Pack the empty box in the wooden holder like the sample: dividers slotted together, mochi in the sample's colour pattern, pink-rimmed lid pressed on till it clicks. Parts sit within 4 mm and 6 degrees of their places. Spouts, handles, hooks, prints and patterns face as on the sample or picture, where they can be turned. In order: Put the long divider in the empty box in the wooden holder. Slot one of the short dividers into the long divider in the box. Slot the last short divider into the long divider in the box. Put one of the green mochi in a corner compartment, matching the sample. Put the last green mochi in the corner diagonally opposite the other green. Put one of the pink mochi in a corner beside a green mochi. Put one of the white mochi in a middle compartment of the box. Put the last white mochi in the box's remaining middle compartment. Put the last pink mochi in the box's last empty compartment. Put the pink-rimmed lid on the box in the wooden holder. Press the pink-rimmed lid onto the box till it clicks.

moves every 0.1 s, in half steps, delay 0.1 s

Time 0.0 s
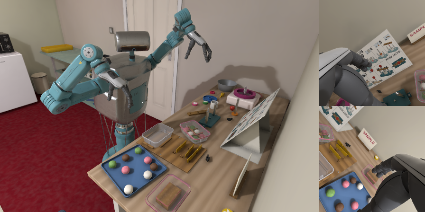C528 R462588422500600500588500453096t515488623i521606624m504606625e390592427 L554557490500600500412500547096t515512623i521394624m504394625e531542567

hold
R498494500 L498494500
R498482502e504488498 L496480502e505502491
R498466502e502474498 L496464502e506496485
R498454502500500498500e500458500 L496452502500500498500e500484482
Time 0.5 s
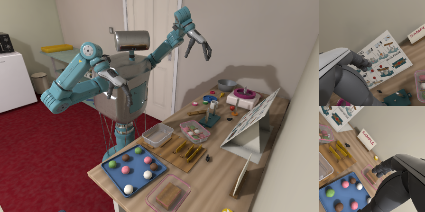C528 R462586422500600500588500453096t515488623i521606624m504606625e391591426 L554553491500600500412500547096t515512623i521394624m504394625e531542566

R496446500e500450500 L498446500e488476479
R498444500e500446500 L500446498e482472480
R502450500e498446502 L502452498e482470484
R502456500e494448503 L500456500e485468488
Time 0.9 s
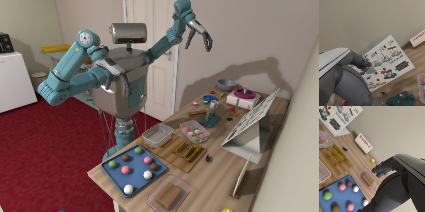C528 R461574423501600500588499453096t515488623i521606624m504606625e391581426 L553542491501600500412501547096t515512623i521394624m504394625e528537562

R500458500e492452505 L500458500e485468492
R500458498e492452505 L502460498e485468490
R502458498e494450505 L504460498e483470488
R504466500e494456503 L504466498e487476487
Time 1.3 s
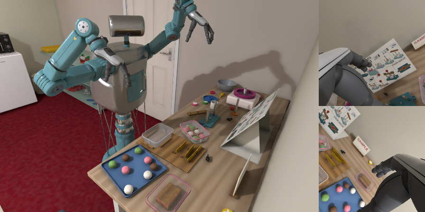C528 R461565423501600500588499453096t515488623i521606624m504606625e390570427 L554533491501600500412501547096t515512623i521394624m504394625e525530559

R504480500500500502500e494468503 L504480500500500502500e497486490
Le503498492
L502500498
hold
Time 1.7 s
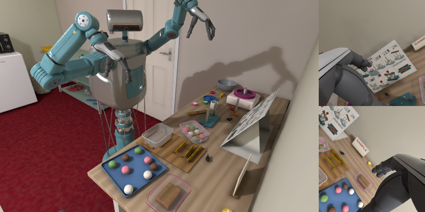C528 R462561423500600500588500453096t515488623i521606624m504606625e388563428 L554529490499600500412500547096t515512623i521394624m504394625e524527557

hold
hold
R500498500
B503495496
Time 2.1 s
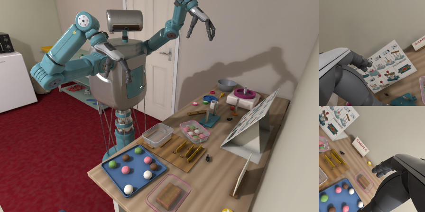C528 R462561422500600500588500453096t515488623i521606624m504606625e388563428 L554529490500600500412500547096t515512623i521394624m504394625e523528557

L500500500 B509485488
B517472478
B524461469
B527455464
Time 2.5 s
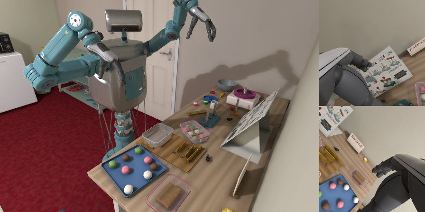C528 R456561412500600500586500449096t515488623i521606624m504606625e384563422 L552529475500600499414500551096t515512623i521394624m504394625e524528546

B527454463
B524458467
B520467474
B513479483
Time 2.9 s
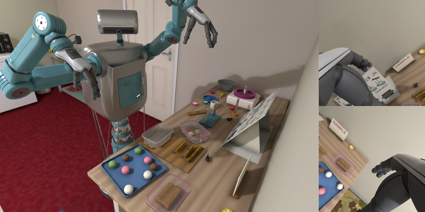C528 R440561386500600500580500440096t515488623i521606624m504606625e370563405 L542529439500600500420500560096t515512623i521394624m504394625e523528513

B505492493
hold
hold
hold
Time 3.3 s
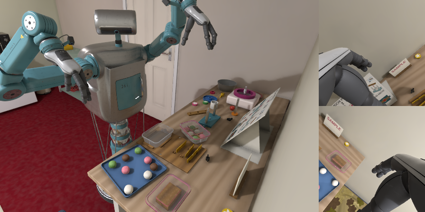C528 R437561383500600500579500438096t515488623i521606624m504606625e366563401 L540529434500600500421500562096t515512623i521394624m504394625e522527504

hold
hold
hold
hold
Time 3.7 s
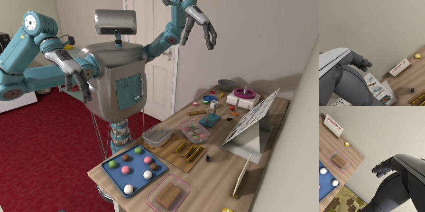C528 R437561383500600500579500438096t515488623i521606624m504606625e366563401 L540529433500600500421500562096t515512623i521394624m504394625e522528504

hold
hold
Ri499500500m500493500
Ri497500500m500467494
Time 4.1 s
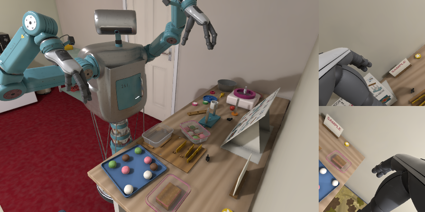C528 R437561383500600500579500438096t515488623i521606624m504606625e366563401 L540529433500600500421500562096t515512623i521394624m504394625e522528504

Ri495500500m501444473
Ri495500500m502447456
Rm502469459
hold
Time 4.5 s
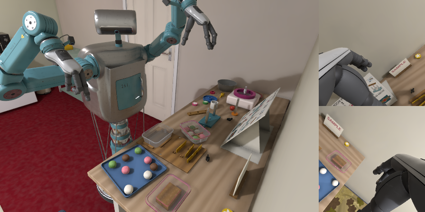C528 R437561383500600500579500438073t515488623i516605624m505548593e366563401 L540529433500600500421500562096t515512623i521394624m504394625e522528504

Rm500497491
Rm500500494
hold
R506510503500498500500t500505502i500489502 L502518498t500495501i500505501m500506500
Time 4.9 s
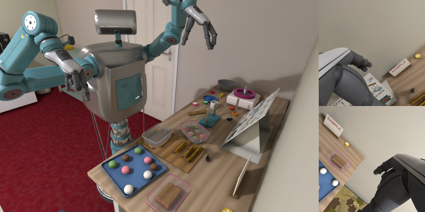C528 R437561383500600500579500438072t515488623i515605624m506543576e366563401 L540529433500600500421500562096t515512623i521394624m504394625e522528504

R517526508500494500500t500511502i500484502 L505550493t500489501i500511501m500511500e542534512
R528544513500490500500t500511501i500484501 L513584489t500489501i500512501m500512500e559542520
R536556516500488500500t500512500i500489500 L516608484500500500500t500487500i500512500m500512500e561544527
R540566520500484500500t500510500i500489500 L514622484t500488500i500511500m500512500e557550526
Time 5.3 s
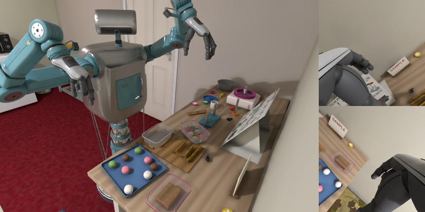C528 R441568385500600500582500442053t515498625i515589626m506544574e366565401 L542542432500600500421500562081t515501624i521406626m504405625e529533506

R545570521500480500500t500511500i500489500 L514626482t500488500i500511500m500512500e548560519
R547574523500478500500t500512500i500496500 L514626482t500487500i500511500m500512500
R547574523500478498500t500510500i500496500 L514624482t500488500i500512500m500512500
R545574523502476498500t500504500i500494499 L514624484t500490500i500512500m500512500
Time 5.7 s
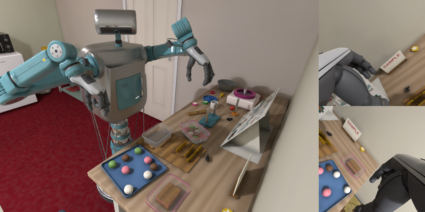C528 R451583389499600500589501455035t515511625i515579626m506544574e365568401 L545569428500600500421500562053t515487624i521419626m504419625e539545510

R545572521502476498500t500499500i500498500 L514624484t500491500i500512500m500512500
R545574523500476500500t500502500 L516624482498500498500t500491500i500513500m500512500e512566501
R547574523500476500500t500509499i500493499m500500499 L516624482t500490500i500506500m500507500e508562503
R547574523500476498500t500501500i500501500m501500500 L514624484t500491500i500506500m500505500
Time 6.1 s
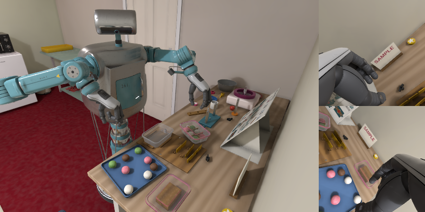C528 R461599394499600500596501471031t515514625i515577625m506544574e367568400 L548595424501600499421501562027t515476625i521434626m504434626e543561510

R547572521500476498500t500501500 L514626484t500498499i500504499
R543570521500480498500m500500501 L514624482t501492497i500510497m500505498
R540564518500484498500 L514624482t500498500i500501500m500502500
R534554516500486498500 L512620485t500492498i500504499m500503499
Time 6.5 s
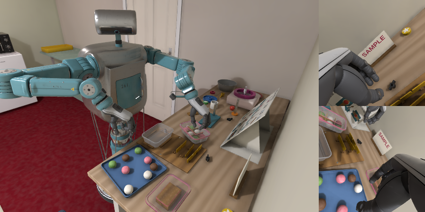C528 R470614399500600500599500487029t515517625i515577625m506544574e373560397 L551622421501600499421501562013t516468623i521442624m504438625e542575510

R528544513500490500500 L509612489t501486496i499508498m500504499
R521534510500494500500e533488486 L506592495t499503501i500498501m500500501
R517524506500496500500 L502570498t500498500i500501500m500502500
R509514505500496498500 L500544500t499508503i501493502m500497501
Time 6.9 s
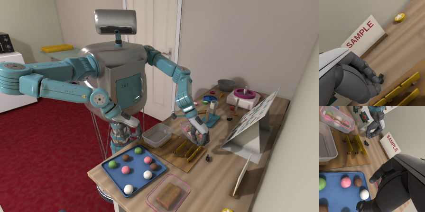C528 R476623402500600500600500493029t515517625i515577625m506544574e382554393 L553644419501600499421501562004t516462622i521444624m504441625e538587508

L500522500500500498500
R500500500500500500500
R500500500
Lt500501500
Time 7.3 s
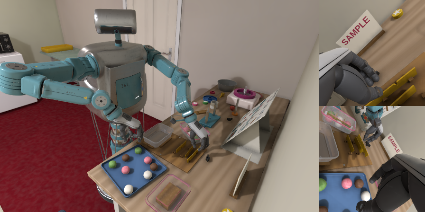C528 R476624402500600500600500495029t515517625i515577625m506544574e384554393 L553648419501600499422502562013t515467624i521439625m504439625e536589507

L502502500
L500516498
L496532496
L496536498
L500530500
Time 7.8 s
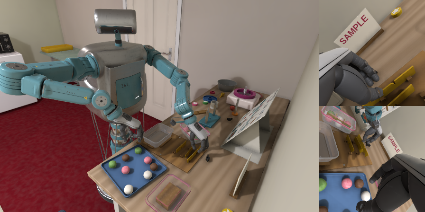C528 R476624402500600500600500495029t515517625i515577625m506544574e384554393 L553651418502600499422502562014t515467624i521439625m504438625e534591507

L502516500
hold
hold
hold
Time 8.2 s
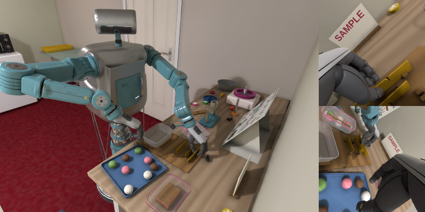C528 R476624402500600500600500495029t515517625i515577625m506544574e384554393 L553655418502600499422502562014t515467624i521439625m504438625e533593506

L498500502t500496500i500505500m500505500
L496500502
L496500502t500496500i500506500m500505500
Lt500496500i500506500m500505500
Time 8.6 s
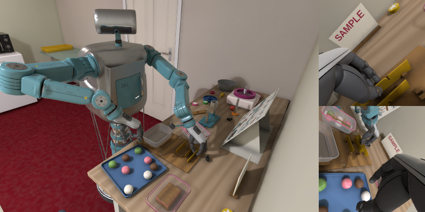C528 R476624402500600500600500495029t515517625i515577625m506544574e384554393 L552655418502600499421502562007t515465624i521443626m504442625e533593507

L498500502t500496500i500506500m500505500
Lt500496500m500505500
L500500500t500498499i499503498m500500499
L500496500t501491496i499506496m500501498
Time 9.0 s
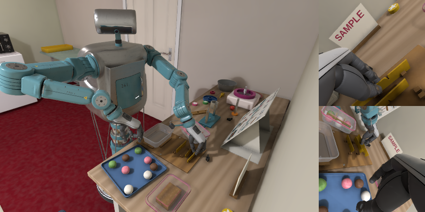C528 R476624402500600500600500495029t515517625i515577625m506544574e384554393 L552655419502600499422502562000t515462625i522448626m504447626e534593507

L500472500t502484493i499510495m500503497
L498444502t502482493i499512495m500505498
L479426514498502500500m500505498e536468518
L457424531498502498500
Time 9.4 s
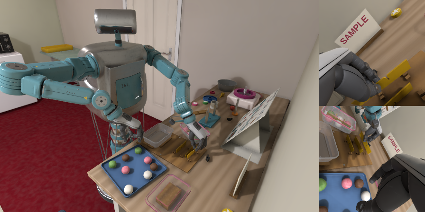C528 R476624402500600500600500495029t515517625i515577625m506544574e384554393 L551647419502600499422502562000t515460623i522449625m504447625e535591508

L429450550498502496500
L409480564497504494500m501505497
L397498572498504496500e515514529
L395502572498502496500e508514519
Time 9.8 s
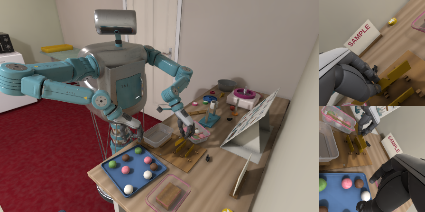C528 R476624402500600500600500495029t515517625i515577625m506544574e384554393 L535638430505600496423507564000t515460623i522449625m504447624e543589515

L397502572498502496500e499518508
L399504571500502496500e490524501
L407510567500502496500e483526494
L418518555500502498500e481528490
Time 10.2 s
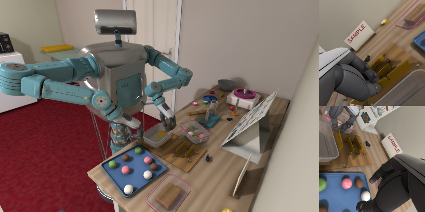C528 R476624402500600500600500495029t515517625i515577625m506544574e384554393 L515638445508599493425510565000t515460623i522449625m505447624e543592518

L447532534e483528494
L477540515500500500500e488524499
L494530505
hold
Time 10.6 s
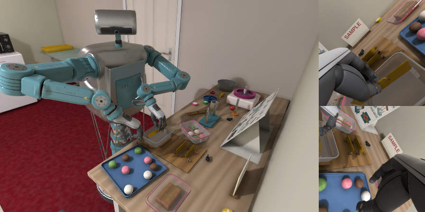C528 R476624402500600500600500495029t515517625i515577625m506544574e384554393 L505645451509599493425512565000t515460623i522449625m505447624e540598517

hold
hold
L498506500502488500500
L496514500502478500500
L496520500500482500500
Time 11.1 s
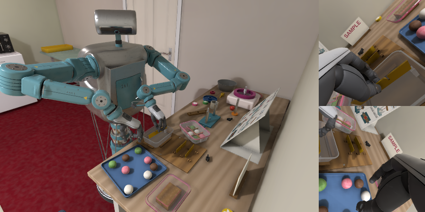C528 R476624402500600500600500495029t515517625i515577625m506544574e384554393 L505646451509599493423511563000t515460623i522449625m505447624e539599516

L500522500
L502524500
L500524500
L500522500
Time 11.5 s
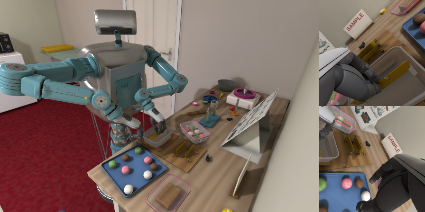C528 R476624402500600500600500495029t515517625i515577625m506544574e384554393 L505651451510599494418511557000t515460623i522449625m505447624e536603515

L500518500
L500512500
hold
hold
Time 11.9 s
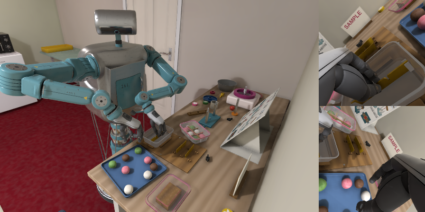C528 R476624402500600500600500495029t515517625i515577625m506544574e384554393 L505654451510599494418511557000t515460623i522449625m505447624e535604516

L500500500
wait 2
Lt501492498i499506498m500503499
L500502500t500499500i500501500m500501500
Lt500501500i500499500m500499500
L500500500t500501500i500498500m500498500
Lt500502499i500498499m500497499
L500498500t500503500i500497500m500497500
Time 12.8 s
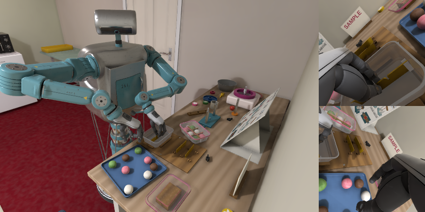C528 R476624402500600500600500495029t515517625i515577625m506544574e384554393 L505655451510599494418511557000t515462624i522448626m505446625e535604516

L500496500t500506500i500492500m500495500
L500492500t500505501
L500476500t500502501m500496501e505484493
L504454498t500501500
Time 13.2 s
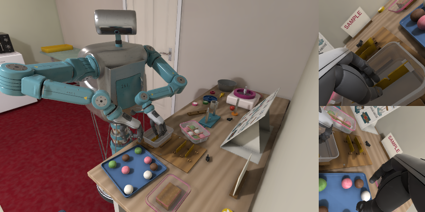C528 R476624402500600500600500495029t515517625i515577625m506544574e384554393 L505654451510599494418511557011t515467624i522441625m505441624e535604516

L517436490502502504500
L536432482505502508500
L565454467507504511500
L587482452509504513500e530464517
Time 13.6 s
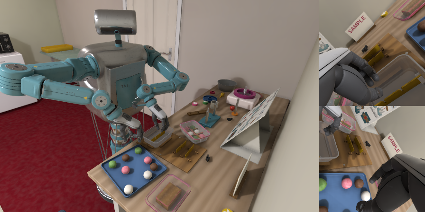C528 R476624402500600500600500495029t515517625i515577625m506544574e384554393 L508642449507600495419508558014t515468624i522439625m505439625e539598515

L599500447509504513500e524468513
L599508447509504513500e515478506
L587520454507504511500e506490501
L570530464505502508500e498500496
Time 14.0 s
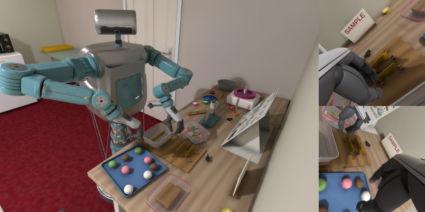C528 R476624402500600500600500495029t515517625i515577625m506544574e384554393 L527640439497600503420496560014t515468624i522439625m505439625e544592518

L544536477502502504500e494508497
L521538488e492512499
L508526495
hold
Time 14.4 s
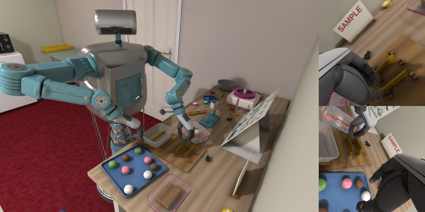C528 R476624402500600500600500495029t515517625i515577625m506544574e384554393 L538647434493600506421491561014t515468624i522439625m505439625e543592517

hold
hold
L500516502
L498532502
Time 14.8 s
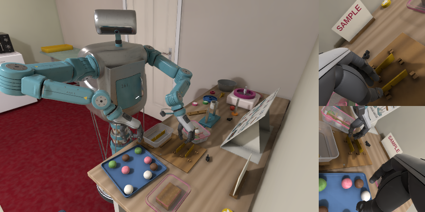C528 R476624402500600500600500495029t515517625i515577625m506544574e384554393 L538648434493600506422491561014t515468624i522439625m505439625e542593517

L498536502498498502500
L500528500
L500516500500500500500
hold
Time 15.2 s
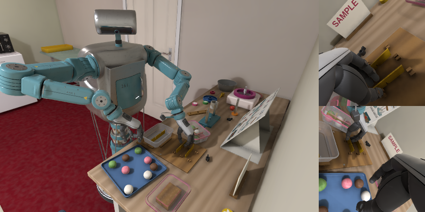C528 R476624402500600500600500495029t515517625i515577625m506544574e384554393 L538655434492600505421491561014t515468624i522439625m505439625e541596518

L500500500
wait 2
Lt500496500i499505500m500505500
hold
Li500505500m500505500
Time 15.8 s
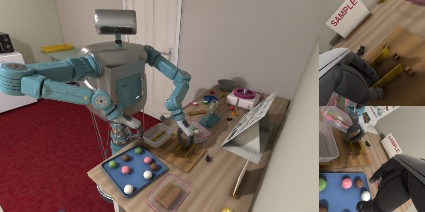C528 R476624402500600500600500495029t515517625i515577625m506544574e384554393 L538655434493600505421491561011t515466624i521441626m505441625e541596517

Lt500496501i500506500m500505500
Li500505500m500505500
Lt500496500i500506500m500505500
Lt500494500
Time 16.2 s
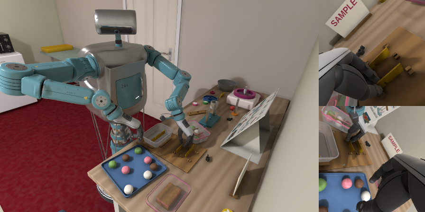C528 R476624402500600500600500495029t515517625i515577625m506544574e384554393 L538655434493600505421491561001t515463625i521447626m505447626e541596517

Lt502485495i499509496m500504498
Lt504472487i498518491m500508495
Lt506462478i497524486m500512492
L500486500t505464479
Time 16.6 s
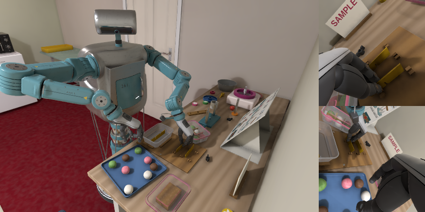C528 R476624402500600500600500495029t515517625i515577625m506544574e384554393 L538655434493600505421491561000t515460624i521448625m504448625e541596517

L500460500t505464480i497526486m502514492
L494438501498514500500m504513493
L486432504496538500500e531466525
L477444507492554499500e536468536
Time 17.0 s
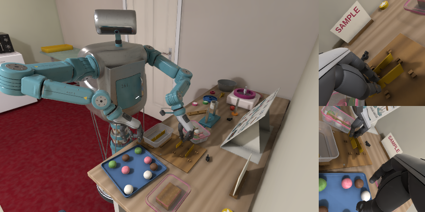C528 R476624402500600500600500495029t515517625i515577625m506544574e384554393 L537646434493600505426492567000t514460624i521449625m502449625e543594518

L465462512492562499500
L455480513492564499500
L453490513492564499500
L453498513492562501500
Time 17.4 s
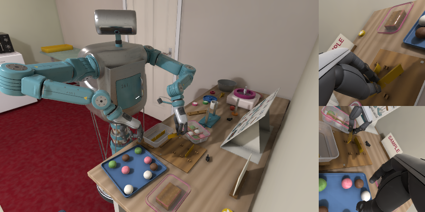C528 R476624402500600500600500495029t515517625i515577625m506544574e384554393 L530639436496600501463498593000t514460624i521449625m502449625e549589526

L455500513492562501500
L455500513492564501500e510490521
L455500513492564499500e509488513
L455500513492564499500e505492508
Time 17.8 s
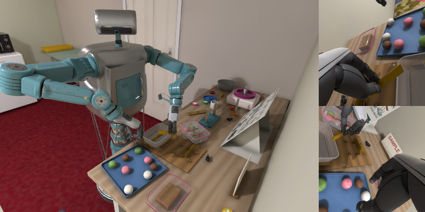C528 R476624402500600500600500495029t515517625i515577625m506544574e384554393 L520639439496600497508504600000t514460624i521449625m502449625e552588531

L453502515492564499500e502498502
L449504516490562499500e498502496
L443512516492562499500
L453524513494550501500
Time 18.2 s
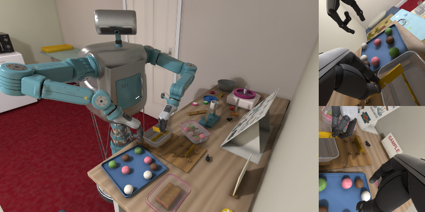C528 R476624402500600500600500495029t515517625i515577625m506544574e384554393 L509639442494600492552510585000t514460624i521449625m502449625e552588532

L473538507496526500500
L490534503
L498518502t505464480m503514492
hold
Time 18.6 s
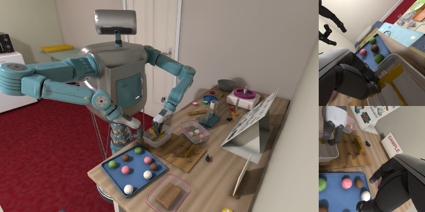C528 R476624402500600500600500495029t515517625i515577625m506544574e384554393 L504646443493599491565512575000t514460624i521449625m502449625e550592530

hold
L498506498508494497500m500513493
L494512499514490496500
L494516499510492497500
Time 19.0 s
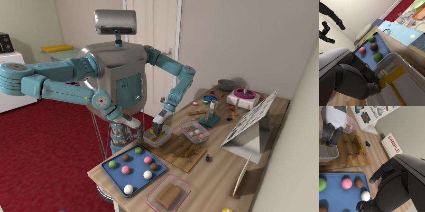C528 R476624402500600500600500495029t515517625i515577625m506544574e384554393 L504647443494600494563508577000t515460624i521450625m507448625e550592530

L498516500
L500518502
L502520500
L500520498
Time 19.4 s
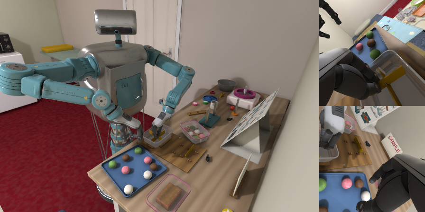C528 R476624402500600500600500495029t515517625i515577625m506544574e384554393 L503650443495600497562506579000t515460624i521450625m508448625e549593528

L500518500
L500522502
L500522502
L498520502
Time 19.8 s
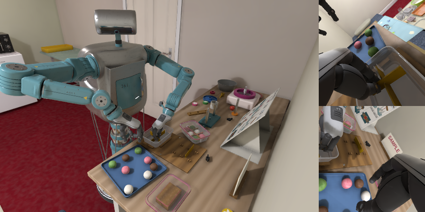C528 R476624402500600500600500495029t515517625i515577625m506544574e384554393 L503653443495600496561506579000t514460624i521450625m508447626e548595528

L500518502
L500516502t507464480m497515492
hold
L502506502
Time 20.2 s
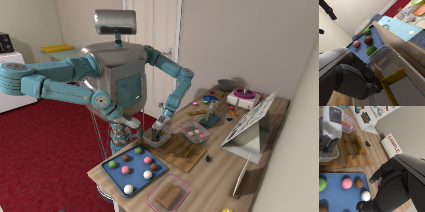C528 R476624402500600500600500495029t515517625i515577625m506544574e384554393 L503655443495600496562506579000t514460624i521450625m506447626e547596528

L504502502
hold
L502502500
hold
hold
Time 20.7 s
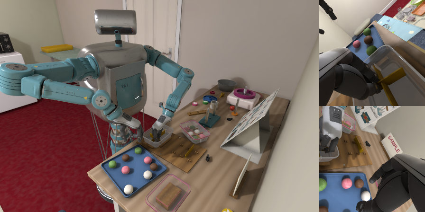C528 R476624402500600500600500495029t515517625i515577625m506544574e384554393 L503655443495600496562506579000t513460624i521450625m504447626e548596528

L500502502498492502500t508464480m501516491
L502502504496484504500
L502502504496482504500e506502517
L502502502496484504500
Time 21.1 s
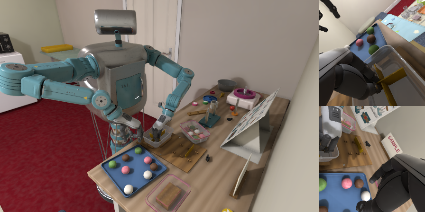C528 R476624402500600500600500495029t515517625i515577625m506544574e384554393 L503655443494600494556508583000t514459624i521450625m506447626e548596530

L500502502498490502500
hold
L500502500500498500500
hold
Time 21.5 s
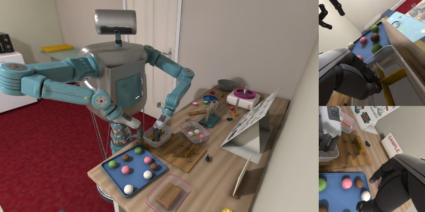C528 R476624402500600500600500495029t515517625i515577625m506544574e384554393 L504655444493599493551510586000t514460624i521450625m507447626e549597532

hold
Lt504481492i498513494m498509495
Lt499500500i500501500m500501500
Lt500501500i501499500m501499500
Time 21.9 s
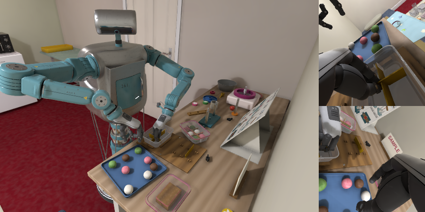C528 R476624402500600500600500495029t515517625i515577625m506544574e384554393 L503655444493599492550510586000t513460624i519450625m506447626e549597532

Lt501501500i502499500m501498500
Lt501501500i501498500m501498500
L500498500t501502500i500497500m500497500
Lt501507500i500490500m500493500
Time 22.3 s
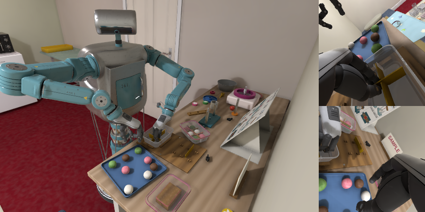C528 R476624402500600500600500495029t515517625i515577625m506544574e384554393 L504655444493599493550510586001t514462624i521448626m507445626e549597532

L500492500m498494500
L500470500t501504500i500494500
L504446500500496500500m498499499
L519432492504474502500
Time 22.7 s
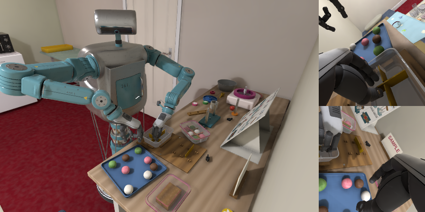C528 R476624402500600500600500495029t515517625i515577625m506544574e384554393 L504651444493599492550510586015t515468624i521439626m505439626e549596532

L536434484508450501500t500499500
L554456476508436501500
L565482471508432501500
L569498470510432501500e494498481
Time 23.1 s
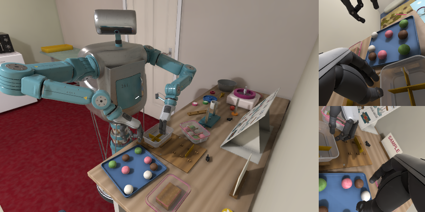C528 R476624402500600500600500495029t515517625i515577625m506544574e384554393 L511640441494600495522506597014t515468624i521439626m505439625e551591532

L567500472510434501500e491496475
L565500473508432501500e487498469
L565502473508432501500
L567504470510434499500
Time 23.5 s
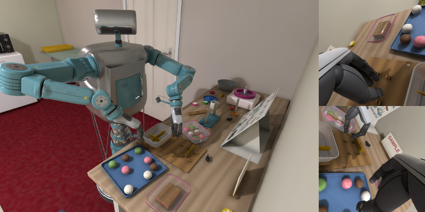C528 R476624402500600500600500495029t515517625i515577625m506544574e384554393 L527639434494600500467498594014t515468624i521439626m505439625e549590527

L569508470510434499500
L571518470508434499500
L569530472508440499500
L550538478506458499500
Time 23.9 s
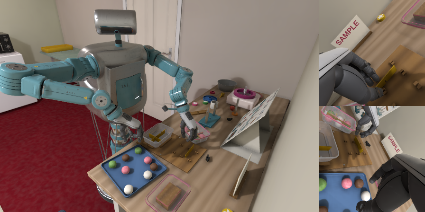C528 R476624402500600500600500495029t515517625i515577625m506544574e384554393 L540641429493600503431493572014t515468624i521439626m505439625e543590517

L529540487502478500500
L511528495500492500500
hold
hold
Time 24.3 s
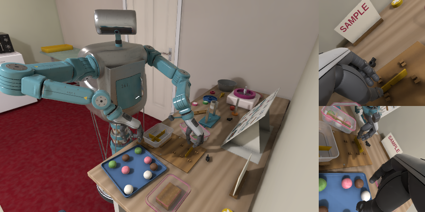C528 R476624402500600500600500495029t515517625i515577625m506544574e384554393 L547649426492600505417491555014t515468624i521439626m505439625e538592511

hold
L500518500
L500532500500498500500e494508497
L498536502
L498526500
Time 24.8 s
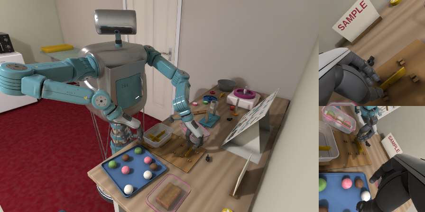C528 R476624402500600500600500495029t515517625i515577625m506544574e384554393 L547652426492600505417491555014t515468624i521439626m505439625e537593510

L500516500
L500504500
hold
hold
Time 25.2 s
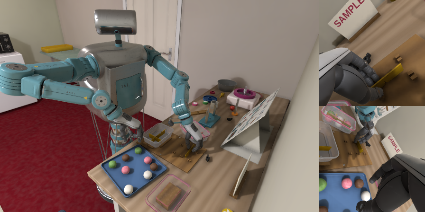C528 R476624402500600500600500495029t515517625i515577625m506544574e384554393 L547656426492600505417491555014t515468624i521439626m505439625e536595510

hold
Lt500495500i500506500m499504500
hold
Lt500495500i500506500m500504500
Lt500495500i500507500m500505500
Lt500495500m500505500
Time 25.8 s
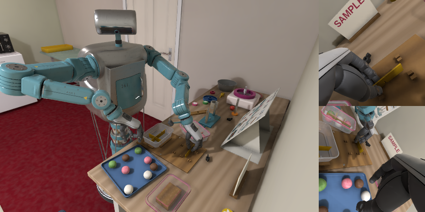C528 R476624402500600500600500495029t515517625i515577625m506544574e384554393 L547656426492600505417491555005t515463625i521444626m504443625e536595510

Lt500495500m500505500
L500486500t501493497i499507497m500502499
L500458500t502478491i498516493m501506497
L494436505498514498500t505466482i497524488m501510494
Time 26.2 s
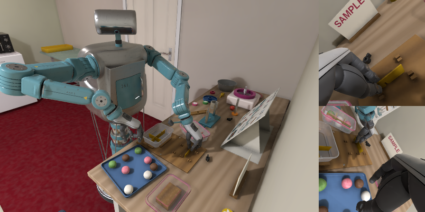C528 R476624402500600500600500495029t515517625i515577625m506544574e384554393 L547655426492600505417491555000t515461625i521448626m504446626e537594510

L483428512496540498500t506463479i497526486m501512493
L470440523494558499500e551476557
L457462533492566499500i497526486e547486565
L452486538492566499500m500513493e537498564
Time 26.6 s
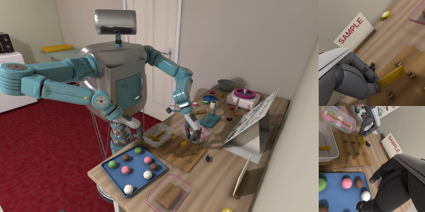C528 R476624402500600500600500495029t515517625i515577625m506544574e384554393 L544641428495600503433494574000t515459624i522449626m505446625e544589517

L450496538492566501500e529502559
L452500536492566501500
L454502535492568499500
L454502535492568499500
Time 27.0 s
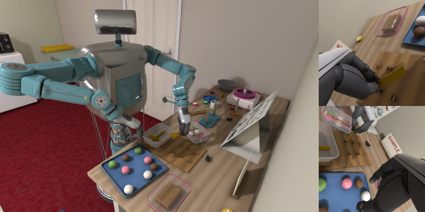C528 R476624402500600500600500495029t515517625i515577625m506544574e384554393 L534639436496600499475500597000t515459624i521449626m508447625e551589530

L454502535492566501500
L452502538492566501500
L450502540492566499500
L448504540492564499500t506465480m497514492
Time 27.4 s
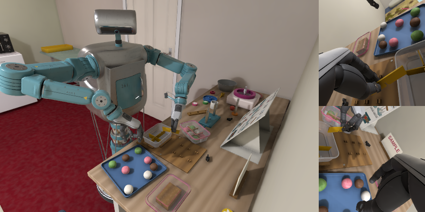C528 R476624402500600500600500495029t515517625i515577625m506544574e384554393 L524639443496600494523506597000t515459624i521449626m508447625e554589538

L444512542492564499500
L452524536494550501500e499512508
L472536521498526500500t507465480m502512493
L489534509500508500500m503510494
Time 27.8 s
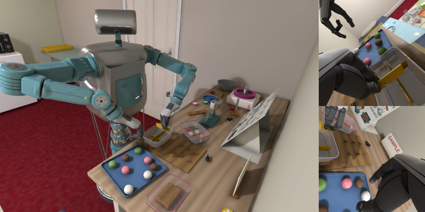C528 R476624402500600500600500495029t515517625i515577625m506544574e384554393 L513641452494599491562511578000t514459624i521449626m502447625e554591541

L496520502
Lm500512493
hold
hold
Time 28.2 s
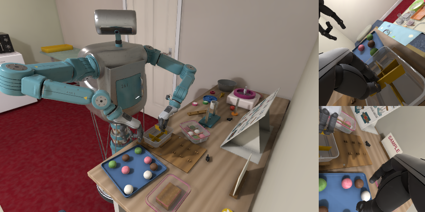C528 R476624402500600500600500495029t515517625i515577625m506544574e384554393 L511646453493599491565511575000t515459624i521448626m505447625e553593541

L502506500500490504500
L502512502501480508500
L500516502499484508500
L500518500
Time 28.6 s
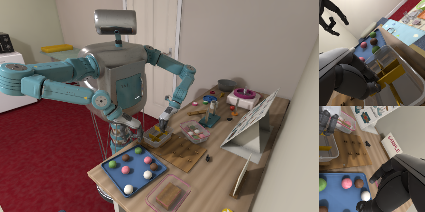C528 R476624402500600500600500495029t515517625i515577625m506544574e384554393 L511648453490599491557513581000t515459624i521448626m505447625e553594543

L500520500500498500500
L500518500
L500520500
L500522502
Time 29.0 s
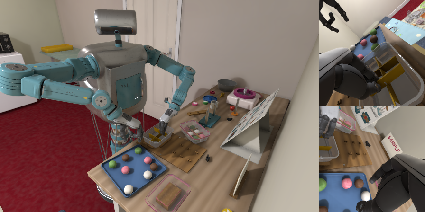C528 R476624402500600500600500495029t515517625i515577625m506544574e384554393 L511651453490599490556514582000t515458624i521449626m505447625e552596544

L500524502
L500524502
L500520502
L500518502
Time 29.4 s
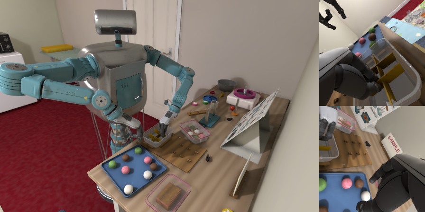C528 R476624402500600500600500495029t515517625i515577625m506544574e384554393 L511655453490599490556514582000t515458624i521448626m505446625e552598544

hold
hold
L500508502
L500502502
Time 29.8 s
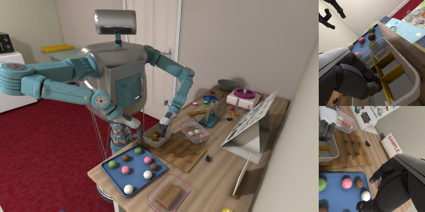C528 R476624402500600500600500495029t515517625i515577625m506544574e384554393 L511655453490599489556515582000t515458624i521448626m505447625e551599544

hold
hold
R502516522500496500500 Lt505473487i498521490m500510495
R507534546500492498500 Lt502490497i499507498m500503499
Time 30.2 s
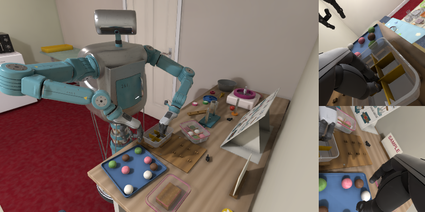C528 R476624402500600500600500495029t515517625i515577625m506544574e384554393 L511655453490599490556514582000t515458624i521448626m505447625e551599544

R509554565500486498500 Lt500501500i500499500m500499500
R510566573500482498500e561500483 Lt500501500m500499500
R508572570502482496500e567508485 L502502502t500502500i500498500m500498500
R506572558502484496500e561518487 L502500502t500502500i500498500m500498500e500502502
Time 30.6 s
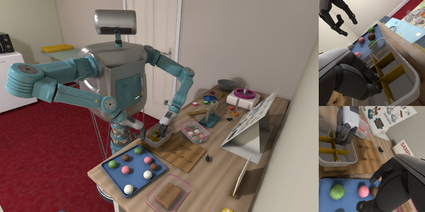C528 R478636416501600500600499505029t515517625i515577625m506544574e393554390 L511655453490599490556514582000t515461624i521446626m505445625e551599544

R504562536500490498500e547524491 L500498500t500505499i500493499m500494499e502494498
R502546518e534524494 L500492498t500507500i500492499m500494500
R501526506500498500500 L500472500t500505500i500494499m499496500
R500510500 L500448500500496500500i500497500
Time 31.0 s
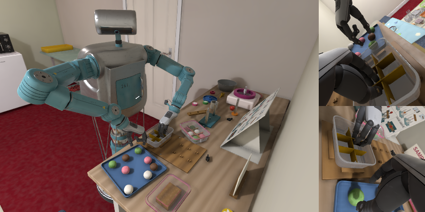C528 R479648423502600500599498512029t515517625i515577625m506544574e403558388 L511654453490599490556514582011t515466624i521440625m505439625e552598543

L502420504502488498500
L507404509506482497500
L528408531508476497500
L550426555508470497500
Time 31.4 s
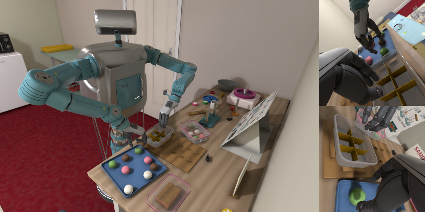C528 R479649423502600500599498512029t515517625i515577625m506544574e404559388 L513637455492599491548511587014t515467624i521438625m504439625e555590545

L566450573508466497500
L573470582508466495500e509464596
L576484584508468495500e499468597
L576488584508470497500e490472596
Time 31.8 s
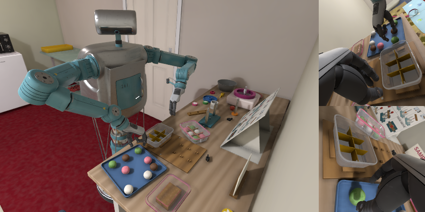C528 R479649423502600500599498512029t515517625i515577625m506544574e404559388 L527627470497600495526505597014t515467624i521438625m504439625e558582562

L569490577508474497500e487474586
L560492566506480497500
L546494549504486498500
L532496535502492498500
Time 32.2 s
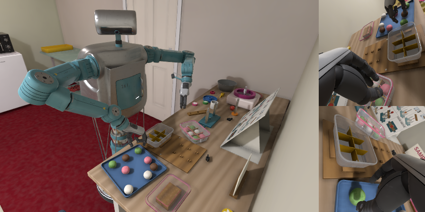C528 R479649423502600500599498512029t515517625i515577625m506544574e404559388 L541625486500600499508501600014t515467624i521438625m504439625e556576580

L518498518502496500500
hold
hold
hold
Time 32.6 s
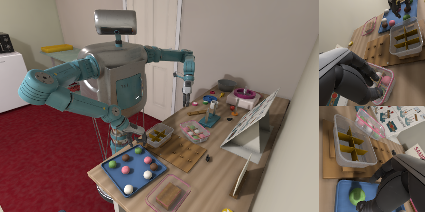C528 R479649423502600500599498512029t515517625i515577625m506544574e404559388 L544625489500600500505500600014t515467624i521438625m504439625e554575585

hold
R500518500e512504499
R500536500e532504498
R500538502e540494498 L500500500
R500528500e534496500
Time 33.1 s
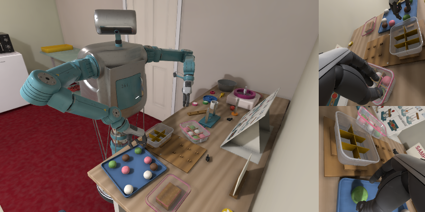C528 R479652423502600500599498512029t515517625i515577625m506544574e407560387 L544624489500600500505500600014t515467624i521438625m504439625e554575585

R500514500e524494501
Re510498501
hold
R500500500
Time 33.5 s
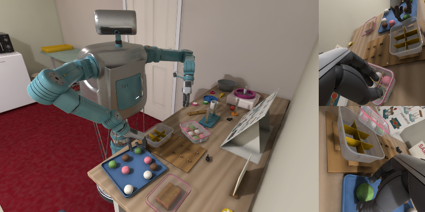C528 R479656423502600500599498512029t515517625i515577625m506544574e412559387 L544625489500600500505500600014t515467624i521438625m504439625e554575585

hold
Rt500507500i500495500
Rt500512500i500489500
Rt500513500i500488500
Rt500504500
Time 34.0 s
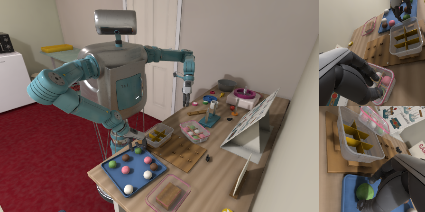C528 R479656423502600500599498512022t515522625i515573625m506544574e412559387 L544624489500600500505500600014t515467624i521438625m504439625e554575585

Rt500502499i500498499m500500499
Rt500503499i500497499m500500498
R500484500500498500500
R500458500500494500500m500500498
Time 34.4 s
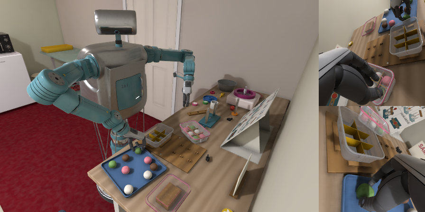C528 R479656423502600500599498512015t515526624i515568625m506544574e412559387 L544624489500600500505500600014t515467624i521438625m504439625e554575585

R507434507500480500500
R520422520500458500500
R536434530500442500500
R549460541500436502500
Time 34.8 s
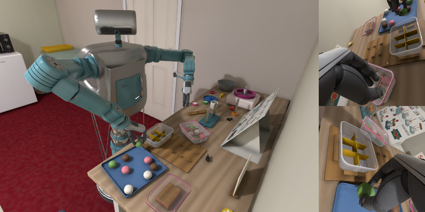C528 R481644425503600501596497528014t515527624i515567625m506544572e414545390 L544624489500600500505500600014t515467624i521438625m504439625e554575585

R549482545500442502500
R538492536500456500500e554498514
R527498527500468500500e524520497
R523502522500470500500e517532492
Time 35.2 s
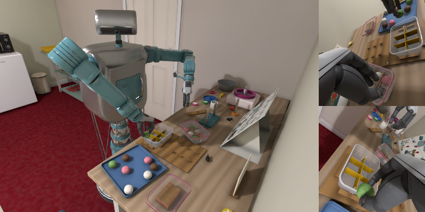C528 R490638433502600501578498563014t515527624i515567625m506544572e430536397 L545625489500600500505500600014t515467624i521438625m504439625e554575585

R526502521500470500500e517534492
R536500532500458500500e521554488
R545500541500446500500e531580487 Le500498500
R533500527498460500500e523564491
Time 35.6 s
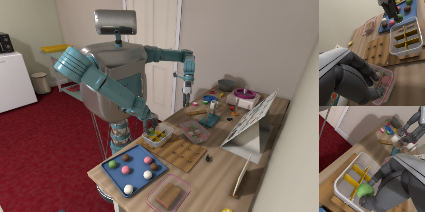C528 R496638439501600502559498581014t515527624i515567625m506544572e435544395 L544625489500600500505500600014t515467624i521438625m504439625e554575585

hold
R500498502500498498500
hold
hold
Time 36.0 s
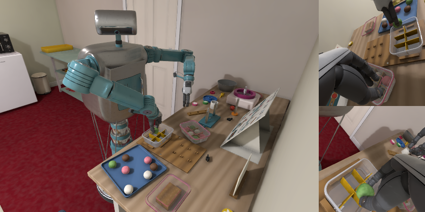C528 R500638442501600501544499590014t515527624i515567625m506544572e438552394 L544624489500600500505500600014t515467624i521438625m504439625e554575585

hold
hold
R500500500
hold
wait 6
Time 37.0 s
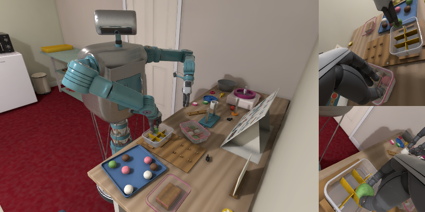C528 R500638442501600501544499590014t515527624i515567625m506544572e437552394 L544624489500600500505500600014t515467624i521438625m504439625e554575585

hold
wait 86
R500498500 L500498500
Re498504496 Le502510500
R500498500e495510494 L500498500e504518500
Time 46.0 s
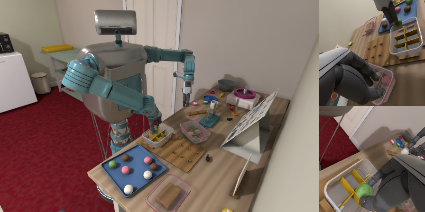C528 R500638442501600501544499590014t515527624i515567625m506544572e437552394 L544624489500600500505500600014t515467624i521438625m504439625e554575585

Re495512494 Le506522499
Re495510494 Le508522499
Re495512494 Le508524497
R500500500e495512494 L500500500e508520497
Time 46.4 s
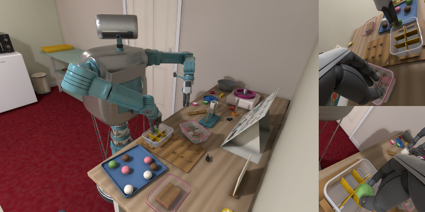C528 R500638442501600501544499590014t515527624i515567625m506544572e436554393 L544624489500600500506500600014t515467624i521438625m504439625e555579585

R500500500e498510496 Le506514495
L500502500
hold
hold
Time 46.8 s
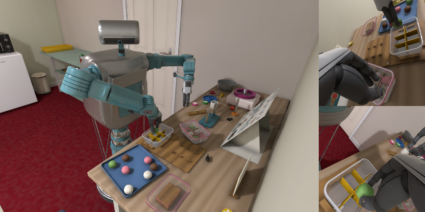C528 R500638442501600501544499590014t515527624i515567625m506544572e436556392 L544624489500600500505500600014t515467624i521438625m504439625e556583584

hold
L500502500
hold
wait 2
R489506505500490500500
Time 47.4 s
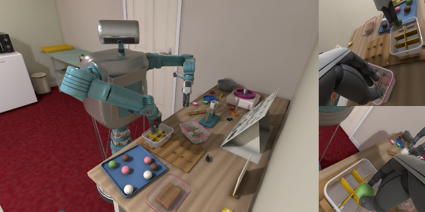C528 R500638442501600501544499590014t515527624i515567625m506544572e436556392 L544624489500600500505500600014t515467624i521438625m504439625e556582584

R477510509500482500500
R471516511500474502500
R469520511498470502500
R475528509498468502500
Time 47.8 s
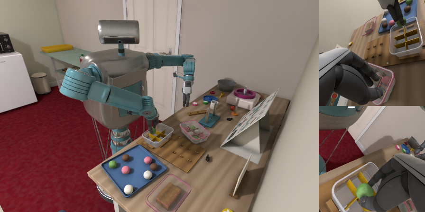C528 R496640444501600501533499594014t515527624i515567625m506544572e435558391 L544625489500600500506500600014t515467624i521438625m504439625e556582584

R483534506500472502500
R492534503500482500500
R498528502
R500522500
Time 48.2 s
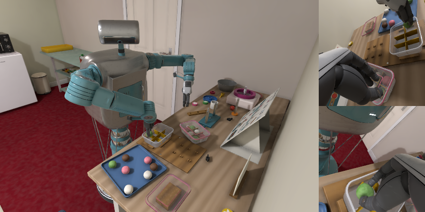C528 R492647445500600500515500599014t515527624i515567625m506544572e438563391 L544625489500600500505500600014t515467624i521438625m504439625e556582584

R500516500
hold
R500502500
hold
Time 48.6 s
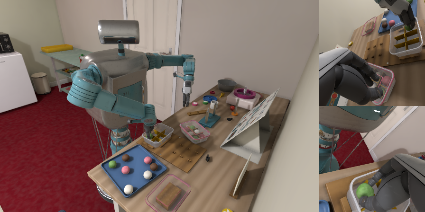C528 R492650445500600500514500599014t515527624i515567625m506544572e440565391 L544625489500600500505500600014t515467624i521438625m504439625e556582584

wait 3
R500498500t500501500i500499500
R500496500t500498500i500502500m500500502
Rt500496500i500503500
R500498500t500496500i500503500
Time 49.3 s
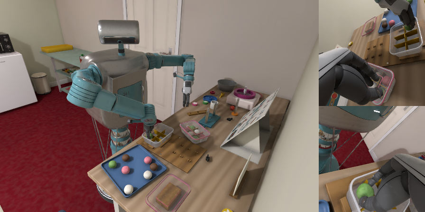C528 R492650445500600500514500599016t515525625i515569626m506544573e440564391 L544625489500600500506500600014t515467624i521438625m504439625e556582584

R500492500t500497500i500502500m500500501
R500470498e488490497
R493450491500506500500
R468452463500528500500t501500500
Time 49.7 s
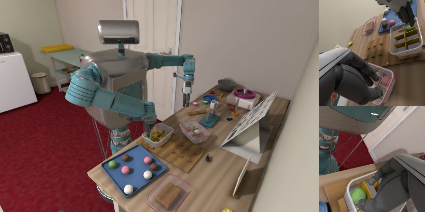C528 R492646445500600500515500599021t515522625i515572626m506544574e438563391 L544625489500600500505500600014t515467624i521438625m504439625e556583584

R445468438500552500500i500499500
R434486427500566500500
R438496430502570500500e367486497
R443500436502570500500e376490508
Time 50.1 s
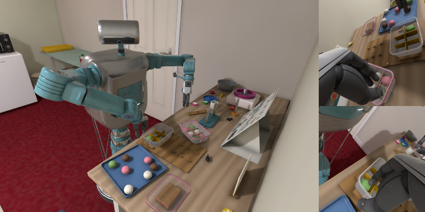C528 R481640432501600500551500586021t516522625i515571626m506544574e417556388 L544624489500600500506500600014t515467624i521438625m504439625e556583584

R445500438500570500500e385484519
R445500440500570500500e403474529
R445500442500570500500
R445502442500568500500e481406548
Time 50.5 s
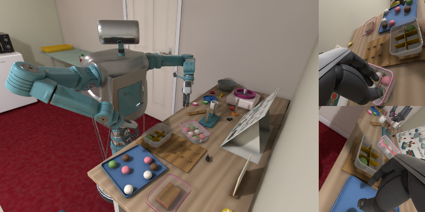C528 R469640419502600501587498550020t516522625i515571626m506544574e392554392 L544624489500600500506500600014t515467624i521438625m504439625e556583585

R445504440502566502500e544372555
R440510432500566502500e562394548
R440520426498564500500e533448527
R451532439498546500500e510496501
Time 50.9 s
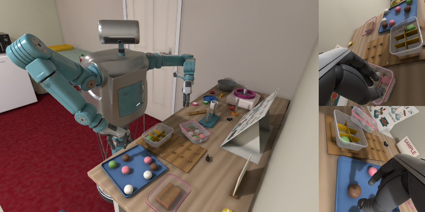C528 R458641406503600501600497503020t516522625i515571626m506544574e395534402 L545625489500600500505500600014t515467624i521438625m504439625e556582585

R468538463498526500500e504518485
R486528485
hold
R500502500500500502500
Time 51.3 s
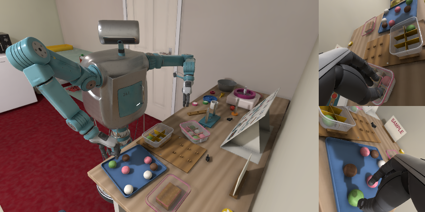C528 R452647400503600500599497486020t516522625i515571626m506544574e395535400 L544625489500600500506500600014t515467624i521438625m504439625e556583584

hold
R500500500
Re486506500
Re466516500
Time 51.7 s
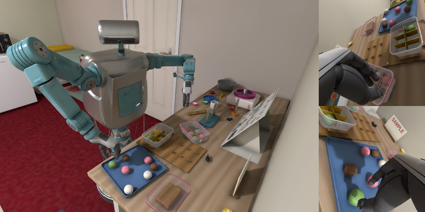C528 R452647400502600500599498486020t516522625i515571626m506544574e396535400 L544625489500600500505500600014t515467624i521438625m504439625e556583584

Re456522499
Re458522501
Re466520500
Re470520501
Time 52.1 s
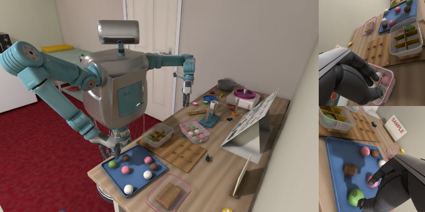C528 R452647400502600500599498486020t516522625i515571626m506544574e388539400 L544625489500600500506500600014t515467624i521438625m504439625e556583584

Re474518501
Re476516501
Re478516500
Re480516502
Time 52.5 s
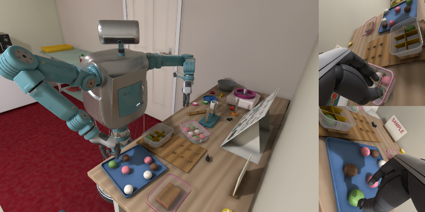C528 R452647400502600500599498486020t516522625i515571626m506544574e383543400 L544624489500600500505500600014t515467624i521438625m504439625e556582584

Re480516502
Re478518502
Re478518502
Re478520502
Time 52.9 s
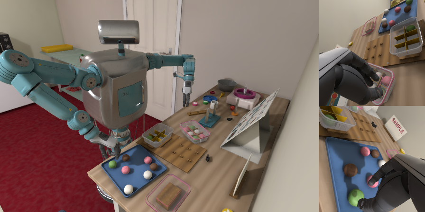C528 R452647400503600500599498486020t516522625i515571626m506544574e378547401 L544625489500600500506500600014t515467624i521438625m504439625e556583584

Re476522503
Re472528505
Re470532505
R500500500e469536507
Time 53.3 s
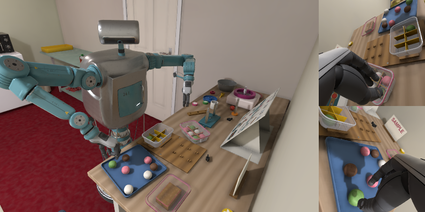C528 R452647400502600500599498486020t516522625i515571626m506544574e373552401 L544625489500600500506500600014t515467624i521438625m504439625e556583584

Re467540508
Re477534507
hold
hold
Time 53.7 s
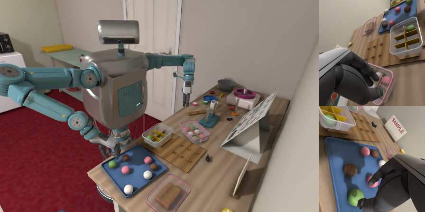C528 R452647400502600500599498486020t516522625i515571626m506544574e367559403 L544625489500600500505500600014t515467624i521438625m504439625e556582584

hold
hold
R500502500500490500500t500498500i500503500
R498506500500478500500t500494500i500506500
R498508502500474500500e531466489
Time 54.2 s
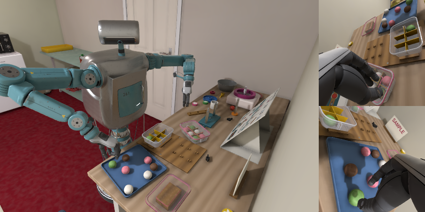C528 R452647400502600500599498489021t516522625i515571626m506544574e367559403 L544624489500600500505500600014t515467624i521438625m504439625e556583584

R500506500500474500500e539466486
R502506498500474500500
R500508496498464500500e483542496
R500512500500446500500e465586496
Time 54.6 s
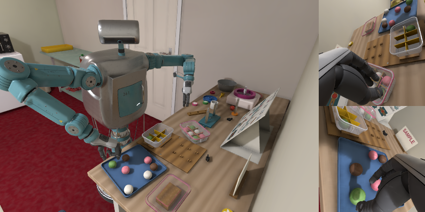C528 R452649400502600500600498507029t515516625i515577626m506544574e374553400 L544624489500600500505500600014t515467624i521438625m504439625e556582584

R502512504502434498500
R502512502502430498500
R500520502500446498500
R498532500498470500500
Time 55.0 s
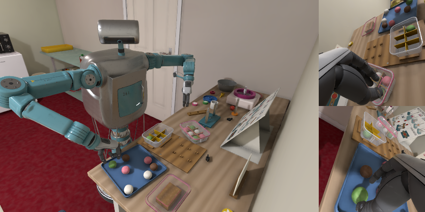C528 R452651400503600502587497549029t515516625i515577626m506544574e369572398 L544625489500600500506500600014t515467624i521438625m504439625e556582584

R498528500
R500514500500498502500
R500504500
R500500500500500500500
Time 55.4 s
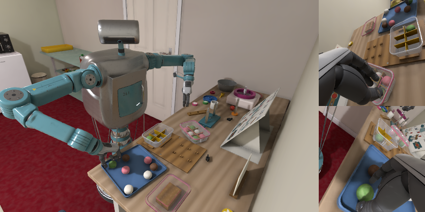C528 R452656400502600502580497560029t515516625i515577626m506544574e370580397 L544625489500600500505500600014t515467624i521438625m504439625e556582585

hold
hold
Rt500505500i500496500
Rt500511500i500491500
Rt500513500i500488500
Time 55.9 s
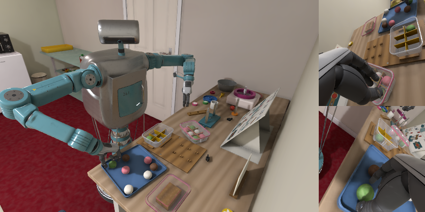C528 R452656400502600502580497560028t516517625i515576626m506544574e370580397 L544625489500600500505500600014t515467624i521438625m504439625e556582584

Rt500506500i500493500
Rt500502499i500497499m500500499
Rt500503499i500497499m500500498
R500494500
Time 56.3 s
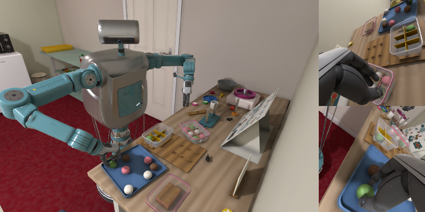C528 R452656400502600502580497560015t516525625i515568626m506544574e370580397 L544625489500600500506500600014t515467624i521438625m504439625e556582584

R500470500500498500500
R504442502500494500500m500500499
R520422516500484500500
R538422534500476500500
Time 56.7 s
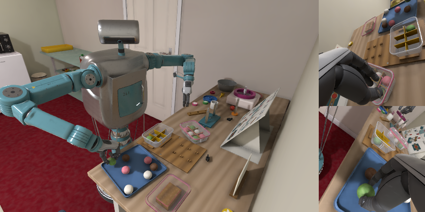C528 R452650400502600502579497562014t516526624i515567625m506544572e370577398 L544625489500600500506500600014t515467624i521438625m504439625e556582584

R562448555500468500500
R580478572498464500500
R591494578498460500500e629634480
R593498580498458500500
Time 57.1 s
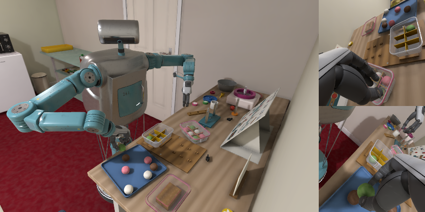C528 R464639411502600502564497577014t516527624i515567625m506544572e380597395 L544625489500600500505500600014t515467624i521438625m504439625e556582584

R594498582500456500500
R592498582500456500500
R592500582498454500500
R592500582498456500500 L500500500
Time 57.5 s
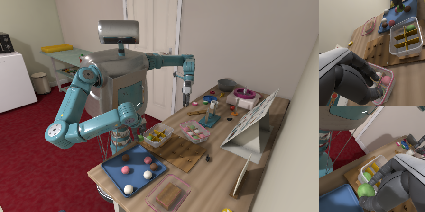C528 R484638428501600501536499593014t516527624i515567625m506544572e412614394 L544624489500600500505500600014t515467624i521438625m504439625e556583584

R592500582500458500500
R590500583500460500500
R589502581500464498500
R583510573500470498500
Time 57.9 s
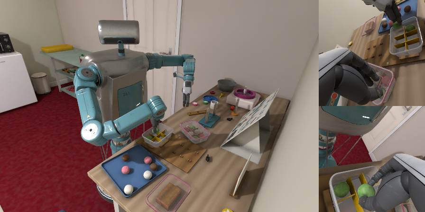C528 R503639445499600501505500600014t516527624i515567625m506544572e442616402 L544624489500600500505500600014t515467624i521438625m504439625e556583584

R558536552500480498500
R529556529500488498500e525502523
R509554511e502500502
R502538502e496500496
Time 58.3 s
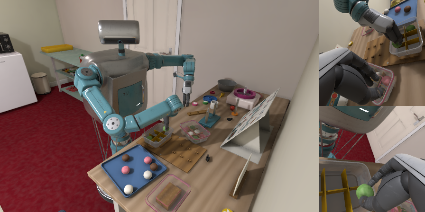C528 R516645456500600500489500599014t515527624i515567625m506544572e457614412 L544625489500600500506500600014t515467624i521438625m504439625e556583584

R500520498
hold
R500500500
hold
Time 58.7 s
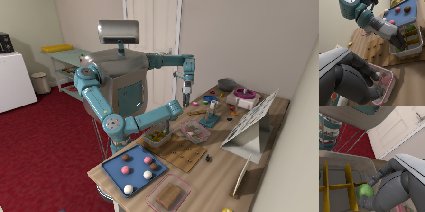C528 R516651456500600500488500599014t516527624i515567625m506544572e457615411 L544624489500600500505500600014t515467624i521438625m504439625e556582584

hold
hold
Rt500502500
R500498500t500499500i500501500m500500501
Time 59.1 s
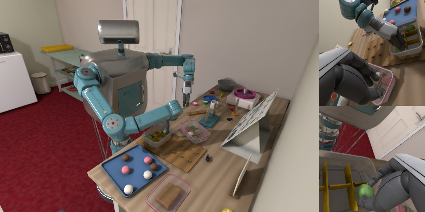C528 R516651457500600500488500599014t516527624i515567625m506544572e457615411 L544625489500600500505500600014t515467624i521438625m504439625e556582584

R500496500t500496500i500504500m500500502
Rt500495500i500505500
R500498500t500496500i500504500m500500502
R500492500
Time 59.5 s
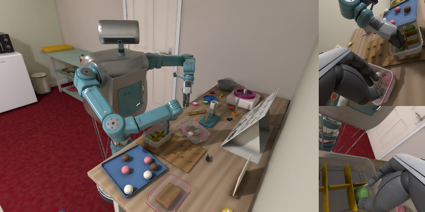C528 R516650457500600500488500599018t515523624i515570625m506544573e457614411 L544624489500600500505500600014t515467624i521438625m504439625e556582584

R500470498i500501500
R497450492500506500500
R482452464500528500500
R466464433500552500500
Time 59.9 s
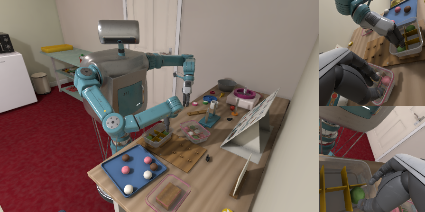C528 R516644456501600500490500599022t515521624i515572625m506544574e457612410 L544624489500600500505500600014t515467624i521438625m504439625e556582584

R461482420502566500500
R463494422502570500500
R466500427502570500500
R466500431502568500500
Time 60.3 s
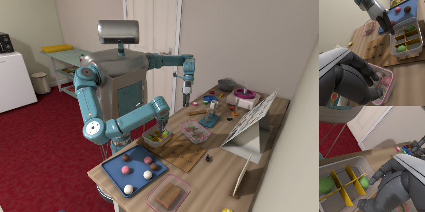C528 R509639441501600500533499594022t515521624i515572625m506544574e439613399 L544624489500600500506500600014t515467624i521438625m504439625e556582584

R466502433502568500500
R468502433500568500500
R466504431500570500500
R466508429502570500500
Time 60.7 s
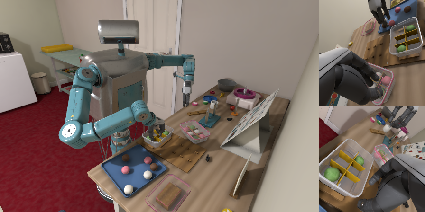C528 R502640426502600500575498566022t515521624i515572625m506544574e418613394 L544624489500600500506500600014t515467624i521438625m504439625e556582584

R464518426502566500500
R466528427502560500500
R474538447500544500500
R487540471500526500500
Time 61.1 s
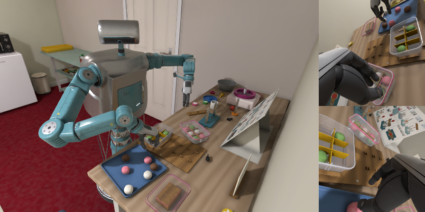C528 R494643411502600501597497523022t515521624i515572625m506544574e401610393 L544624489500600500506500600014t515467624i521438625m504439625e556582584

R495526489
hold
R500502500
hold
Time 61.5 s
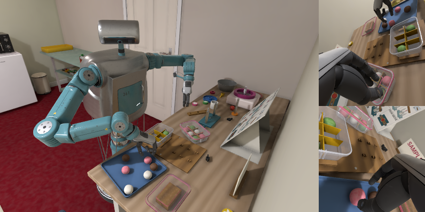C528 R492649407503600501599497512022t515521624i515572625m506544574e397611394 L544624489500600500505500600014t515467624i521438625m504439625e556582584

hold
R500518500t500495500i500505500
R500536500
R500538500
R500530502
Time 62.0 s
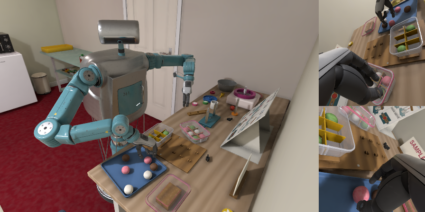C528 R492653407502600501599497512028t515517624i515577625m506544574e396612395 L544624489500600500506500600014t515467624i521438625m504439625e556582584

R500516502
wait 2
Rt500504500i500497500
Rt500510500i500492500
Rt500513500i500488500
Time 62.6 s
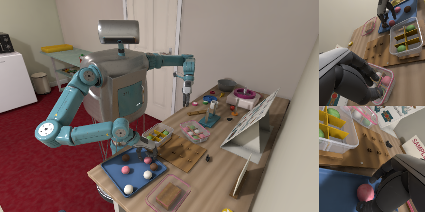C528 R492656407503600500599497512029t515517624i515577625m506544574e396614396 L544624489500600500506500600014t515467624i521438625m504439625e556582584

Rt500512500i500488500
Rt500501500i500498500m500500499
Rt500502499i500497499m500500498
R500496500t500503499i500497499
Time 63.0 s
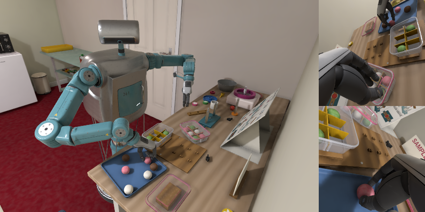C528 R492656407503600500599497512012t515528625i515567626m506544574e396614396 L544624489500600500505500600014t515467624i521438625m504439625e556582584

R500472500m500500498
R502446502
R506424519
R511420545
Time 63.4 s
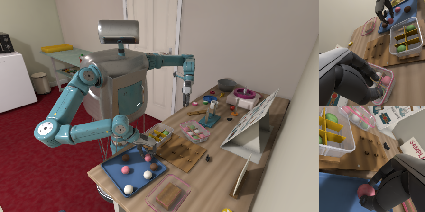C528 R492650407503600500599497512012t515528624i515566625m507544572e397612395 L544624489500600500505500600014t515467624i521438625m504439625e556582584

R520444576500502502500
R527474602e575524504
R531492613498500502500e586534513
R531498615e595538524
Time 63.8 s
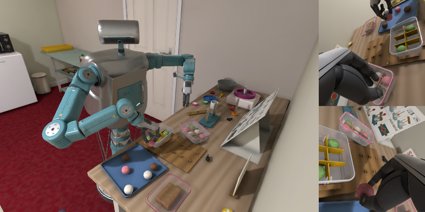C528 R496639422502600500599498511011t515528624i515566625m507544572e407613394 L544625489500600500505500600014t515467624i521438625m504439625e556582584

R531500617e600538533
R531500617502500502500
R531502615
R528510608
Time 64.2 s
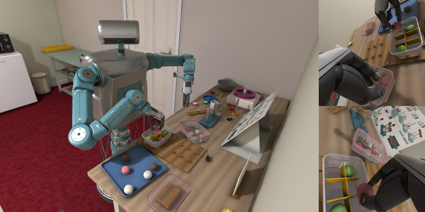C528 R503639447501600500599499512011t515529624i515566625m507544572e428621400 L544625489500600500505500600014t515467624i521438625m504439625e556583584

R518534574
R508556539
R504556516
R500540504
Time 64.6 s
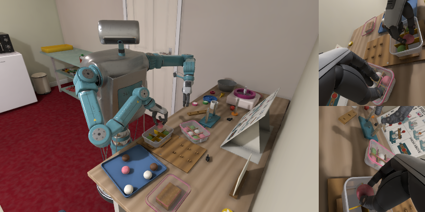C528 R507645463500600500599500511011t515529624i515566625m507544572e439627410 L544624489500600500506500600014t515467624i521438625m504439625e556583584

R500520500
hold
hold
hold
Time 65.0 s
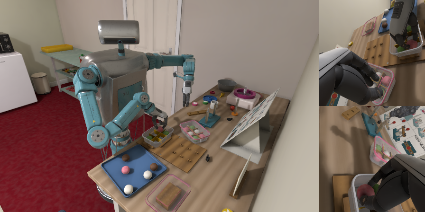C528 R507651464500600500599500512011t515529624i515566625m507544572e437630411 L544624489500600500506500600014t515467624i521438625m504439625e556583584

R500500500
R500500500498500500500t500501500i500499500
Rt500498500i500502500m500500501
R500498500t500494500i500505500m500500502
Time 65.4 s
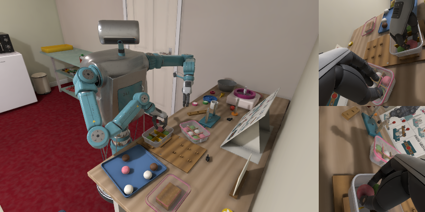C528 R507651464500600500599500512011t515528624i515566625m507544572e437630411 L544624489500600500505500600014t515467624i521438625m504439625e556583584

R500496500t500493500i500506500
hold
R500496500
R500486498
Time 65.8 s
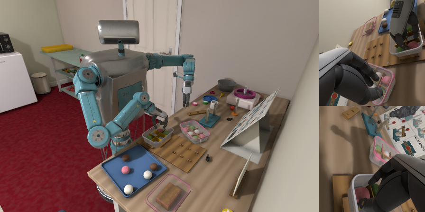C528 R507650464500600499599500512021t515522624i515572625m507544574e437629411 L544624489500600500505500600014t515467624i521438625m504439625e556583584

R500462498m500500501
R496448478
R489454437
R483472397
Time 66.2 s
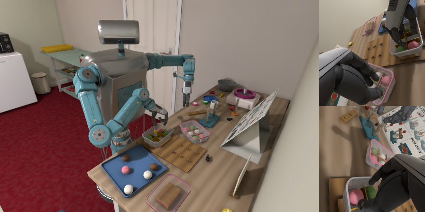C528 R507643462500600499599500512022t515521624i515572625m507544574e439627409 L544625489500600500505500600014t515467624i521438625m504439625e556583584

R478488378
R478498374502500498500
R478500374
R478500372
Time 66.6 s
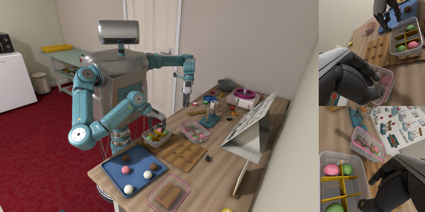C528 R503640438501600500599499512022t515521624i515572625m507544574e422620398 L544624489500600500506500600014t515467624i521438625m504439625e556583584

R478500372
R478502374
R478504374500500498500
R479510380
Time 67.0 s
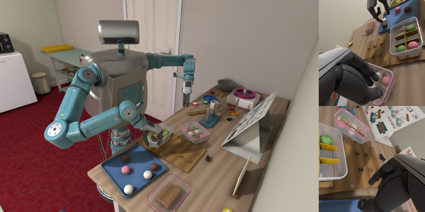C528 R498640411501600501599499512022t515521624i515572625m507544574e406611393 L544624489500600500505500600014t515467624i521438625m504439625e556583584

R480522390
R485534415
R490542449e490498501
R495538476
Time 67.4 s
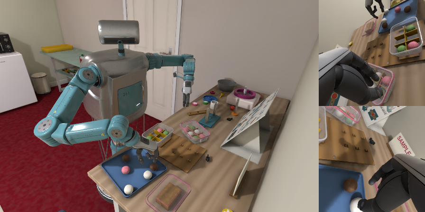C528 R494644388502600501599498512022t515521624i515572625m507544574e400608392 L544625489500600500505500600014t515467624i521438625m504439625e556583584

hold
R500506500
hold
hold
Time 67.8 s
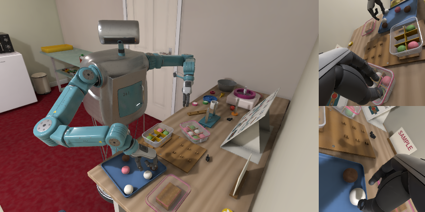C528 R493649385502600500599498512022t515521624i515572625m507544574e399608392 L544624489500600500505500600014t515467624i521438625m504439625e556583584

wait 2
R500518500500500498500t500495500i500505500
R500534500
R500538500
R500528500
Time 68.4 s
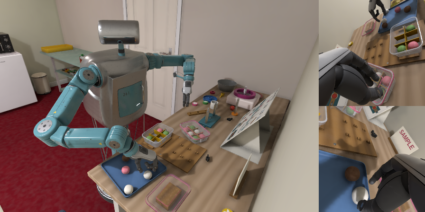C528 R493652385503600500599497512027t515518624i515576625m507544575e398609393 L544624489500600500506500600014t515467624i521438625m504439625e556583584

R500516500
hold
hold
hold
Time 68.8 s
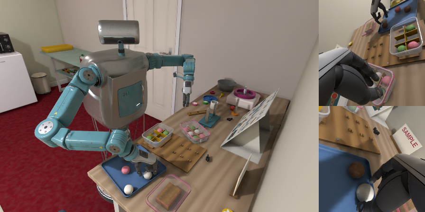C528 R493656385503600500599497512029t515516624i515577625m507544575e398611394 L544624489500600500505500600014t515467624i521438625m504439625e556583584

Rt500507500i500494500
Rt500513500i500489500
Rt500513500i500488500
Rt500502500i500498500
Rt500502499i500497499m500500498
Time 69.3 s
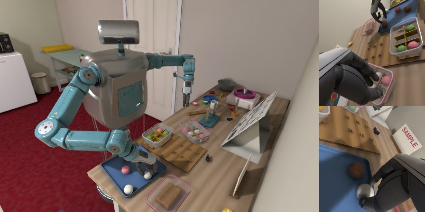C528 R493656385503600500599497512014t515527625i515568626m507544575e398611394 L544624489500600500505500600014t515467624i521438625m504439625e556583584

Rt500502499i500497499
R500484500
R500456500m500500498
R504430514
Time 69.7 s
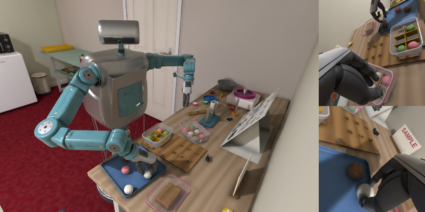C528 R493654386503600500599497512014t515527624i515567625m507544573e398610394 L544625489500600500505500600014t515467624i521438625m504439625e556583584

R510416539500498502500t501502500
R518430570498496502500
R527462600500494502500
R531488617500494502500
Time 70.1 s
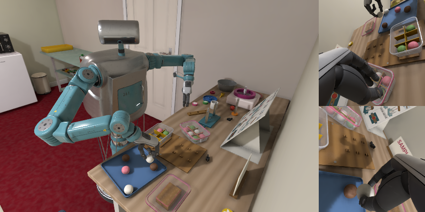C528 R496639396502600499599498514014t515527624i515567625m507544571e401607391 L544624489500600500505500600014t515467624i521438625m504439625e556583584

R532498623500496502500
R530500623500496502500
R530500623500494500500
R532502623500494500500
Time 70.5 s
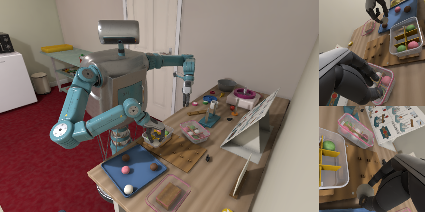C528 R503638422501600499599499517014t515527624i515567625m507544571e413612393 L544625489500600500505500600014t515467624i521438625m504439625e556583584

R532502621502496502500
R525520602502496502500
R517548565
R507562531
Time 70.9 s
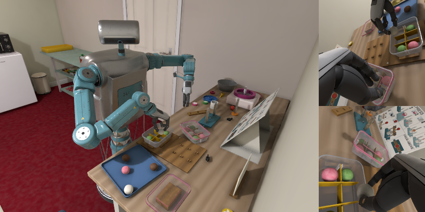C528 R509641445500600500598500520013t515527624i515567625m507544571e429620400 L544625489500600500505500600014t515467624i521438625m504439625e556583584

R501552510
R500532502
R500514498
R500504498
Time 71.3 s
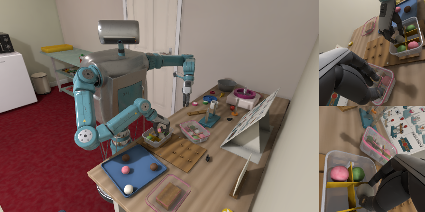C528 R509651448500600500598500520013t515527624i515567625m507544571e428625403 L544624489500600500506500600014t515467624i521438625m504439625e556583584

hold
R500500500
hold
R500500500498500500500
Rt500501500i500499500
R500498500t500498500i500502500m499500501
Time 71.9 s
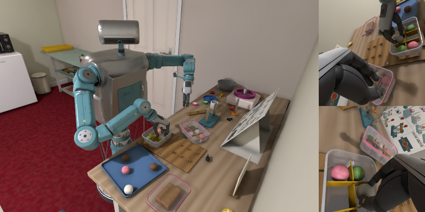C528 R509651447500600500598500520013t515527624i515567625m507544571e428625403 L544625489500600500505500600014t515467624i521438625m504439625e556583584

R500496500t500495500i500505500m499500502
Rt500495500i500505500
R500496500t500496500i500504500m500500502
R500496500t500498500i500502500
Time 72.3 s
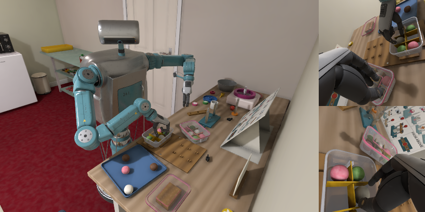C528 R509651447500600499598500520019t515523624i515571625m506544573e428625403 L544624489500600500505500600014t515467624i521438625m504439625e556583584

R500480500
R500458500
R489448473500496500500
R475454436500490500500
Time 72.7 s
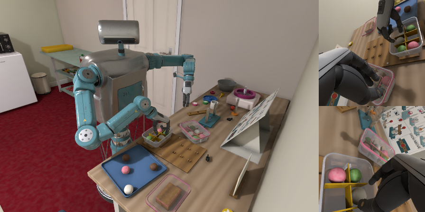C528 R509646447500600499598500520022t515521624i515573625m506544574e430623402 L544624489500600500505500600014t515467624i521438625m504439625e556583584

R462472408502484500500
R454488392502480500500
R451498387500478500500
R453500386500476498500
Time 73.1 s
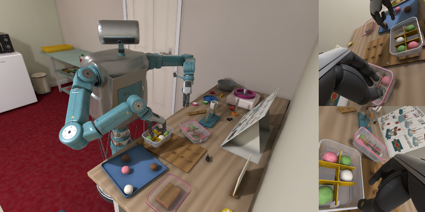C528 R502639430500600500595500531022t515521624i515573625m506544574e417615394 L544624489500600500506500600014t515467624i521438625m504439625e556583584

R453502386500476498500
R453502384500476500500
R453500386500474500500
R453500386500474500500
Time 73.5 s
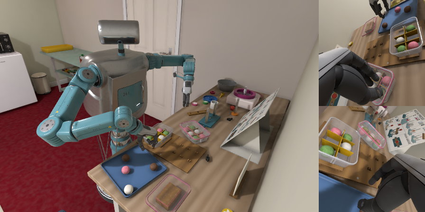C528 R492639406502600500589499546022t515521624i515573625m506544574e402607391 L544624489500600500505500600014t515467624i521438625m504439625e556583584

R453502386500476500500
R453506388500478500500
R456514396500480500500
R462526410498484500500
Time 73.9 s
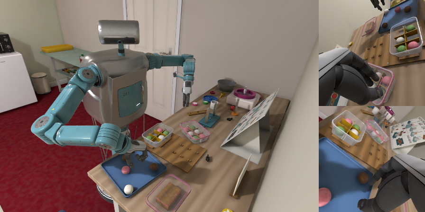C528 R482640382502600502579497561022t515521624i515573625m506544574e400603390 L544624489500600500505500600014t515467624i521438625m504439625e556583584

R475536436498488500500
R486542465
R494530485
hold
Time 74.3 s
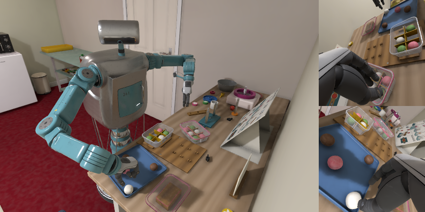C528 R476647367503600502574497568022t515521624i515573625m506544574e404604390 L544625489500600500505500600014t515467624i521438625m504439625e556583584

R500502500498498500500
hold
hold
R502518500t500496500i500504500
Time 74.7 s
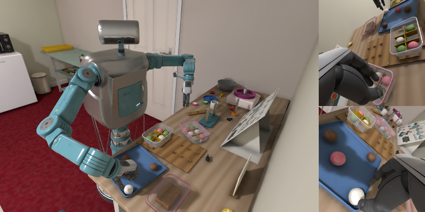C528 R476648367502600501573497568022t515521624i515573625m506544574e404605390 L544624489500600500505500600014t515467624i521438625m504439625e556583584

R502536500500502500500t500495500
R500540502i500504500
R498530502
R500516500
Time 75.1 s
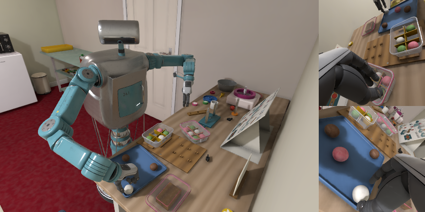C528 R476654367502600501573497568028t515517624i515576625m506544574e405607391 L544625489500600500506500600014t515467624i521438625m504439625e556583584

hold
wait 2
Rt500504500i500497500
Rt500510500i500492500
R498500500t500513500i500488500
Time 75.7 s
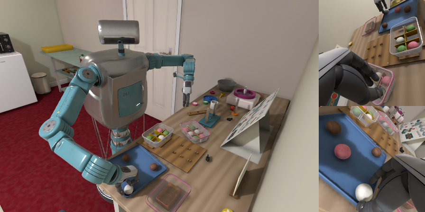C528 R476656367502600501574497568029t515517624i515577625m506544574e405608391 L544624489500600500505500600014t515467624i521438625m504439625e556583584

Rt500512500i500488500
Rt500502500i500498500m500500499
Rt500503499i500497499m500500498
Rt500503499i500497499
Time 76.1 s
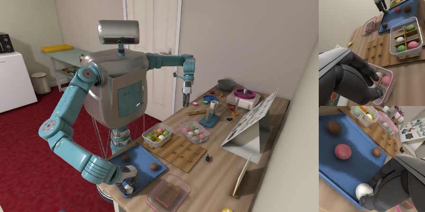C528 R476656367502600501574497568013t515528625i515567626m506544574e405608391 L544624489500600500505500600014t515467624i521438625m504439625e556583584

R500500502m500499498
hold
R498500502
Rm500500499
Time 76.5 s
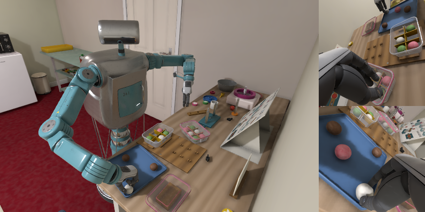C528 R476656367502600501574497568012t515528624i515566625m506543572e405608391 L544624489500600500505500600014t515467624i521438625m504439625e556583584

R498500502
Re498492496
hold
R498494500
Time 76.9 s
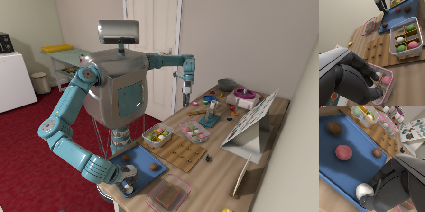C528 R475656368502600501573497568012t515528624i515566625m506544571e404607391 L544624489500600500505500600014t515467624i521438625m504439625e556583584

R498470502
R501442506500502500500
R509424525500508502500
R516422553500512502500
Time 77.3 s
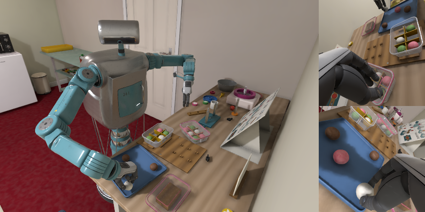C528 R475650368502600501574498567012t515528624i515566625m506544571e402605390 L544625489500600500505500600014t515467624i521438625m504439625e556583584

R524446586500516500500
R530478609502518500500
R533496621502520500500
R536500623502522500500
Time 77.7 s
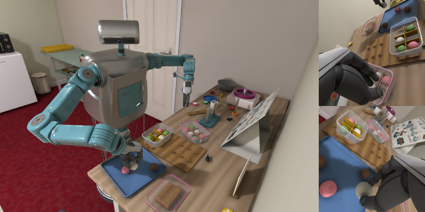C528 R480638384501600500581499559012t515528624i515566625m506544571e396602391 L544624489500600500506500600014t515467624i521438625m504439625e556582584

R536500623502522500500
R536500623502524502500
R536500623500524502500
R536500623500522500500
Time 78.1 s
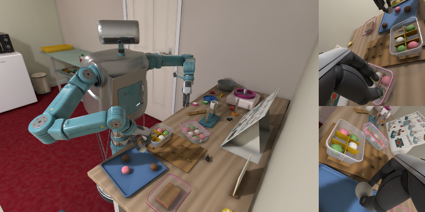C528 R487639410500600500589499545012t515528624i515566625m506544571e397605391 L544624489500600500505500600014t515467624i521438625m504439625e556583584

R536500623502522500500
R535498621502522500500
R535500619500520500500
R533508613500516500500
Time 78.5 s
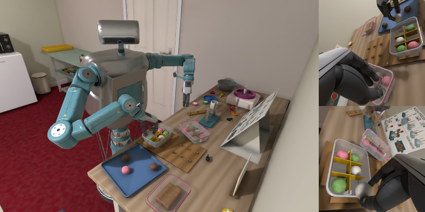C528 R495639436500600500595500530012t515528624i515566625m506544571e413614394 L544624489500600500505500600014t515467624i521438625m504439625e556582584

R523534582500512500500
R511558545500508500500
R504560518
R500544504
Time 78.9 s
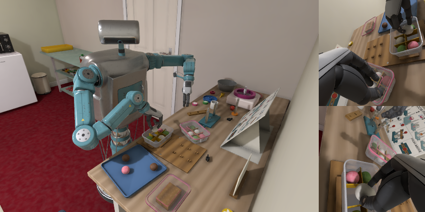C528 R500645454500600500598500521012t515528624i515566625m506544571e427624402 L544625489500600500506500600014t515467624i521438625m504439625e556582584

R500524500
hold
hold
hold
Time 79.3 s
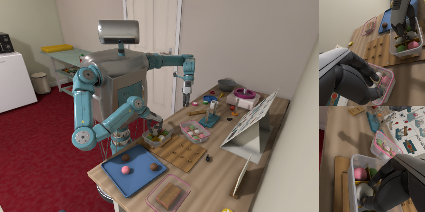C528 R500651455500600500598500521012t515528624i515566625m506544571e424627404 L544624489500600500506500600014t515467624i521438625m504439625e556582584

hold
R500498500
Rt501500500i500499500m500500501
R500496500t500495500i500504500m500500502
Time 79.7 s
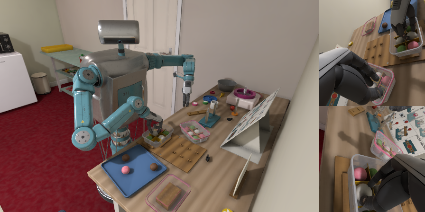C528 R500651455500600500598500521010t515529624i515565625m506544571e424626404 L544625489500600500505500600014t515467624i521438625m504439625e556582584

Rt500492500i500507500
R500498500i500507500m500500502
R500494500m500500502e503492494
R500474500
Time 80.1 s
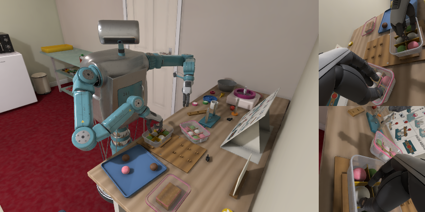C528 R500650455500600500598500521019t515523624i515570625m506543573e425626404 L544625489500600500505500600014t515467624i521438625m504439625e556582584

R497454494
R484448468
R469456435
R454474411
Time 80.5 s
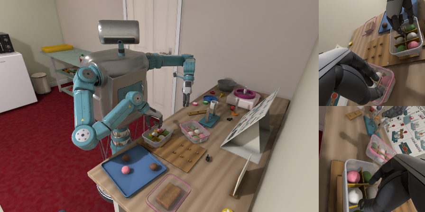C528 R499643452500600500598500521021t515522624i515572625m506543574e426622400 L544625489500600500505500600014t515467624i521438625m504439625e556582584

R448492397502500498500
R446500393
R446502393
R446500393500498500500
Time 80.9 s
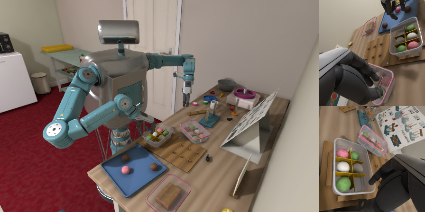C528 R490639434501600501598499521021t515522624i515572625m506543574e402611393 L544625489500600500506500600014t515467624i521438625m504439625e556583584

R448500393
R448504393500500498500
R448510397
R454520409
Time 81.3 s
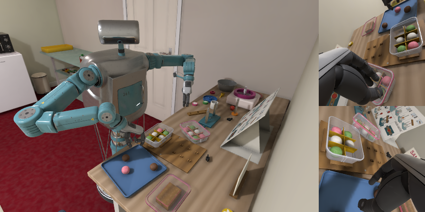C528 R477640409502600501598498522021t515522624i515572625m506543574e382595393 L544625489500600500506500600014t515467624i521438625m504439625e556583584

R461530424500498500500
R474540451
R487540475
R495524492
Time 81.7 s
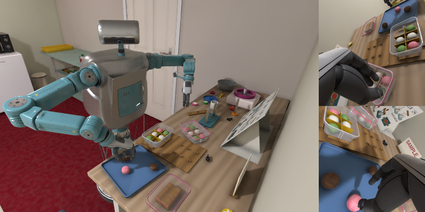C528 R469645393503600501597497522021t515522624i515572625m506543574e375588395 L544625489500600500505500600014t515467624i521438625m504439625e556583584

R498508498
hold
hold
hold
R502518500t500496500i500503500
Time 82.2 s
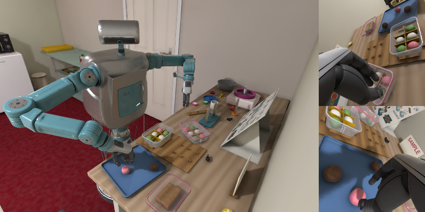C528 R468649392502600501597497522021t515522624i515572625m506543574e375588395 L544624489500600500505500600014t515467624i521438625m504439625e556582584

R502536502t500495500i500505500
R500538502
R498530500
R500516500
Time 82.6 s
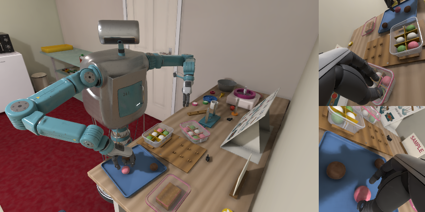C528 R468654392502600501597498522027t515518624i515577625m506543574e376591395 L544625489500600500506500600014t515467624i521438625m504439625e556583584

hold
hold
hold
Rt501506500i500495500
Rt501511500i500489500
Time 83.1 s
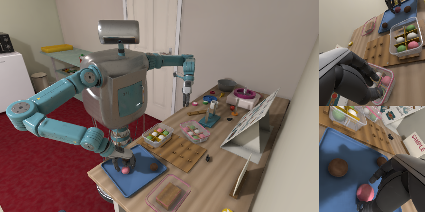C528 R468656392502600501597497522028t515517624i515577625m506543574e376592396 L544624489500600500506500600014t515467624i521438625m504439625e556582584

Rt500512500i500489500
Rt500510500i500489500
Rt499500500i500499500m500500499
Rt500501500i500498500m500500498
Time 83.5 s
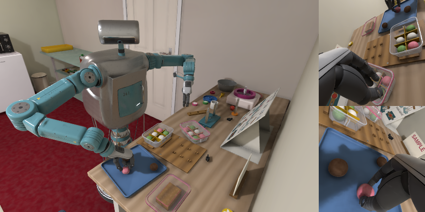C528 R468656392502600501597497522012t515528624i515567626m506543574e376592396 L544624489500600500505500600014t515467624i521438625m504439625e556582584

R500486500t500502499i500498499
R500460500m500500498
R507434507500502500500
R519418524498504500500t500502500
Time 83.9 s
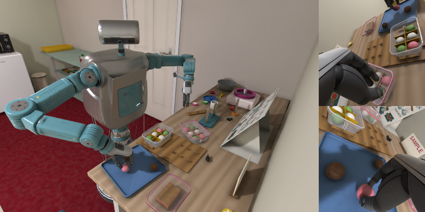C528 R468651392502600501598498522012t515528624i515566625m506544572e375590395 L544624489500600500505500600014t515467624i521438625m504439625e556583584

R536430548498504500500
R555460574500504502500
R566484589500506502500e568566482
R569494595500506500500
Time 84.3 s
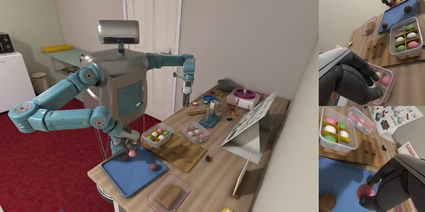C528 R477639404501600500598499519012t515527624i515566625m506544572e380593394 L544624489500600500505500600014t515467624i521438625m504439625e556582584

R569498597500506500500
R571500597500506500500
R571502595500506500500
R569506593500506502500
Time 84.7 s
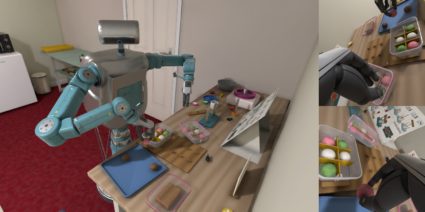C528 R492639424501600499599499515012t515527624i515566625m506544572e401608392 L544624489500600500505500600014t515467624i521438625m504439625e556582584

R555522576
R533546547500502500500
R512558521
R503548506
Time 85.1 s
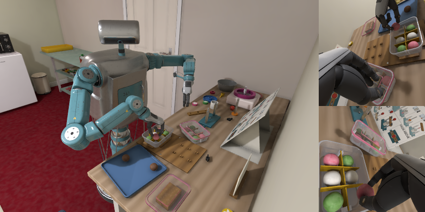C528 R502645438500600499599501512012t515528624i515566625m506544572e419618397 L544625489500600500506500600014t515467624i521438625m504439625e556582584

R500530500
hold
hold
hold
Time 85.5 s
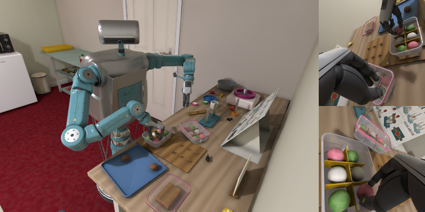C528 R502651438500600499599500512012t515528624i515566625m506544572e418621399 L544624489500600500505500600014t515467624i521438625m504439625e556583584

hold
hold
R500498500t500499500i500501500m500500501
Rt500496500i500504500m500500502
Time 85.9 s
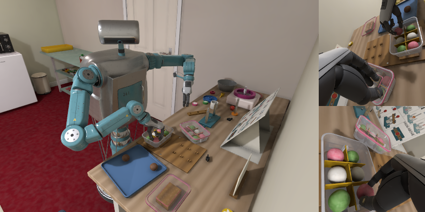C528 R502650438500600500599500512012t515528624i515566625m506544572e418621399 L544625489500600500505500600014t515467624i521438625m504439625e556583584

R500496500t500494500i500506500
Rt500495500i500505500m500500502
R500494500i500503500
R500480500
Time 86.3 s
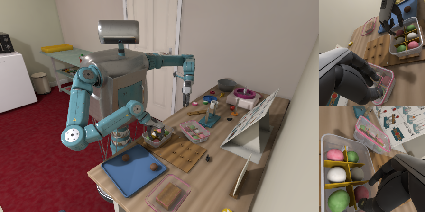C528 R502650438500600500599500512021t515522624i515572625m507544574e418621399 L544625489500600500505500600014t515467624i521438625m504439625e556583584

R500464500
R500460500
R500464500
R500478500
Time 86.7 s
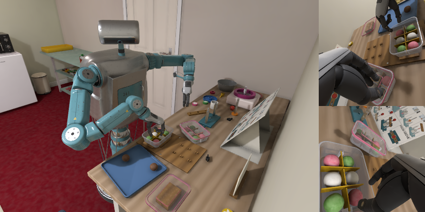C528 R502643438500600500599500512022t515521624i515572625m507544574e420619397 L544624489500600500505500600014t515467624i521438625m504439625e556582584

hold
hold
hold
R510502515502474500500t500507500i500495500
R519504528502448500500t500512500i500490500
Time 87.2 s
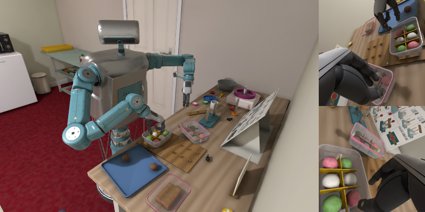C528 R502641438500600500599500512022t515521624i515572625m507544574e421618397 L544625489500600500505500600014t515467624i521438625m504439625e556583584

R523502530502436500500t500513500i500489500
R521502528502434498500t501508500i501489500
R519502524502432498500t501506498i501494498m500500499
R517504524502432498500t500501500i500499500m499500500
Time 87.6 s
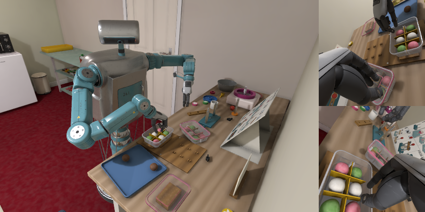C528 R506642444500600501586499552004t515533625i515562625m507544574e427616397 L544625489500600500505500600014t515467624i521438625m504439625e556582584

R517502522502434498500t500502499i500497499
R517502522500434500500t501511497i502489497m500500498
R517504522500434500500t500500501i500500501m501500500
R517506524502434498500t500501500i499500500
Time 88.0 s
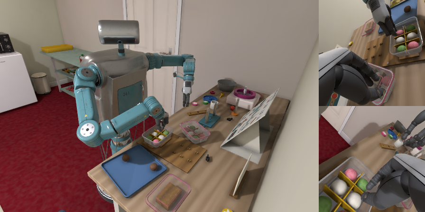C528 R510642449500600502551498586000t516537623i516556624m506544574e437614399 L544624489500600500505500600014t515467624i521438625m504439625e556583584

R519506524502434498500t500502500i500499500m500500497
R519510524500436498500t500498501i500501501m499500501
R519522526500442500500
R519532524500454500500m500500502
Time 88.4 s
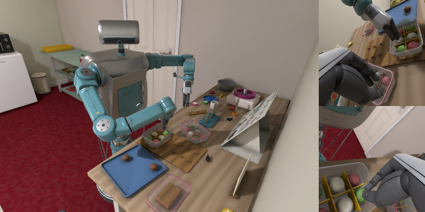C528 R513644454500600503505497600000t516540623i517554624m506544572e451613406 L544624489500600500505500600014t515467624i521438625m504439625e556582584

R512538515500472500500
R504534504500490498500
R500522498
R502508496
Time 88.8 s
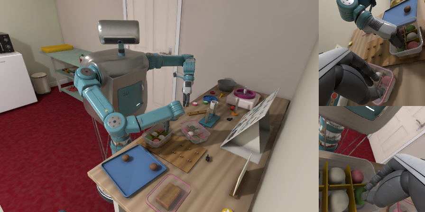C528 R516651457499600504482496598000t515536625i516557626m506544574e458613412 L544625489500600500506500600014t515467624i521438625m504439625e556583584

R503502494
R503500494
R502496496i499500500
R500490498t499500499
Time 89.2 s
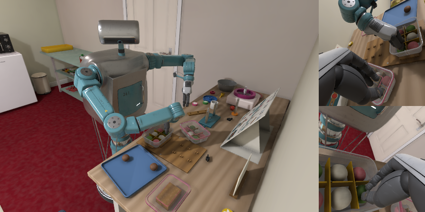C528 R516652456499600504483496598000t515536625i516557626m506544574e458614412 L544624489500600500505500600014t515467624i521438625m504439625e556583584

R500480500
R500468500
R500454500
R500450500t500500501
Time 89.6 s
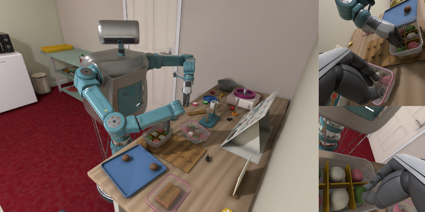C528 R516648456499600504483496598000t515537624i516557626m506544574e458612411 L544625489500600500505500600014t515467624i521438625m504439625e556583584

R500468500
hold
R500500500
hold
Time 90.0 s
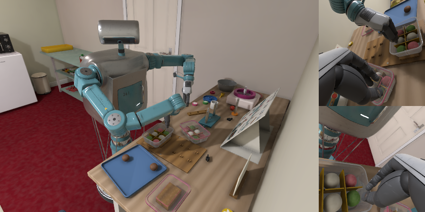C528 R516641456500600504483496598000t515536625i516557626m506544574e459609410 L544625489500600500505500600014t515467624i521438625m504439625e556583584

hold
R501494474
R500490444500504500500
R499492416500526500500e464486462
R499498401500548500500e442492452
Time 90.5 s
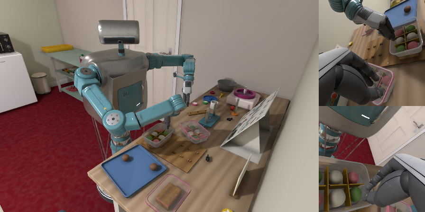C528 R516640450500600504484496599000t515537625i516557626m506544574e458608408 L544624489500600500505500600014t515467624i521438625m504439625e556582584

R499500401500560500500
R498500408500564500500
R499500416500566500500
R499500420500566500500
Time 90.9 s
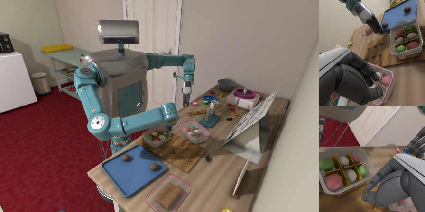C528 R516639430501600504524496597000t515537625i516557626m506544574e445607399 L544625489500600500506500600014t515467624i521438625m504439625e556582584

R500500424500566500500
R500500428500566500500
R498500430500566500500
R498500430498566500500
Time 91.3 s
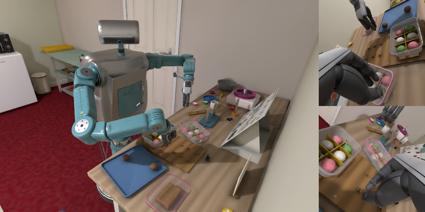C528 R516639414502600503567496574000t515537625i516557626m506544574e433608394 L544624489500600500505500600014t515467624i521438625m504439625e556582584

R498500430498566500500e456490487
R500500430500566500500e462490488
R500500430500566500500
R500502430500566500500
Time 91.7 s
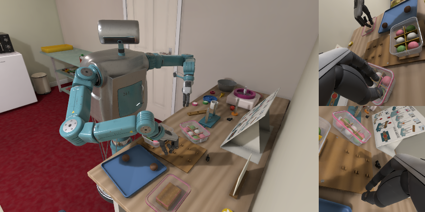C528 R516639399503600501594497534000t515537625i516557626m506544574e423606391 L544624489500600500505500600014t515467624i521438625m504439625e556582584

R500500428500566500500
R498500424500566500500
R499504420500566500500
R499508416500564500500
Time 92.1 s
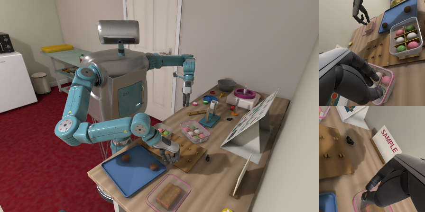C528 R516639383503600500599497487000t515537625i516557626m506544574e420606391 L544624489500600500505500600014t515467624i521438625m504439625e556583584

R501518415498562500500
R501528421498556500500
R500536444500538500500
R499538470500520500500
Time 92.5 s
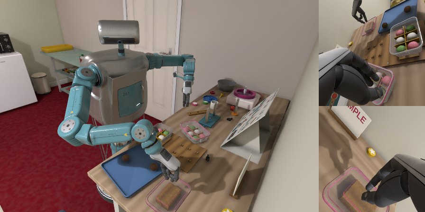C528 R516642367503600499586497449000t515537625i516557626m506544574e423607391 L544624489500600500505500600014t515467624i521438625m504439625e556583584

R499526488498508500500
hold
hold
hold
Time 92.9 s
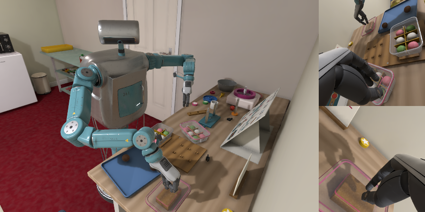C528 R516648361502600498578497437000t515537625i516557626m506544574e424609392 L544624489500600500506500600014t515467624i521438625m504439625e556583584

hold
Ri500501500
Rt500492501i499512501m500501505
Rt500469502i499537499m498512524
Rt499447495i499557490m496546540
Rt500440485i504555484m497576531
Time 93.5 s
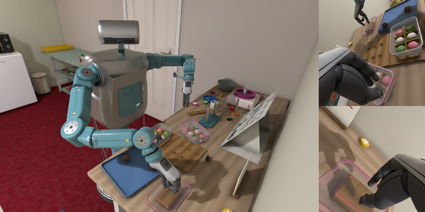C528 R516648361502600498578497437028t514520627i515579627m506548589e424609392 L544624489500600500505500600014t515467624i521438625m504439625e556583584

Rt500454481i507539483m500575511
hold
Rt501490491i503509493m501520492
Rt501496496
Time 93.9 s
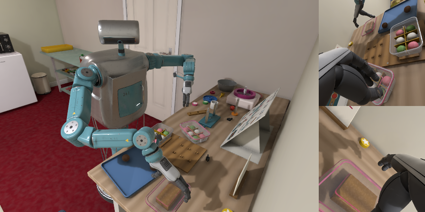C528 R516648361502600498578497438096t514468611i520626610m504624612e424609392 L544624489500600500505500600014t515467624i521438625m504439625e556583584

R500504500t501502502i500496504m500498503
R502522500t500504504i500495504m500496504
R502540500502502502500i500495504m500495504
R500542502t500504503i500496503m500495504
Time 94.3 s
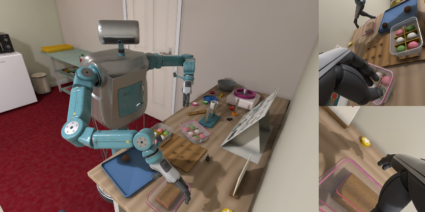C528 R516651361502600498578497437096t515467610i521625611m504627612e425609393 L544624489500600500505500600014t515467624i521438625m504439625e556583584

R500532502500500500500i500499500m500499500
R500518500t500506503i500495503m500498501
Rt500502501i500499501m500499501
Rt500503501i500497502m500497501
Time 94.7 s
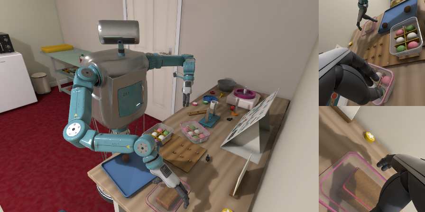C528 R516657361502600499578498437096t515472613i521621613m504624613e425612394 L544624489500600500505500600014t515467624i521438625m504439625e556583584

Rt500497498i500501500m500499501
Rt500500501i500498501m500499500
Rt500497499i500500501m500500501
Rt500504503i500494505m500494505
Rt500509505i500489507m500489508
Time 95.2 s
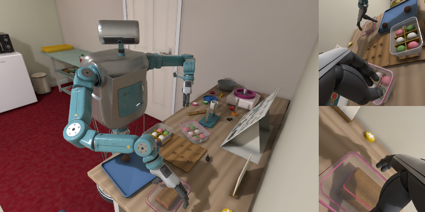C528 R516657361502600499578498437096t515472614i521620615m504622614e425612394 L544624489500600500505500600014t515467624i521438625m504439625e556583584

Rt500510506i500487508m500488508
Rt500509505i500488506m500488506
Rt500503502i501500500m500501499
Rt500499498i500498500m500502498
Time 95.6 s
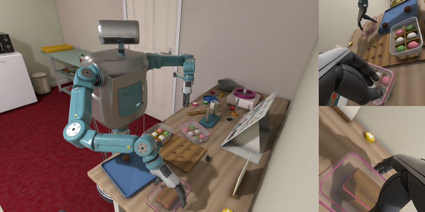C528 R516657361502600499578497437096t515478618i521612621m504612623e425612394 L544624489500600500505500600014t515467624i521438625m504439625e556583584

Rt500503500i500497500m500501498
R500486500t500502500i500495502m500498500
R500456500t500506503i500493503m500496502e499478488
R498434518t500505502e492472487
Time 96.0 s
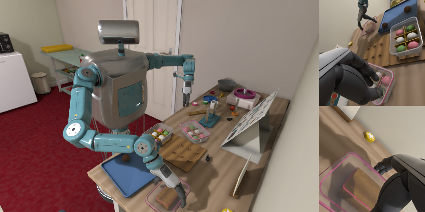C528 R516656361502600499578498437096t515478617i521611621m504612621e425612394 L544625489500600500505500600014t515467624i521438625m504439625e556583584

R494430553t500506502m500496502
R490446588i499493503
R486472610
R485494622m500496501
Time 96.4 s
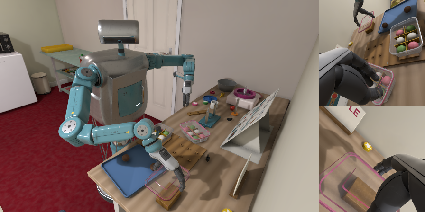C528 R515643371502600498578497437096t516480618i521611621m504612622e422608392 L544624489500600500505500600014t515467624i521438625m504439625e556582584

R484502627
R484502627
R484502629502498502500
R486500626e534522518
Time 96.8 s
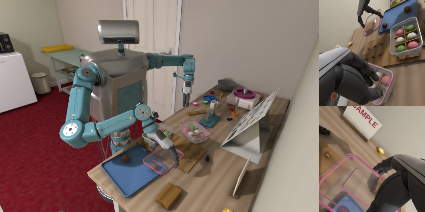C528 R511642397502600498578497437096t516480618i521611622m504612622e422613394 L544625489500600500506500600014t515467624i521438625m504439625e556582584

R486500626e545522523
R486500624e554528530
R484502627t498505501e563532539
R485502620500498500500
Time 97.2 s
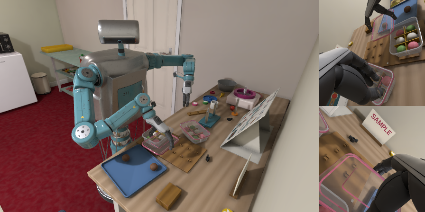C528 R508642424502600499578497438096t516480618i521611622m504612622e431618399 L544625489500600500506500600014t515467624i521438625m504439625e556582584

R486502610e565518545
R490512588e555498528
R494524555e532498517
R497526527e509506511
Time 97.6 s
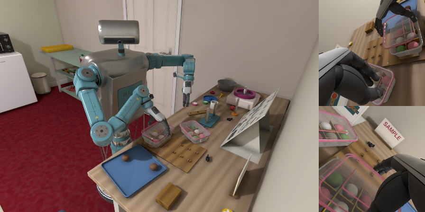C528 R505643447503600498578497438096t515480618i521611622m504612622e444622408 L544624489500600500505500600014t515467624i521438625m504439625e556583584

R497514510
hold
R500500500
hold
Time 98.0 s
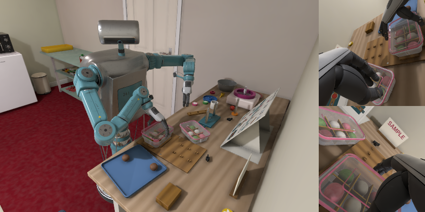C528 R504646451502600499579497438096t515480618i521611622m504612622e445622409 L544624489500600500506500600014t515467624i521438625m504439625e556583584

hold
R502504500503500494500
R502510498509500487500
R500514498507500489500
R500512500
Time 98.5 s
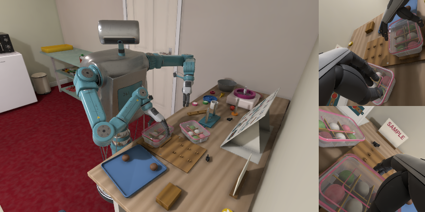C528 R505647451507600501578496438096t515480618i521611622m504612622e443623408 L544625489500600500505500600014t515467624i521438625m504439625e556583584

R500510502
R500508500
R500506500
R500502500
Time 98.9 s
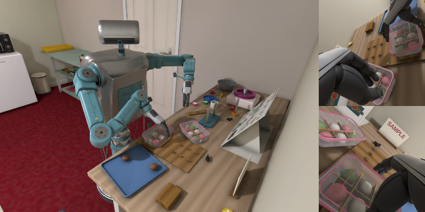C528 R505649451509600502578495438096t515480618i521611622m504612622e440624408 L544625489500600500505500600014t515467624i521438625m504439625e556583584

hold
hold
Rt497503501i500496501m500498500
Rt501500500i501500500m500500501
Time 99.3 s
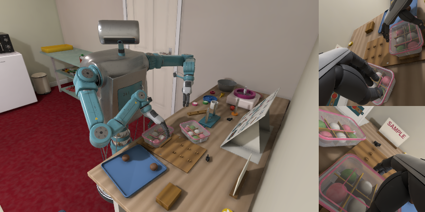C528 R505650451509600502578495438096t515480618i521611622m504612622e440625408 L544625489500600500505500600014t515467624i521438625m504439625e556583584

Rt500499499i500501499m500501499
Rt500498499i500502499m500502499
Rt500498499i499502499m500502498
Rt502497498i500503498m500503498
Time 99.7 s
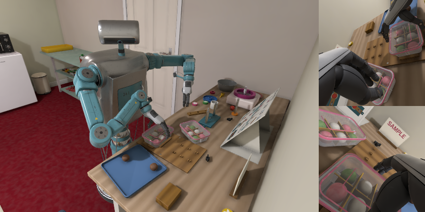C528 R505650451509600502578495438096t515479617i521613621m504613622e440625408 L544624489500600500506500600014t515467624i521438625m504439625e556583584

Rt498493496i500508494m500507495
Rt499495497
Rt499498499i500505496
Ri500501499
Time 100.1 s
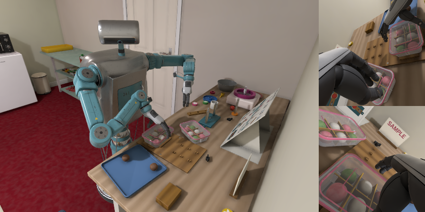C528 R505650451509600502578495438096t514473614i521620616m504619618e440625408 L544624489500600500506500600014t515467624i521438625m504439625e556583584

R500492500
R500480500
R500472500
R500472500
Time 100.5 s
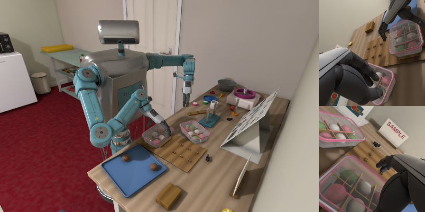C528 R505648451509600502578495438096t515473615i521621615m504621616e441624408 L544624489500600500505500600014t515467624i521438625m504439625e556583584

R500480500
R500490500
hold
hold
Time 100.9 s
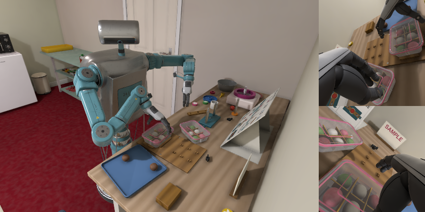C528 R505644451509600502578495438096t515473615i521621615m504621616e443623408 L544624489500600500505500600014t515467624i521438625m504439625e556583584

hold
Rt500504503i500493504m500494504
Rt500511507i500488508m500488508
Rt500512507i500488508m500487508
Ri500488507m500487506
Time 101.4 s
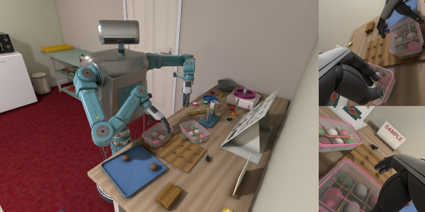C528 R505644451509600502578495438096t515479619i521614620m504614622e443623408 L544624489500600500505500600014t515467624i521438625m504439625e556583584

Rt501506503i500486504m500487502
Rt500509503i500487502m500488501
Rt500512503i500492501m500495500
Rt500509502i500498500m501500500
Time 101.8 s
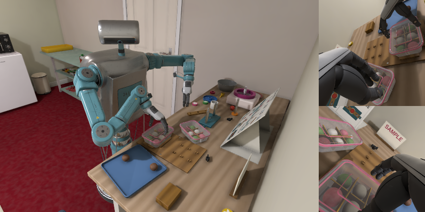C528 R505644451509600502578495438096t515487623i521599625m504600625e443623408 L544624489500600500505500600014t515467624i521438625m504439625e556583584

Rt500506502i500495501m500495500
Rt500501500i500499500m500498500
Rt500503500i500498500m500499500
Rt500514501i500493501m500498500
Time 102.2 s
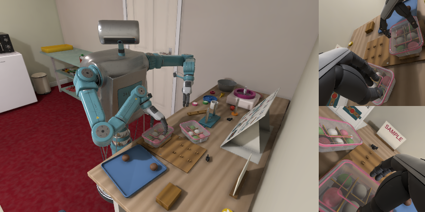C528 R505644451509600502578495438083t515497625i521594626m504595625e443623408 L544624489500600500505500600014t515467624i521438625m504439625e556583584

Rt500498499i500501500m500499500
Rt500499500i500499500
R500504502498500504500t500494499i500505499
R503510506496502515500t500498499m500501500e529484505
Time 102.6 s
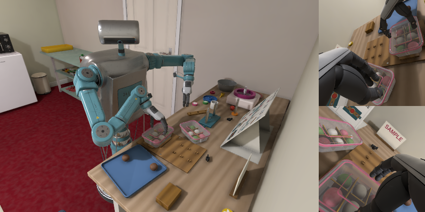C528 R505644451508600502578495438079t515499625i521592626m504595625e443623408 L544624489500600500505500600014t515467624i521438625m504439625e556583584

R505514508496502517500e532478502
R504516504e516488500
R500516500
R498518500
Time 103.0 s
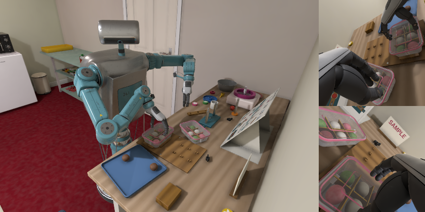C528 R505646452501600500578499437082t515498624i521595625m504595625e448620409 L544625489500600500505500600014t515467624i521438625m504439625e556583584

R498522500
R498526500
R498528500
R496530500t501502501
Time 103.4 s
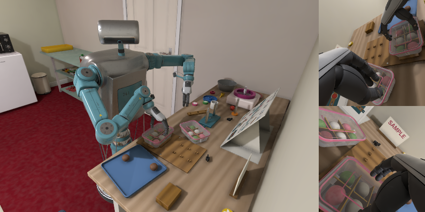C528 R506646451501600500578499437083t514497624i521595625m504594624e447620408 L544624489500600500506500600014t515467624i521438625m504439625e556583584

R496530500m500502502
Rm500503502
Rt502503501
Rt502504501m500504502
hold
R496526500
R496502500m500505503e502492496
R498472498t502504500e518460484
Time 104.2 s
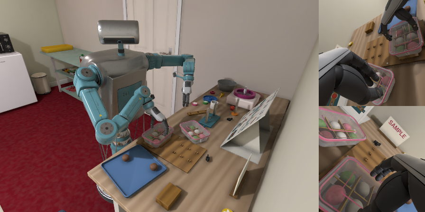C528 R505646452501600500578499437082t514497625i521595625m504594625e447620409 L544624490500600500505500600014t515467624i521438625m504439625e556583584

R498432486t501501500e526418465
R494406468t500499499m500498499e517390450
R489418437t499497499m500497498e474380432
R486444407m500497498e429386425
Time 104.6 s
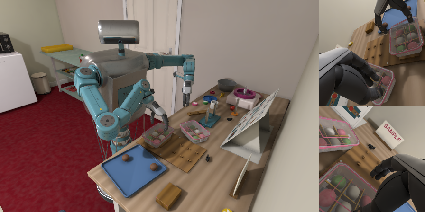C528 R505634448500600500578500437081t516501625i521595625m504598627e451606402 L544624489500600500505500600014t515467624i521438625m504439625e556582584

R485466399e409422438
R486478407e411462458
R490488427
R492492447
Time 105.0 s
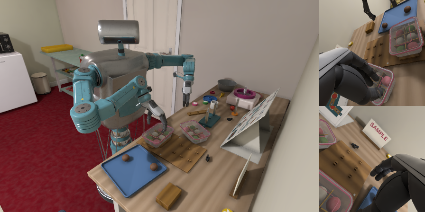C528 R502626431500600500578500437082t515498624i521595625m504595625e435589389 L544624489500600500506500600014t515467624i521438625m504439625e556583584

R497496472
hold
hold
hold
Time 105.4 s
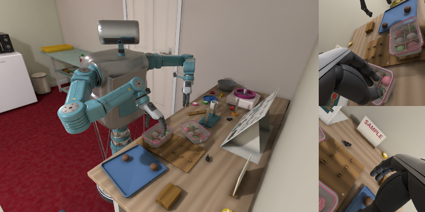C528 R501624422500600500578500437082t515498624i521595625m504595625e428588387 L544624489500600500505500600014t515467624i521438625m504439625e556583584

hold
hold
hold
hold
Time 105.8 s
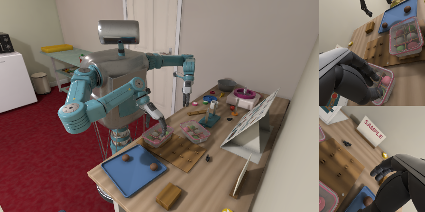C528 R501624422500600500578500437082t515498624i521595625m504595625e428588387 L544624489500600500505500600014t515467624i521438625m504439625e556583584

hold
hold
hold
hold
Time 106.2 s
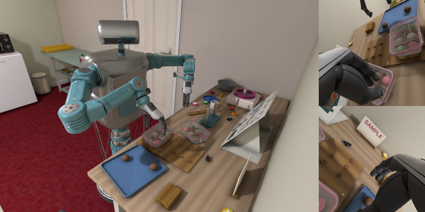C528 R501624422500600500578500437082t515498624i521595625m504595625e428588387 L544624489500600500505500600014t515467624i521438625m504439625e556583584

done
